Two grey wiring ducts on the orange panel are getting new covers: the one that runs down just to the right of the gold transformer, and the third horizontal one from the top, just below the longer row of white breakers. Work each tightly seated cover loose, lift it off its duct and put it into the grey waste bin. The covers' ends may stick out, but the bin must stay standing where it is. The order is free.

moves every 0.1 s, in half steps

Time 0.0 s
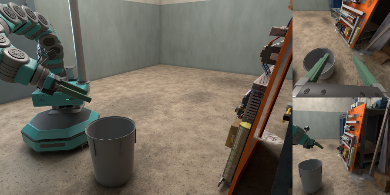C519 R447560422578553533539499408080e368494447

R498498501
R498502501
R500516500e502520499
R501532502e502538499
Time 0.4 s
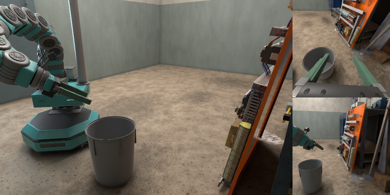C519 R447563422578553533539499408080e368496447

R499544503e500550500
R498550501e501552497
R500550500e501550496
R501546502e501546497
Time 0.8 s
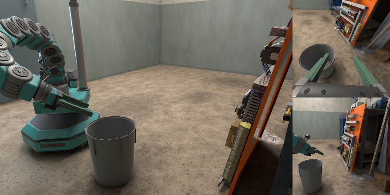C519 R447574422578553533539499408080e369506447

R499540503e500546500
R498532501e501542502
R500516500e503528501
Re502508499
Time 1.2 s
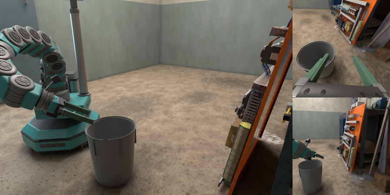C519 R448580422578553533539499408080e368515447

hold
R498500501
hold
hold
hold
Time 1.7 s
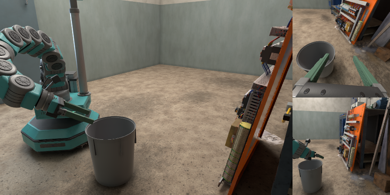C519 R447580422578553533539499408080e368514447

R503502495499502503500
R508510487498506507500
R514516479499508509500
R520522471498512513500
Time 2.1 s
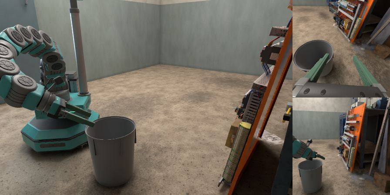C519 R449582419577557530536500407080e371514446

R525530461495516518500
R531534452493520519500
R537538444491522519500
R546538439490526522500
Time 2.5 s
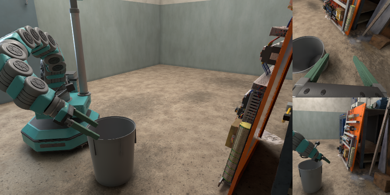C519 R456590409571568518524501403080e382514445

R553538435486528521500
R561536433483530520500
R571536434482532516500
R583532438479532513500
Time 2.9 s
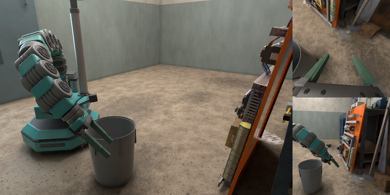C519 R470599395562579498504494400080e400517445

R593528443475532508500
R605522454475532501500
R616520468476528497500
R627514483474526491500
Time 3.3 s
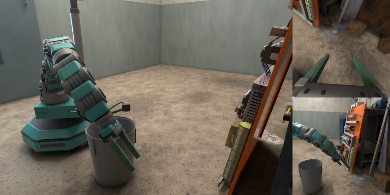C519 R493605385556578473483479404080e422523449

R635508502474524483500
R641506521476520478500
R644504539481516472500
R646500559484512469500e583560558
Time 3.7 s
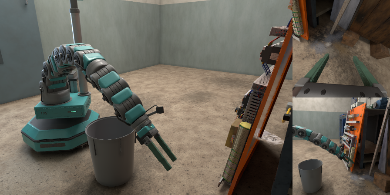C519 R523608389561565454466469411080e443533460

R642496577487508466500
R652500603489504459500
R645502622495502458500
R618492614498500461500e553564567
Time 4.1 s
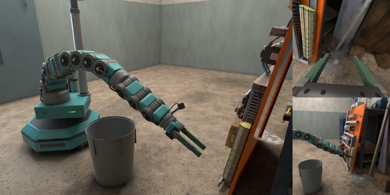C519 R552609409572546448455474414080e457545474

R598486612501496462500e539556559
R587488615503494463500e534554556
R571490612506494465500
R558488603507494468500
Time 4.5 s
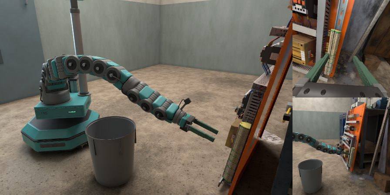C519 R570607432583528452453489413080e464555488

R546486593506494473500
R535488579506494479500e515528535
R526490561505496484500e511522530
R516492543504496486500e506520519
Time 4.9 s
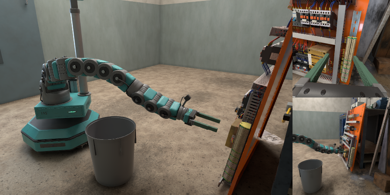C519 R579605450588517456455501411080e467560496

R508496525e502516508
R503496510
hold
hold
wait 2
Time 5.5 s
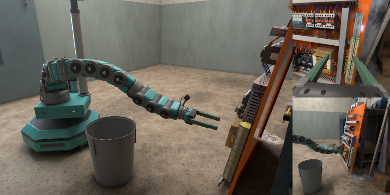C519 R580605453589514457456503410080e467562497

R499496503
R499494503
hold
hold
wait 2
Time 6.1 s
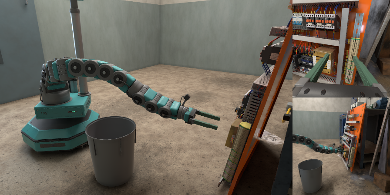C519 R580605453589514457456503410080e467561498

Re495514491
Re490520488
Re487524485
R501496502
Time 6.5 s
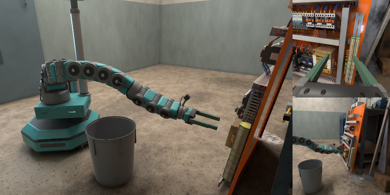C519 R580605453589515457456503410080e465564496

R499494498499500498460e489524487
R505498496
R511500496
R515500493
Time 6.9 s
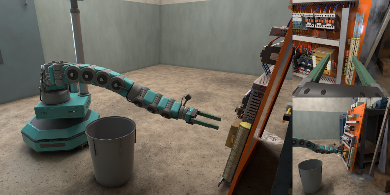C519 R581605452589514456456503410068e465567494

R516500491
R520498490
R520500490
R524500488
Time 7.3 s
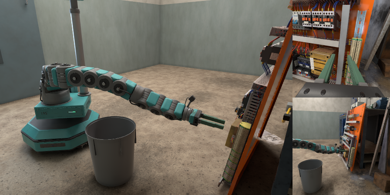C519 R586606450589514457456503410040e468571493

R527500487
R529502485502500499500
R531504484
R529500485499500498500
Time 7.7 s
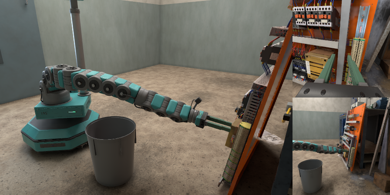C519 R592607447589515457456504410040e474576492

R524500488
R517504493
R514496491
R510494493
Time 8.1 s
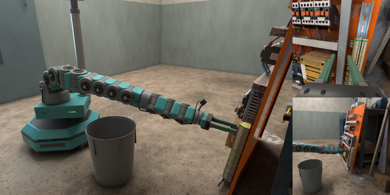C519 R597607444589514457456504410040e478581493

R510500497
R510500499
R507498496
R503498495
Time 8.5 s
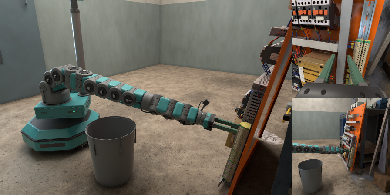C519 R599608443589514457456504410040e481585495

Re505520509
R499494503
hold
R497494503
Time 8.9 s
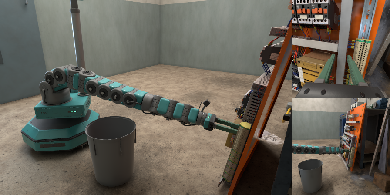C519 R600608443589514457456504410040e482587497

hold
hold
hold
hold
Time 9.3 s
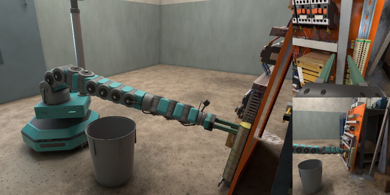C519 R600608443589514457456504410040e481587496

R499496503
hold
R496496501
hold
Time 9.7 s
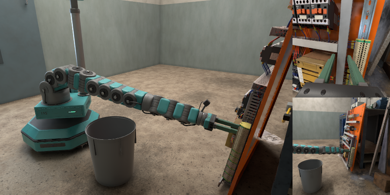C519 R600608443589514457456504410040e482587497

R496496501
hold
hold
R496496501
R496496501500500500479
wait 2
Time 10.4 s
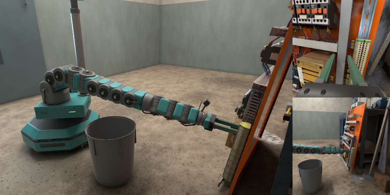C519 R600608443589514457456504410040e482587497

hold
hold
hold
hold
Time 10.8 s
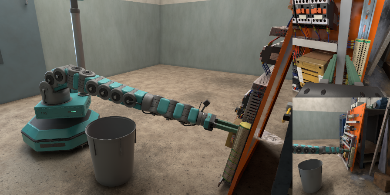C519 R600608443589514457456504410028e482587497

hold
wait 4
R495494504
hold
R493494504
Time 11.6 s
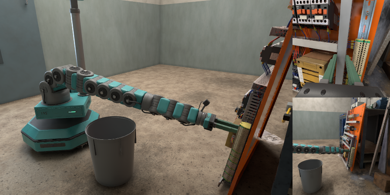C519 R599608443589514456456504410028e481586496

R494496506
R494496506
R494500506
R494498506
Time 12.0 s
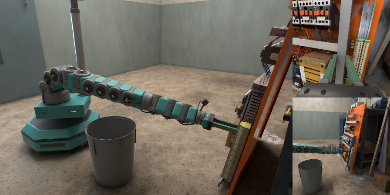C519 R598608444589514457456504410028e480584494

R491496505
R491496505
R492496509
R492496507
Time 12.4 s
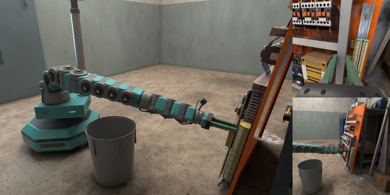C519 R597607446589514457456504410028e478582493

R492496507
R493496504
R495496506
hold
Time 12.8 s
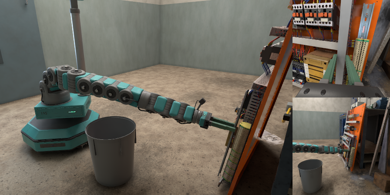C519 R596607447589514457456504410028e476581493

hold
hold
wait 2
R487482511500502500500
R471468520500504500500
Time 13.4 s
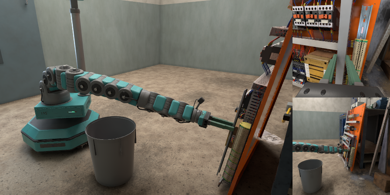C519 R594605447589514456455504411028e475579493

R458452526503504501500
R450450526503508503500
R440436515505512503500e469400541
R432432503505516503500e468406544
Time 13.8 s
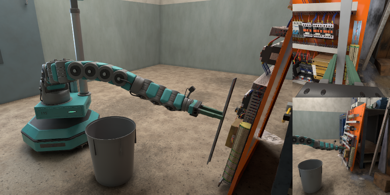C519 R582594452586516451449506414028e468560498

R431436492506518505500e470414545
R436440491506520505500e480418557
R435442487507520502500e490416562
R432436484507520502500e491412566
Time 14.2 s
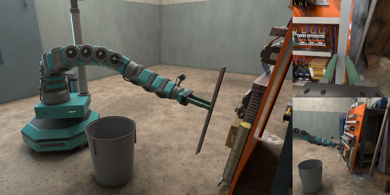C519 R567582449578519441439508421028e462543509

R424432480508524504500e490412568
R421424481508526504500e492410568
R416420480508526504500
R414422479508526504500
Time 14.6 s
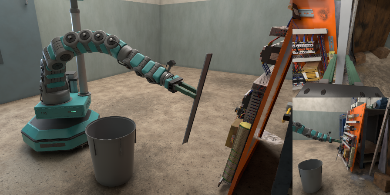C519 R550566444567524430426510433028e457524522

R412424479509528503500
R412426481509528503500
R409434483509526503500
R407436483508526504500
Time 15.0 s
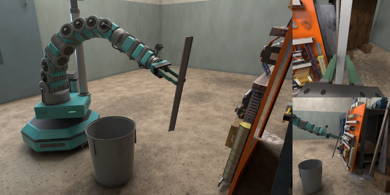C519 R530551439553530420415512448028e451504527

R405442484508528506500
R402446482510528505500
R398456482509528503500
R393464481509530503500
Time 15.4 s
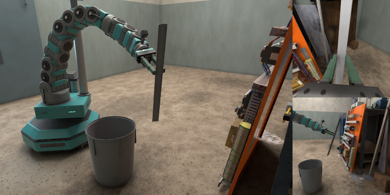C519 R508541434535536414407512466028e439488525

R390468482510530505500
R388476483510530505500
R386486483510530505500
R384494484509530503500
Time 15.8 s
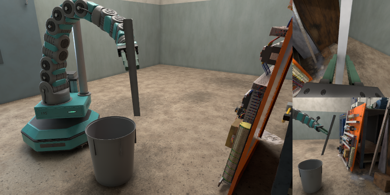C519 R484536430516544411401510487028e427480522

R384502486509530503500
R384514486510530505500
R387522487510530505500
R390524491508528504500
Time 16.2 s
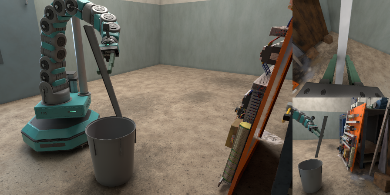C519 R459540427496549413401508509028e417477518

R397522493508526504500e473496488
R412522494508522504500
R427522496507518502500
R443516499505516503500
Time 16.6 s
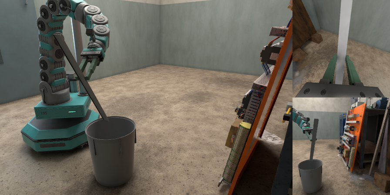C519 R441545425483553417403505523028e411476515

R460508500504510501500
R481504500502506499500
R496500499500502500500
hold
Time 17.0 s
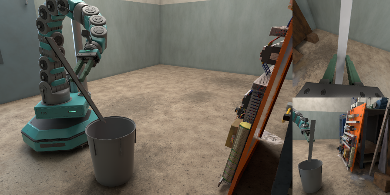C519 R437546425479554418404504527028e410476514

hold
R500516508
R502536514
R505552517
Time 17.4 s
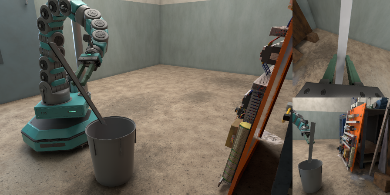C519 R438551427480553418404504527028e412478515

R507562521
R508574525
R508582527
R511592530e558550517
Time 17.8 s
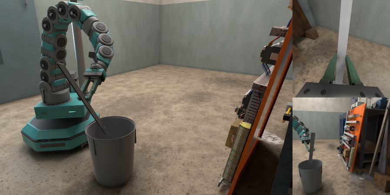C519 R440568432479553418404504527028e421485517

R511598534e564558522
R509602535e564564522
R513602534504500499500e565570521
R512600532
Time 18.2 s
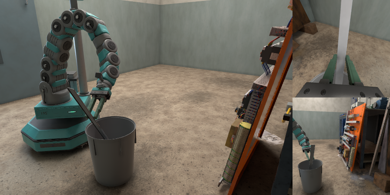C519 R443591439479554418404504527028e436500523

R510596532
R510586531
R506576527
R507562521
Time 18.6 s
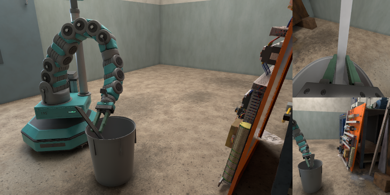C519 R445610445479554418404504527028e448516528

R505554517
R504546513
R503536510502498499512
R501526504
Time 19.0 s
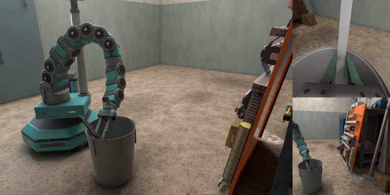C519 R445619448480555419404504527028e453525531

R500516500500500500500
R500508500
hold
hold
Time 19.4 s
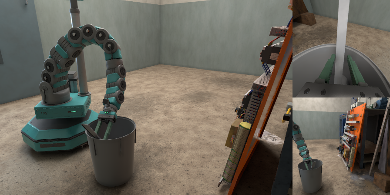C519 R446621448479554419404504527040e454528531

hold
hold
hold
R502484514
R507466529
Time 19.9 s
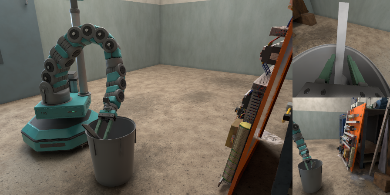C519 R446619450480554418404504527040e454526532

R518448536497496503500
R528438535494490508500
R539424530488484514500
R548414520483480520500
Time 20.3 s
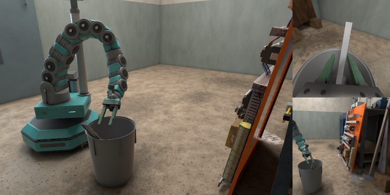C519 R453604457484548414402498517040e450517540

R561424514482478524500
R567438506481478527500
R574458502482480529500
R581470498482482529500
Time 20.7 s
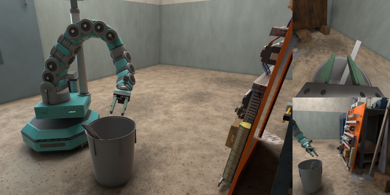C519 R468592458489534407402479503040e453515546

R586478494482482529500
R586482492482480529500
R587486491480480529500
R586486492480480529500
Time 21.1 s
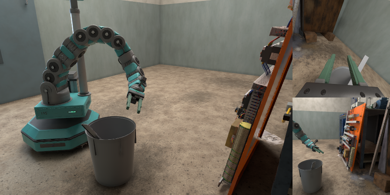C519 R487588457496519402409458496040e462523547

R588490493483478526500
R586492494483476526500
R584492495482474524500
R584494495482472524500
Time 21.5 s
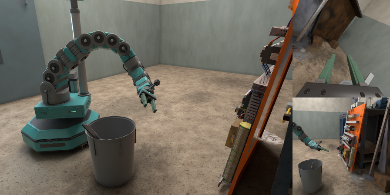C519 R506587456510508401421440488040e468532548

R582498495482470524500
R581498498484470524500
R579498498486470523500
R579500498486470521500
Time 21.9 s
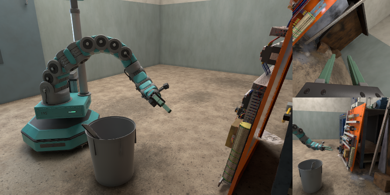C519 R523586456529500404436425481040e470538546

R578504501486468521500
R575506499488468521500
R573506500488468521500
R571508501488468521500
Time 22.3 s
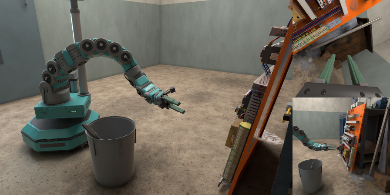C519 R540587456550497413453415477040e470543540

R572510503490466520500
R572508503490466520500
R570506501490466520500
R570510501490466520500
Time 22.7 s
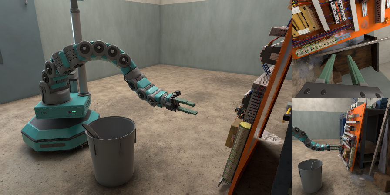C519 R555589456568499427472407475040e469547531

R569512499490468520500
R571514501490468520500
R569516499490468520500
R568516497490470520500
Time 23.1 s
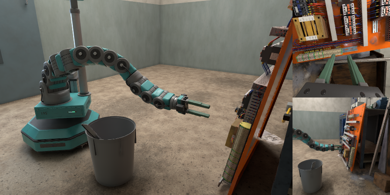C519 R571592456582504443491403480040e469550516

R567514494489470518500
R569518493488472516500
R561518487490476516500
R552518484492480513500
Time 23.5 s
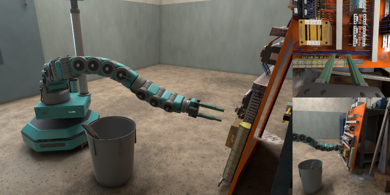C519 R586596454589511456506401487040e471557501

R539512484492484509500
R528512489494488506500
R512504492
hold
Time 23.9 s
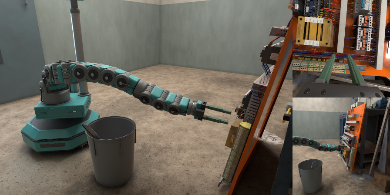C519 R591598452591513461510401491040e472564494

hold
hold
R500500500
hold
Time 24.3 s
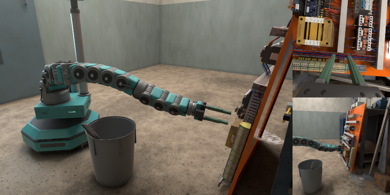C519 R591598452592513462510401491040e472565494

R504500499
R513500494
R522502491
R527502487500500500500
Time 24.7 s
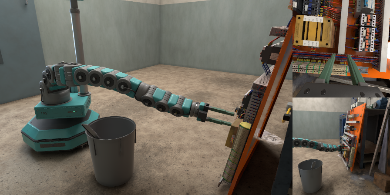C519 R595599451592513462510401491040e474568493

R526502490
R522506491
R520500491
R515500495
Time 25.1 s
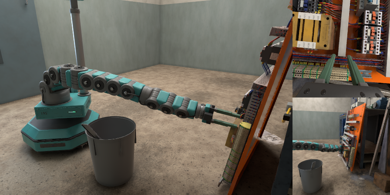C519 R600601448592514462511401491040e479575493

R511498494
R509500495
R508500498
R506492500
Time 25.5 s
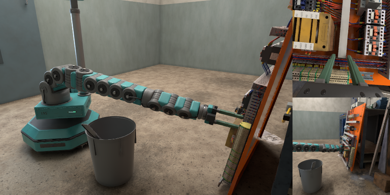C519 R602601447592513462511401491040e481580495

R503494501498500501500
R499498503498500501500
hold
hold
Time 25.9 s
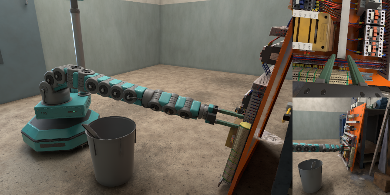C519 R603601447592513462511401492040e482582497

R496498501
hold
hold
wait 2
R498496501
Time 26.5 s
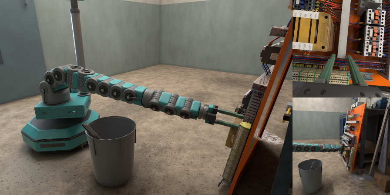C519 R603601447592513462511401492040e482582497

R499496503
R499496504
Re500508500
hold
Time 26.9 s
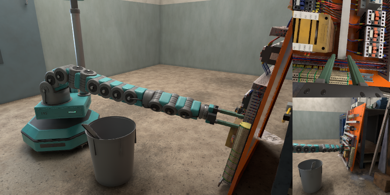C519 R603601448592514462511401492040e483584498

hold
R496496501e501518502
R495498497e501524504
Re503520503
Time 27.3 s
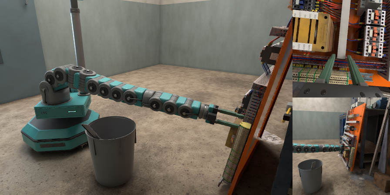C519 R603601447592514462511401491040e483584498

R496496499
hold
hold
R497498503502500499500
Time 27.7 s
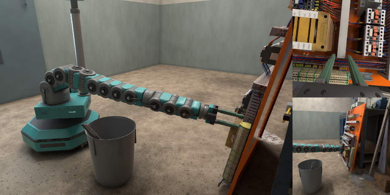C519 R603601447592513462511401492040e482583497

hold
hold
hold
R498498501
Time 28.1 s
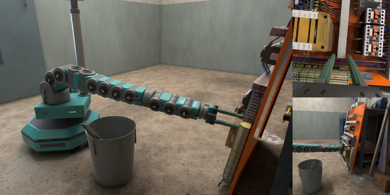C519 R603601447592513462511401491040e482583497

hold
hold
hold
hold
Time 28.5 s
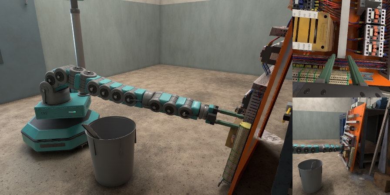C519 R603601447592513462511401491040e482586498

hold
R496496501500502500493e500510506
Re500510506
Re499504504
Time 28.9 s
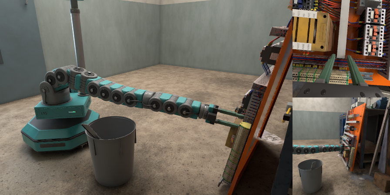C519 R603600447591513461511401491040e483587498

Re499500503
R497498503498500501493e501496504
R497498503500500500493e501496502
R497498503500500500493e502498499
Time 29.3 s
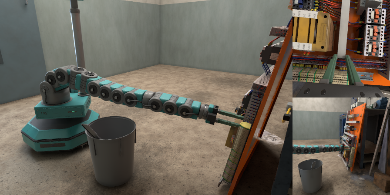C519 R603601447591513461511401491028e483587498

Re501500502
hold
R497496503500500500493
R496496501500498500504
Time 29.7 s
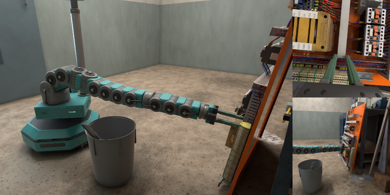C519 R603601447591514461511401491027e483587499

hold
hold
hold
hold
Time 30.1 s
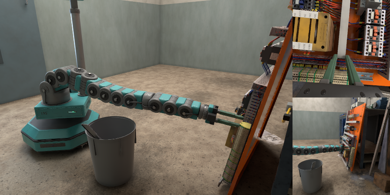C519 R603601447592513462511401491027e482589498

R499496503
hold
hold
R496496499
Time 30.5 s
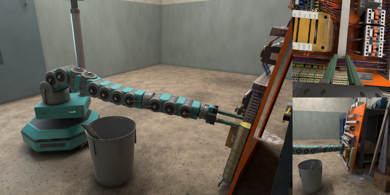C519 R603601447592514462511401491027e482588498

hold
hold
hold
R498496501500502500500e502472506
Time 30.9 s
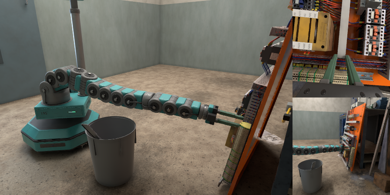C519 R603601447591513462511401491027e482589498

R496498501
R494498502
R492498502503500501500
R493492504503500501496
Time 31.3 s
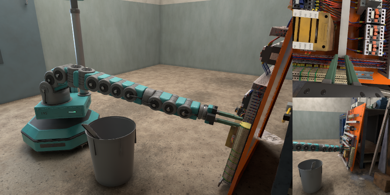C519 R602602447591514461511401490021e482580497

R501496502498500501500
R504492499497500499500
R500498500
hold
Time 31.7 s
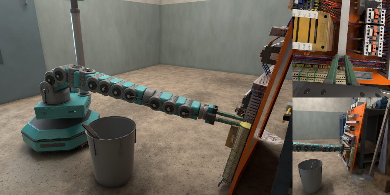C519 R602601447591513461510401491017e483581498

R496498501
R496498501500500500519
hold
hold
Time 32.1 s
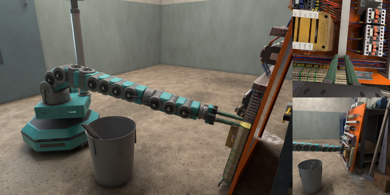C519 R602601447591513461510401491024e483580498

hold
hold
hold
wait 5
R497496499
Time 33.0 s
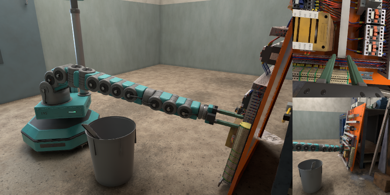C519 R602601447591513461510401491036e483580498

hold
hold
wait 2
R499496503500498500500
R501496502
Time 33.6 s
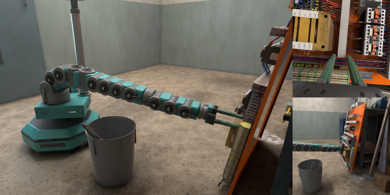C519 R602601447591513461510401491036e482580497

R500496500
R497498499
hold
hold
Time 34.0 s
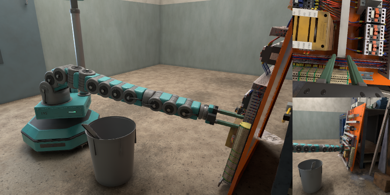C519 R603601446591513462511401491036e482583497

R498496501
hold
hold
R496496499500500500496
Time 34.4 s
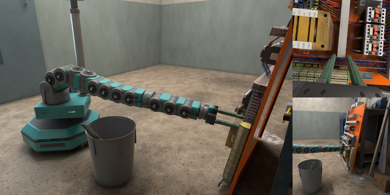C519 R603601446591513462511401491036e482585497

hold
hold
hold
R499496503
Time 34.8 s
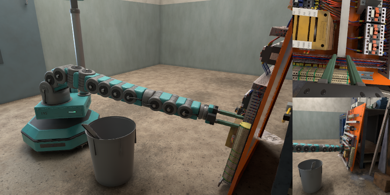C519 R602601446591514462511401491032e482582497

hold
hold
hold
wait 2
R500496506
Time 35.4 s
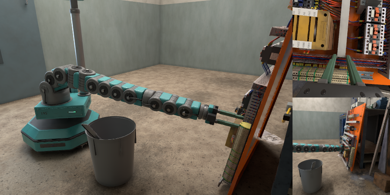C519 R602601446591513461511401491032e482583497

hold
R500496506
hold
hold
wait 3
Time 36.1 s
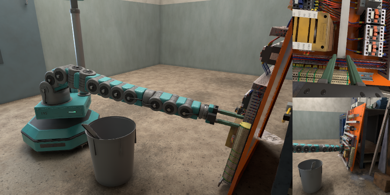C519 R603601447591513462511401491032e483583497

Re494550502
hold
R494500502
hold
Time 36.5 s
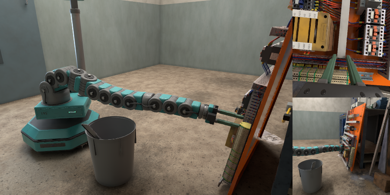C519 R602600447591514462511401491032e482591498

hold
hold
hold
hold
R500496500
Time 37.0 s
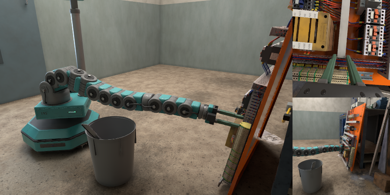C519 R602601447591513462511401491032e482592498

hold
Re504464499
hold
hold
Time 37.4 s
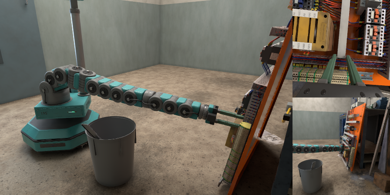C519 R603601447591513462511401491032e482585497

hold
hold
hold
hold
hold
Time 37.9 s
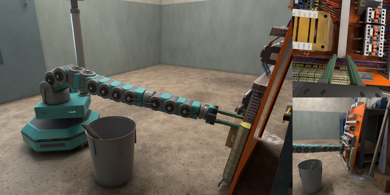C519 R603601447591514462511401491032e482584497

hold
Re500524500
hold
hold
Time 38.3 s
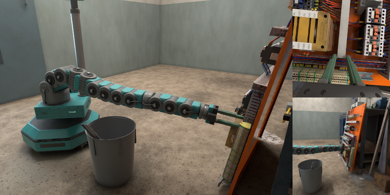C519 R603601447591514461511401491032e482588497

hold
hold
hold
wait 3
R497496503500500500491
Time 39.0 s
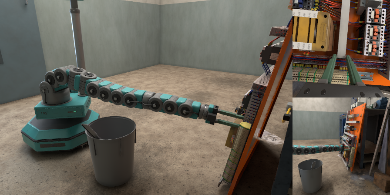C519 R603601447591513461511401491032e482588497

hold
hold
hold
R498496501
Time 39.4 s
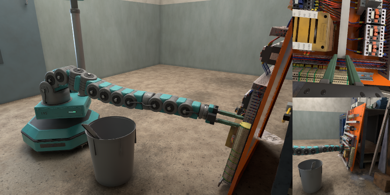C519 R603601447591514461511401491027e482589498

hold
R496496501500500500494
hold
hold
Re498488501
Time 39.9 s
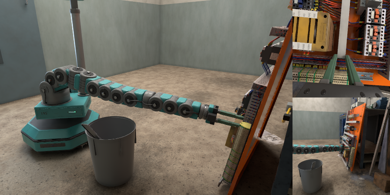C519 R603601447591513461511401491027e482586498

R495496504
R493494504
R490494507
R488494508
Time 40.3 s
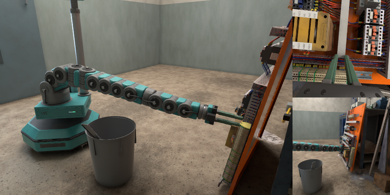C519 R602600448592512462510401491021e483577498

R493496504
hold
hold
R498496501500500500516
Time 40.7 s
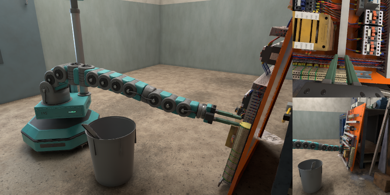C519 R601600448591513461511401491021e482575499

R498496501
hold
hold
hold
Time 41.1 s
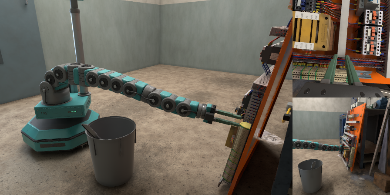C519 R601600448591513461511401491029e482574498

hold
hold
hold
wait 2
R503496501
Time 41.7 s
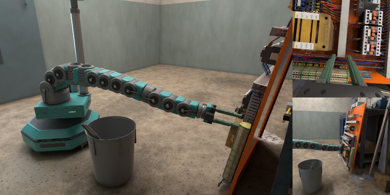C519 R601600448591513461511401491037e482574498

hold
hold
hold
hold
R500498500
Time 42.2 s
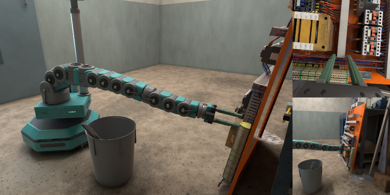C519 R601600448591513461511401491037e482575499

R501498497
R503500495
R503500495
R503496495
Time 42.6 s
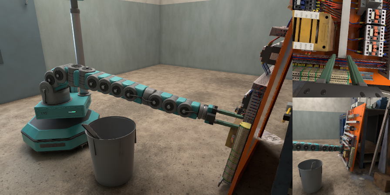C519 R602601447591514461511401491037e483579498

R501492497
hold
hold
hold
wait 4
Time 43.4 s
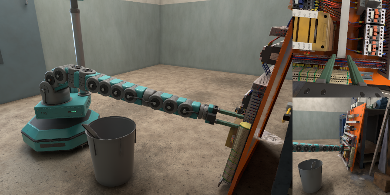C519 R603601447591513461511401491037e483581498

R497496503500500500495
hold
hold
hold
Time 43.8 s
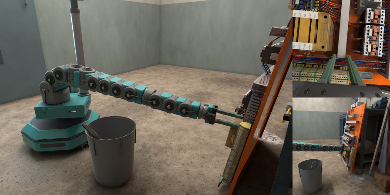C519 R602601447591514461511401491032e483580498

hold
hold
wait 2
R500498500
hold
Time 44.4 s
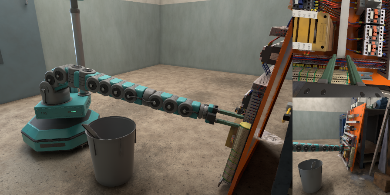C519 R603601447591514461511401491032e483581498

hold
R498494501
hold
Re496556499
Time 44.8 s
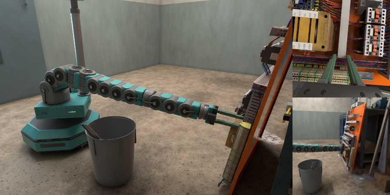C519 R603601447591514461511401491032e483583497

hold
hold
hold
hold
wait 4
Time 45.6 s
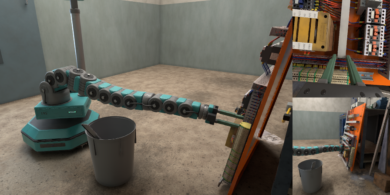C519 R603601447591514461511401491032e482590497

R499496503
Re504464499
hold
R494498502
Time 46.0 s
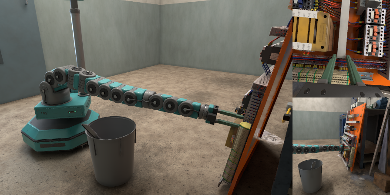C519 R603601447591513461511401491032e482585497

hold
hold
R498500501
hold
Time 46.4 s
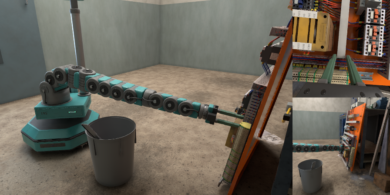C519 R603601447591514461511401491032e482583497

R496498501
hold
hold
hold
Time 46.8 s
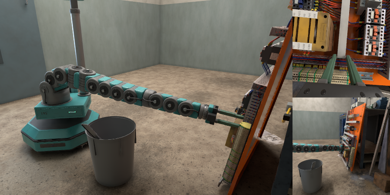C519 R603601447591513461511401491032e483583497

hold
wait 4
R497496499
hold
R496498501
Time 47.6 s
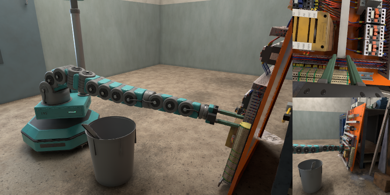C519 R603601447591513461511401491033e482585497

R497498503e503510503
Re503508503
hold
hold
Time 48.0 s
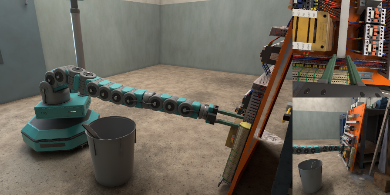C519 R603600447591513461510401491033e482587497

R497498503500498500485
hold
hold
hold
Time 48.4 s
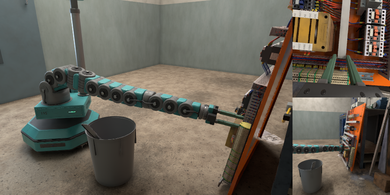C519 R603601447592513462511401491028e482585497

hold
hold
hold
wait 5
R494496502
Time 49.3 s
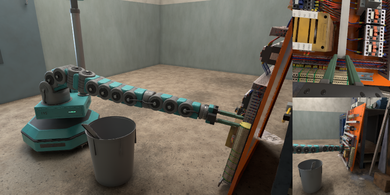C519 R603601447592513462511401491027e482585497

hold
hold
R501498504501500502500
R497504499500500500500
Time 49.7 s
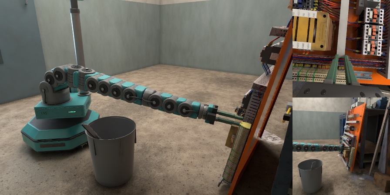C519 R602600446592513462510401491018e482581497

R499500503
hold
hold
R494496506
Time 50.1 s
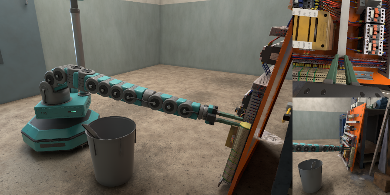C519 R602601446592513462510401491017e482582496

R487494511499500498540
R482488510498500494540
R482486508496500493540
R490482509495500491540
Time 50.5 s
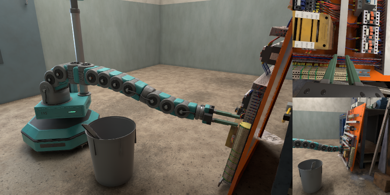C519 R599600448592509462506400493031e481572499

R495474506496500489540
R500482506496500489540
R503484503495500491500
R508490500496500495500
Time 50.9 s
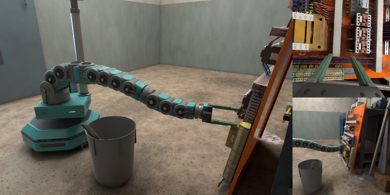C519 R599596449592500462499400496067e482573500

R511490496
R511492496499500498500
R508494498
R504500499
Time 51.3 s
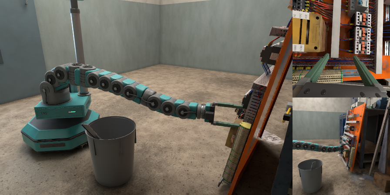C519 R601595449592499462498400496080e482579499

hold
hold
hold
hold
R499494498
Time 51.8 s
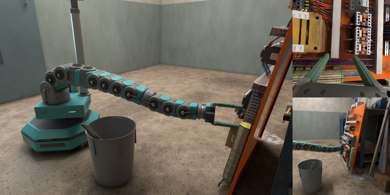C519 R602595448592499462497400496080e482580499

R501494496
R501496496
R501496497
R501494497
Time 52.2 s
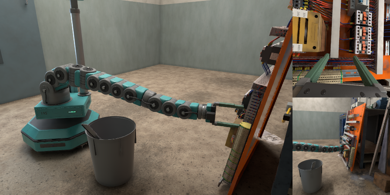C519 R602595447592499462498400496080e482582498

R502496499
hold
R499498503
hold
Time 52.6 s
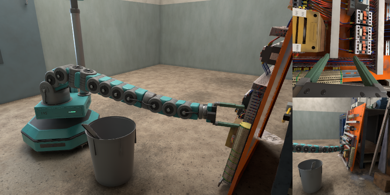C519 R603594447592499462497400496080e482584498

hold
hold
R498496501
Re498552501
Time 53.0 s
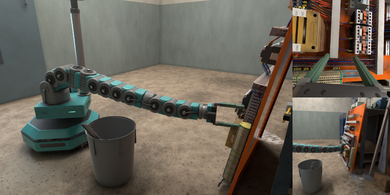C519 R603594447593499462498400496080e482585498

R499494503e500532500
R496492501e499490498
R496488501e499480498
R496488499e501498497
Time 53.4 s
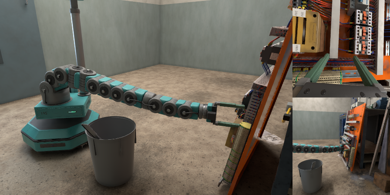C519 R603594447592499462498400496080e482585498

R497488499e499516498
R498486501e501526497
R498484501e498534501
R496482501e498534501
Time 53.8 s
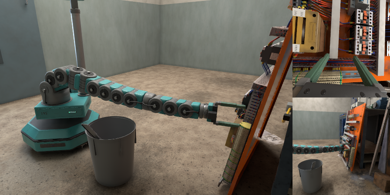C519 R604594447592501462499400496080e482587497

R494482502e498524501
Re499510503
Re501500504
hold
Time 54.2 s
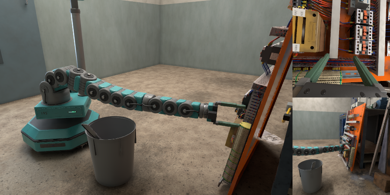C519 R604594447592501462500400496080e482590497

hold
R494482502
hold
hold
R495482504
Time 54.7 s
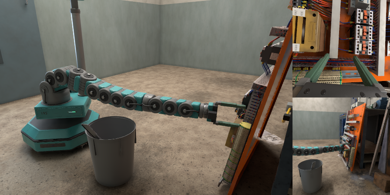C519 R603594447592501462500400496080e482590497

R495482506
R494482506
hold
hold
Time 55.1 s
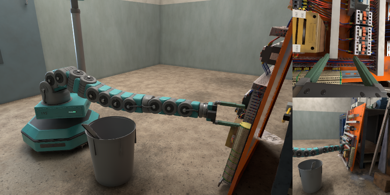C519 R603594447592502462500400495080e481593497

hold
R497484499
hold
hold
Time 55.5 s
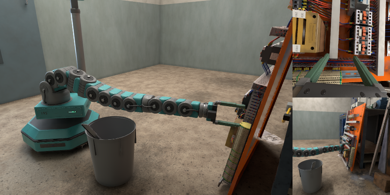C519 R603594447592502462500400495080e481593497

R497484499e509456503
Re508448504
R494482502
R496482501
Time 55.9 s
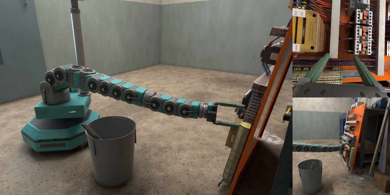C519 R603594447592501462500400495080e482582497

Re498560501
hold
R492480500
hold
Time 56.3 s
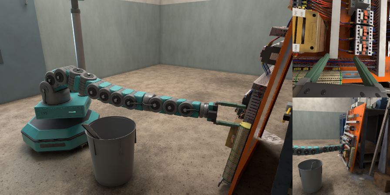C519 R604594447592502462501400495080e482589497

hold
R492490502498500492460
R493500504
R493510504
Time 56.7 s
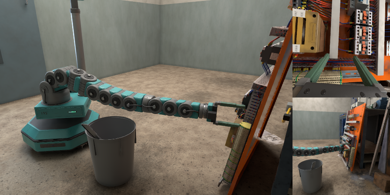C519 R603594447592500462498400496080e482592497

R493520504
R493526504
R493524504
R494518502
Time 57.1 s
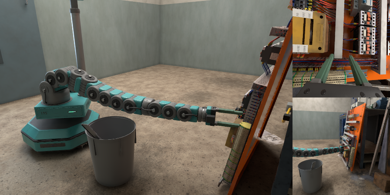C519 R602599448592499462497400496046e481596498

hold
hold
hold
hold
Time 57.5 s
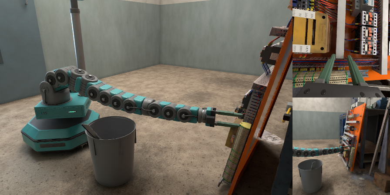C519 R602600448592499462497400496040e481596498

R498498501501502502500
R499500498502502506500e502476499
R499500498504500513500e503474495
R500502500507500515500
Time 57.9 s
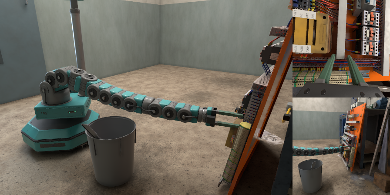C519 R603600448592501461500400495040e482594498

R495496497500502500500
R496498499500500500500
hold
hold
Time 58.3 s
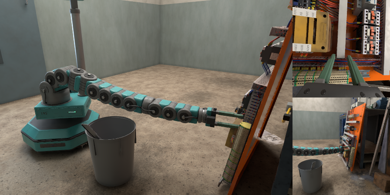C519 R603600447592501461500400495040e482593498

R497494503
hold
R499498503501500504500
R501498502503500510500e506454498
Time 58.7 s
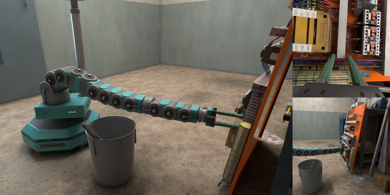C519 R603600447592504461502400495040e482594498

R499498503504500513500e508454498
R497498503
hold
hold
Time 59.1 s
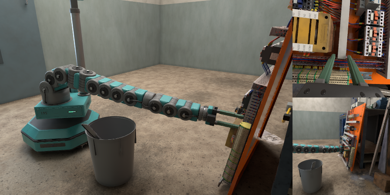C519 R603601447592509461507400493040e482586498

hold
hold
R499494503
R499494503500500500492
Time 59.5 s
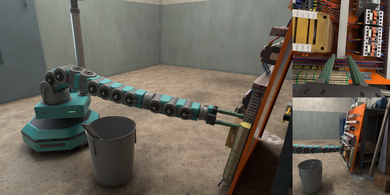C519 R603600448592509461507400493040e482587498

R497494503e501500497
R496490501500500500500
R496488501
R497486503
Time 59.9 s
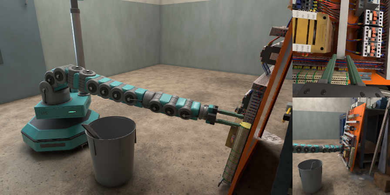C519 R603600448592510462508401493033e482585498

hold
hold
hold
hold
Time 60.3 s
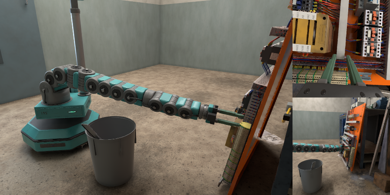C519 R603600448592511462508401492033e482582497

R497488499
R497488497
R496486501e502544508
R494486502497500497500e503536510
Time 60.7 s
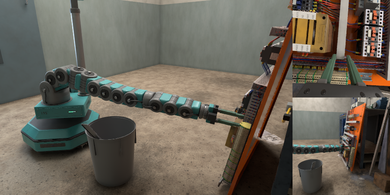C519 R603600448592512462509401492034e483587498

Re502518506
R496486501497500497500
hold
hold
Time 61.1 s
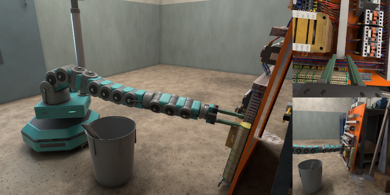C519 R603600448592511462509401492034e483587499

R494486502
hold
R496484501
hold
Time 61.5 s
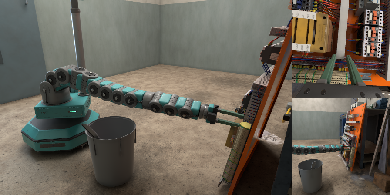C519 R603600448592512462509401492034e483588499

R496484499
hold
hold
R496480499
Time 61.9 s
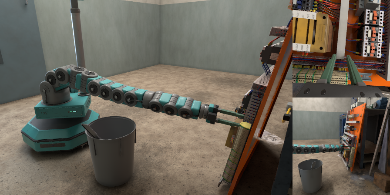C519 R603600447592512462510401492034e483586499

R496476499
hold
hold
hold
Re494494489
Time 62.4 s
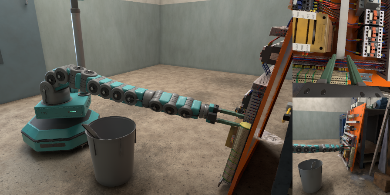C519 R604600447592513462510401492035e483584498

R494476502494500494500
hold
R496476499
hold
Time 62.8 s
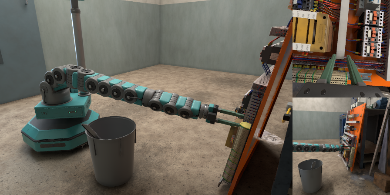C519 R603600448592512462510401493035e482581496

R496478501496500495507
hold
R496478499
hold
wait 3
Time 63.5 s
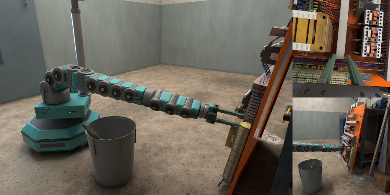C519 R603600447592512463510401492036e482580496

hold
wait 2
Re507556517
R498478501
Re497522503
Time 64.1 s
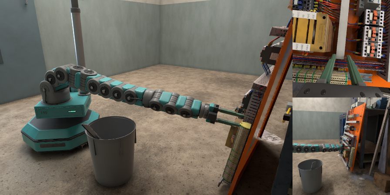C519 R603600447592513462511401492036e483583498

R494478500
hold
hold
R496478501
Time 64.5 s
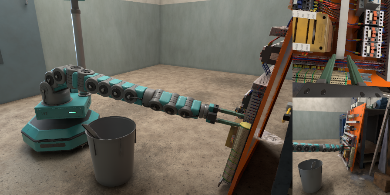C519 R603600447592513462510401492036e482580496

hold
hold
R495478497
R494478495
R491478492
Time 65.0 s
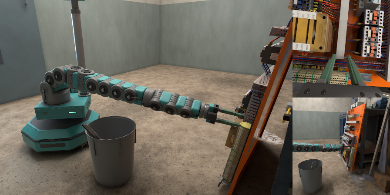C519 R603600447592513463511401492036e482580496

R491478490
hold
hold
R492478496496502493490
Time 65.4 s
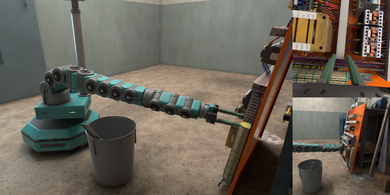C519 R603600447592513463510401492036e482581495

R493480498
R494482502
R497484505494502495500
hold
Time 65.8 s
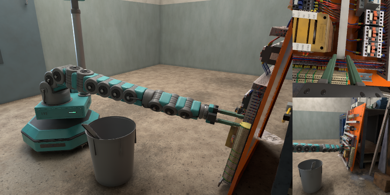C519 R603600447592512462510401492030e482580496

R497480503496500495488
hold
hold
hold
hold
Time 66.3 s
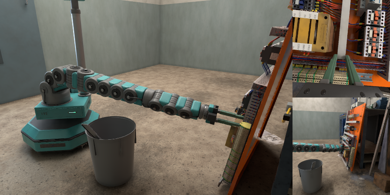C519 R603601447592513462511401492027e482580496

R495476504
hold
R495478504
R495478506
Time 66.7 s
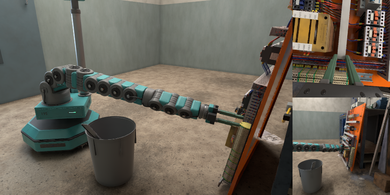C519 R603601448592513463511401492027e482579496

R494480506
R494480506
R494482506
R492508502
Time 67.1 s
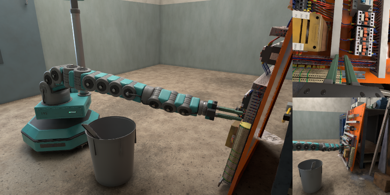C519 R602594448592509462507400494018e481576495

R498532507
hold
hold
hold
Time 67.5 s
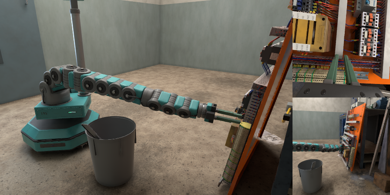C519 R602598449592510462508400494018e480579495

hold
hold
R497502499501500502517
R497504497503500503500
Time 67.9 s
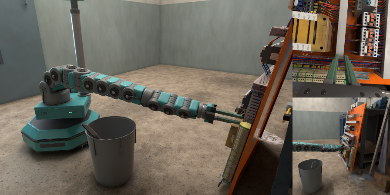C519 R602599449592510462508401494018e480579495

R501506496505502503500
R503506495503502503500
hold
hold
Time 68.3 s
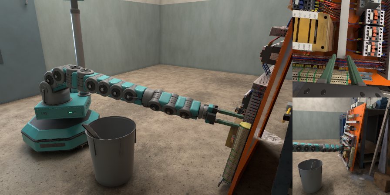C519 R602601447591513462510401491035e482581496

hold
R497498503
hold
hold
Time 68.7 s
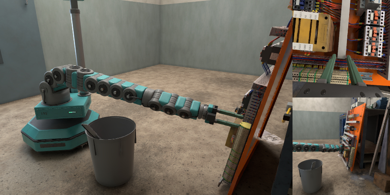C519 R602601448592513462510401491035e482580496

R497496499
hold
R499496503
R500496506500498500500
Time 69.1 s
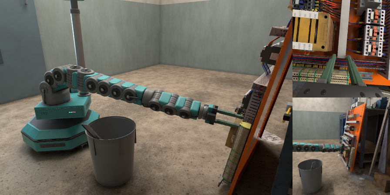C519 R603601447591513462510401491035e482581497

R499496504
R497498499
hold
hold
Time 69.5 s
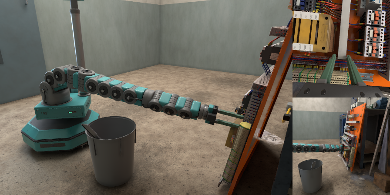C519 R603601448592513462511401491035e482583497

hold
hold
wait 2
R498494501
R499494503
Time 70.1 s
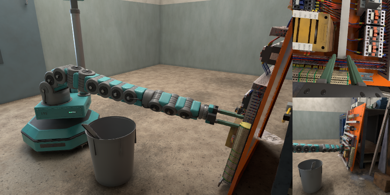C519 R603601447592513462511401491035e482583497

hold
hold
R496494499e501516497
R495494497e500518500
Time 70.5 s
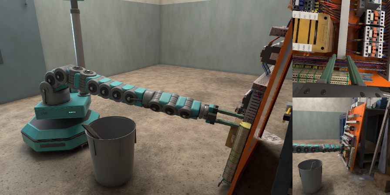C519 R603601447592513463511401491035e483585498

R495494497500502500500e497522499
Re498514501
hold
hold
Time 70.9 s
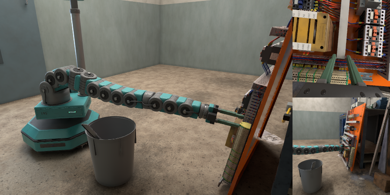C519 R603600447591514462511401491035e482588498

hold
hold
R496498501e503482497
R497500503500500500497
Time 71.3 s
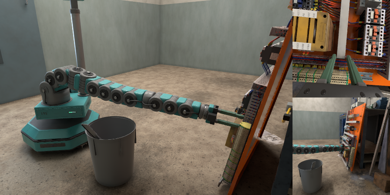C519 R603601447592513462510401491035e482586497

hold
R497494503
hold
R498496501500500500497
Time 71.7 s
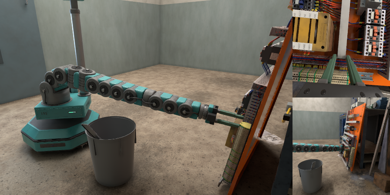C519 R603601447591513462511401491029e483582497

hold
R496498501500500500497
hold
R496496501500500500497
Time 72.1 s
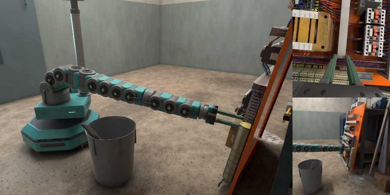C519 R603601447591513462511401491028e483582497

hold
R498496501500500500497
hold
R499498503
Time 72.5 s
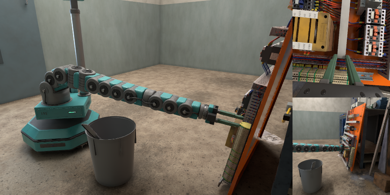C519 R603601447591514462511401491028e482582497

hold
hold
hold
R496496501
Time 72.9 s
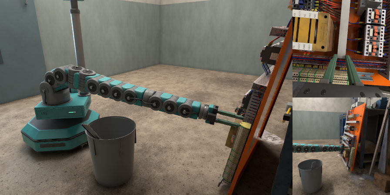C519 R603601447591513462511401491028e483583497

hold
R496496501
hold
R496498501
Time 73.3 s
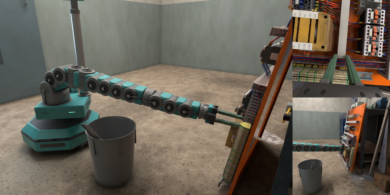C519 R602601447591513462511401491028e482581497

R496498501
hold
hold
R498496501500500500507
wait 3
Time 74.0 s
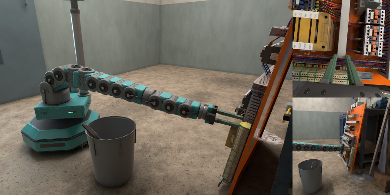C519 R602601447591513462511401491028e482580497

hold
hold
R501494502
hold
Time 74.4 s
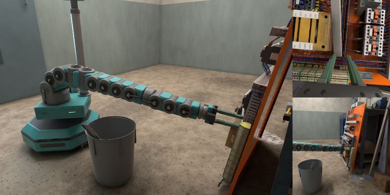C519 R602601447591513462511401491035e482580497

R501498502
R501498502
hold
hold
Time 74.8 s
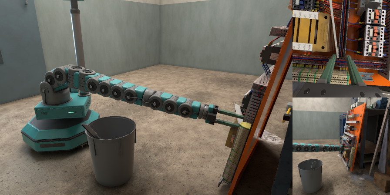C519 R603601447591514462511401491035e483582498

hold
hold
hold
R499500503498500501500e498550507
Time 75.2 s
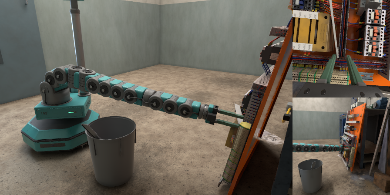C519 R603601447591514462511401491035e483582498

R495502506495500506500e501570510
R495508510491498511500e502534514
R498508507486498515500e506476511
R500506506485500519500e508446506
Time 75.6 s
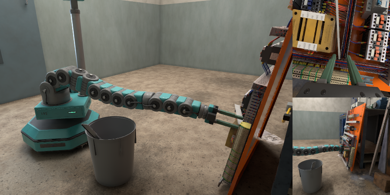C519 R603603448590519462519402497035e483590500

R496504508485500519500
R495498504492498513500e499476498
Re498476494
R496496501e498486501
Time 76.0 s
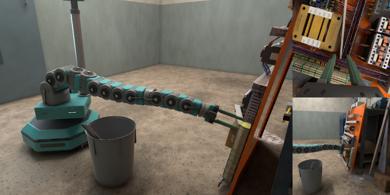C519 R603604449589524461528404504035e484583499

R497498505e499502503
Re498502501
R496496501
hold
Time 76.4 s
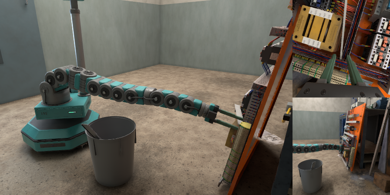C519 R603604449589525461528404504035e484583499

R497496503
R496498501500500500465
hold
R496496501
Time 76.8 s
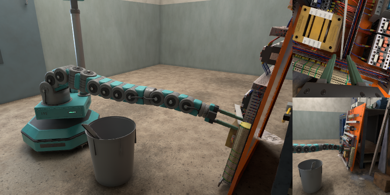C519 R603604449589525461529404504035e484583499

hold
hold
hold
hold
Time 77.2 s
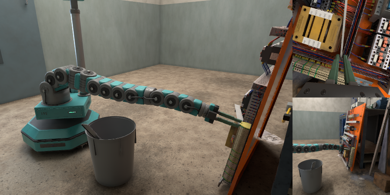C519 R603604449589525461529404504008e484583499

hold
hold
hold
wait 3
R496498501500500494500
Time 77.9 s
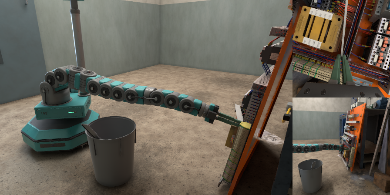C519 R603604449589525461529404504005e484583500

R497498503501500489500
R495500504501500491500
R492498502503502495500e493524498
R489504499506502498500e491504486
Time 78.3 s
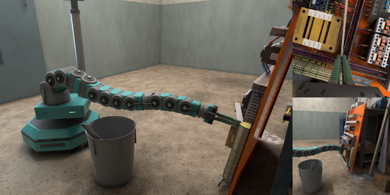C519 R602604449589521460524403502005e482593499

R489502506506500498500e479486479
R485494511505500496500e475480481
R478490517505498496500e469482482
R468486518508498498500e464484484
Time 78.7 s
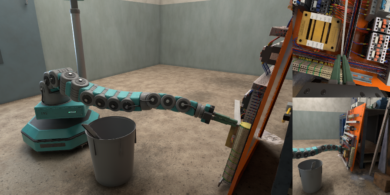C519 R598604451589521460522402498005e477592496

R460478519508500500500e454476487
R454472521508502500500e448462489
R451466524508500500500e451460490
R455468523507498502500e453460490
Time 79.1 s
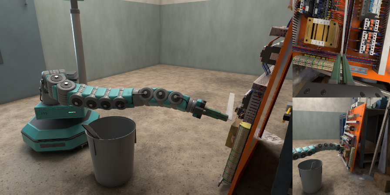C519 R588599455589522460521403493005e466587495

R464474518505500503500e464460492
R478484509
R490494503
hold
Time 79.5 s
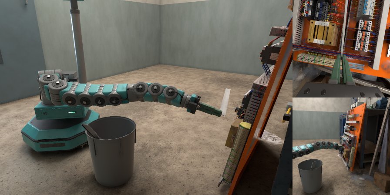C519 R583595457589524460522403491005e460581494

hold
hold
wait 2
R501498504
hold
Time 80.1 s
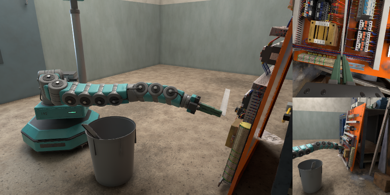C519 R583596458589524460522403491005e461581494

hold
R501496502
hold
hold
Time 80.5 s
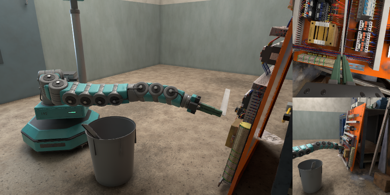C519 R584596458589524460523403491005e461581494

hold
R499496503
R501494502500498500500
R501494504
R501494504500498500500
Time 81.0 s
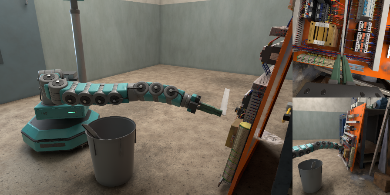C519 R584595459589524461523403491005e461580494

R501492504500498500500
R501490504501496502500
R504490505499496503500
R504490505
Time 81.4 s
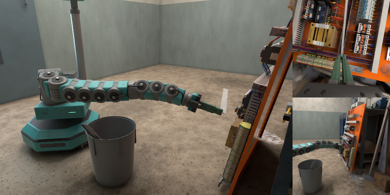C519 R585594460589525463525403493005e461577493

R504490505498496501500
R503488503498496501500
R502488506498496501500e503472495
R503488510498494501500
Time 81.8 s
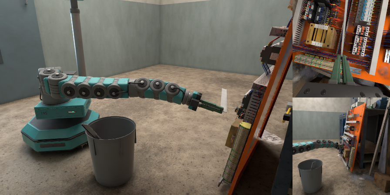C519 R586592461590525465525403496005e461572492

R505490509499494503500
R505488509499494503500
R503484510499494503500
R502488508499494503500
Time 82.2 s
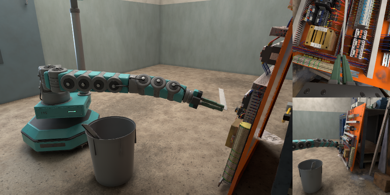C519 R587591462591527469527404499005e462565492

R505488509496492501500
R506484511496492501500
R504486511497492503500
R503484510497492503500
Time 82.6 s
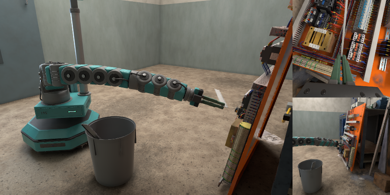C519 R588588464593527474529404504005e463558492

R504482511495490504500
R504484513493488504500
R502478514495488504500
R500482513495488506500e519444519
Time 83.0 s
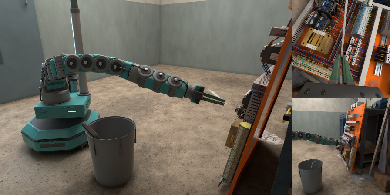C519 R589584467594528482530405511005e466547495

R498478513493488504500e516452516
R498482515491486505500e513462508
R497476516489484506500e509464501
R492474515489482506500e502468493
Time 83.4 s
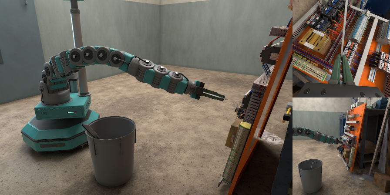C519 R589580470595530491532408522005e468537496

R485468517485476505500e491470484
R471456515478470505500e475470472
R454440512472464505500e462456466
R440432508470464503500e453444471
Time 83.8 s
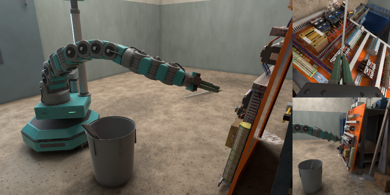C519 R581570473594534507527415546005e463528492

R436434510473472502500e455444483
R442440510480478502500e456450493
R448446508484482501500e461460496
R455452510487486498500e465470503
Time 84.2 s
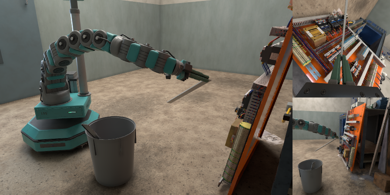C519 R569558475592536516520424562005e453516490

R459452509489490497500e469472508
R460458513489490499500e470474511
R461462510489492499500e474476512
R463464509491492499500
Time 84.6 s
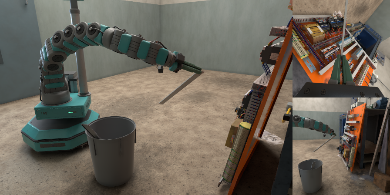C519 R561550477591537518515429569005e446509494

R466468513494492500500
R468468510494494500500
R471470509493496498500
R474472510493496498500
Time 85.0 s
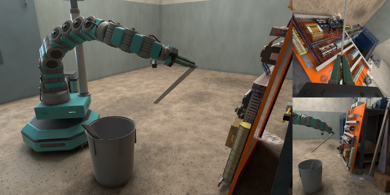C519 R554543480591537520511432573005e441503498

R474474512494496500500
R476478512496496499500
R480480510496498499500
R482480510496498499500
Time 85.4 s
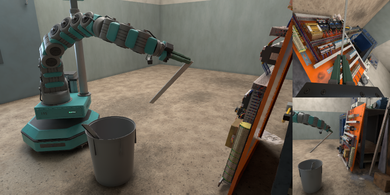C519 R549539482590537521509435576005e438498502

R484482509
R486486509498498501500
R490488507498496501500
R491492505
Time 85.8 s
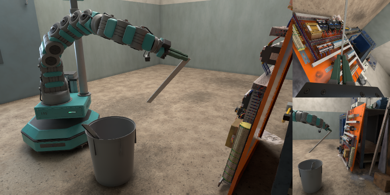C519 R547536483590538522508437577005e436495504

R494496502
R496496501
hold
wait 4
R497498499
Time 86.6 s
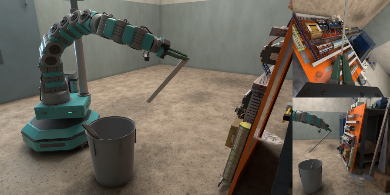C519 R546536483590538522507437577005e436495505

hold
hold
R493480504495498497500
R485460507491496497500
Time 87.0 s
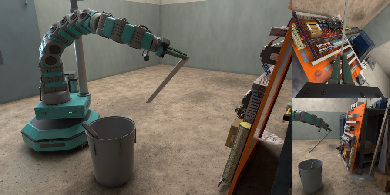C519 R545534484590537522506439579005e435494505

R476442510487492498500
R469430514484490497500
R462416520481488493500
R456410526477486493500
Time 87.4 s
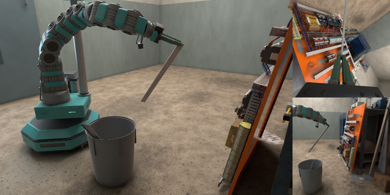C519 R538518487590537524498450586005e430486509

R448408529472482492500
R441410533472480492500
R440420529472480492500
R441432525470478491500
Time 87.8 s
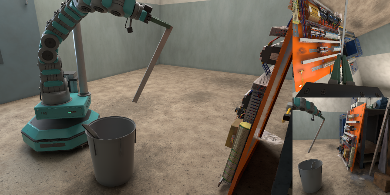C519 R525500493588537528483470594005e420476515

R443450518470476491500
R445468511472476492500
R450486501472474492500
R458502492475474493500
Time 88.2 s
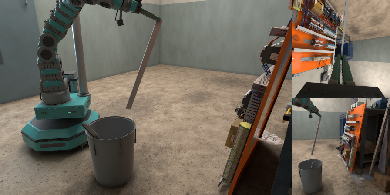C519 R514495494585539535465493593005e413472515

R465516484479478494500
R471522482482482495500
R476520484486484496500
R484516488491488497500
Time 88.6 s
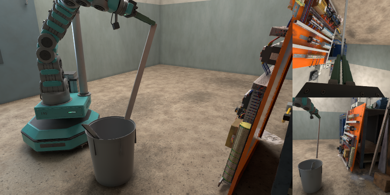C519 R509499490582540541454505588005e411473508

R491508492494494500500
R496502499
R499498503500500500500
R499498503
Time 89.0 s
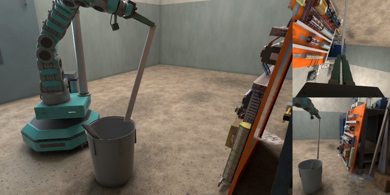C519 R508500490582541541452507588005e411473507

R498502501
R495516497
R492534496
R487550493499498503500
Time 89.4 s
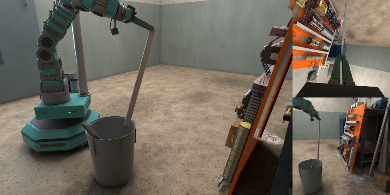C519 R507506489582540541452507588005e412475507

R485562492
R484572490e507520496
R482582489499500504500
R480592490497498505500
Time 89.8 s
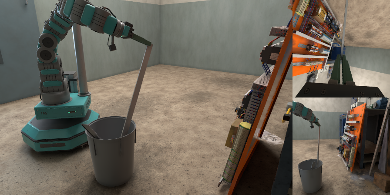C519 R504523486581542542452506587005e413479506

R479598486497498505500
R479602486
R479602486499498504500
R479600486499498504500
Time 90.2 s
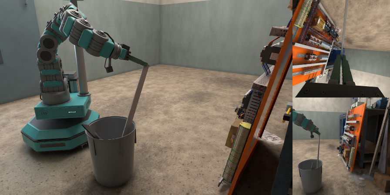C519 R499546483579543543450506587005e417489502

R479594488497498505500
R482584489
R484574490
R487564492499498503500
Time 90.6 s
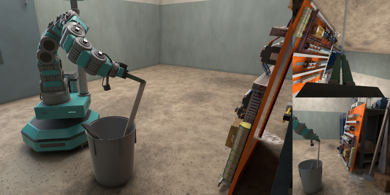C519 R496564480579545543450506586005e420498497

R487552493
R490542495499500503500e503518484
R495534497499500503538
R498522501
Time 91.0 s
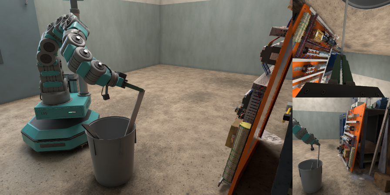C519 R494573479578546543449506586005e421503493

R498516501
hold
hold
hold
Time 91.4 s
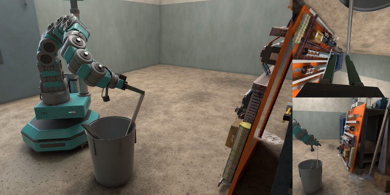C519 R494575479577546543449506586032e422505493

hold
hold
hold
hold
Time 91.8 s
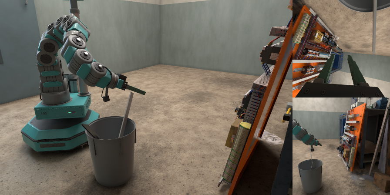C519 R494575479577546543449505586043e422505493

hold
hold
hold
R490482495500500500537
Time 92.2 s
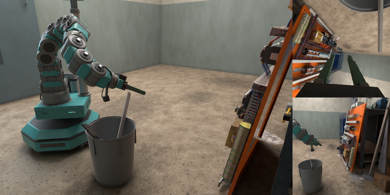C519 R494575479577546543449505586043e422505493

R481462491
R478444490
R483432493
R495422497
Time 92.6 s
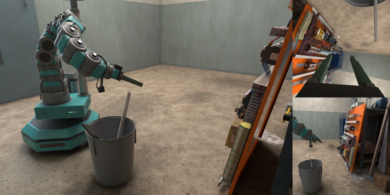C519 R490562477577546543449505586064e417498494

R508420506
R515430508
R515442508
R511454509
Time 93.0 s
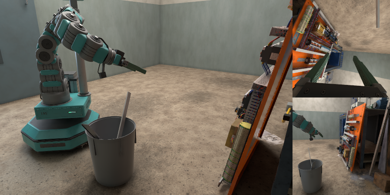C519 R493548478577547543449505586080e415491498

R509466508
R503482503
hold
hold
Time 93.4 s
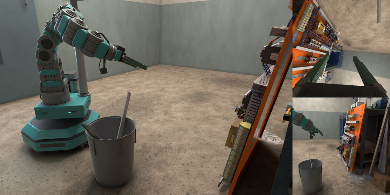C519 R494545479577546543449505586080e415489499

hold
hold
hold
hold
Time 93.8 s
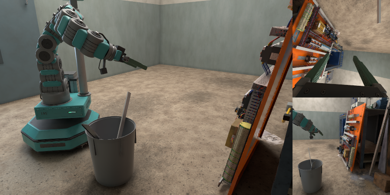C519 R494545479577546543449505586080e415489499

hold
hold
hold
hold
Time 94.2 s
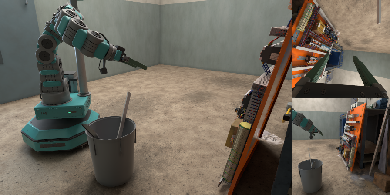C519 R494545479577546543449505586080e415489499

done
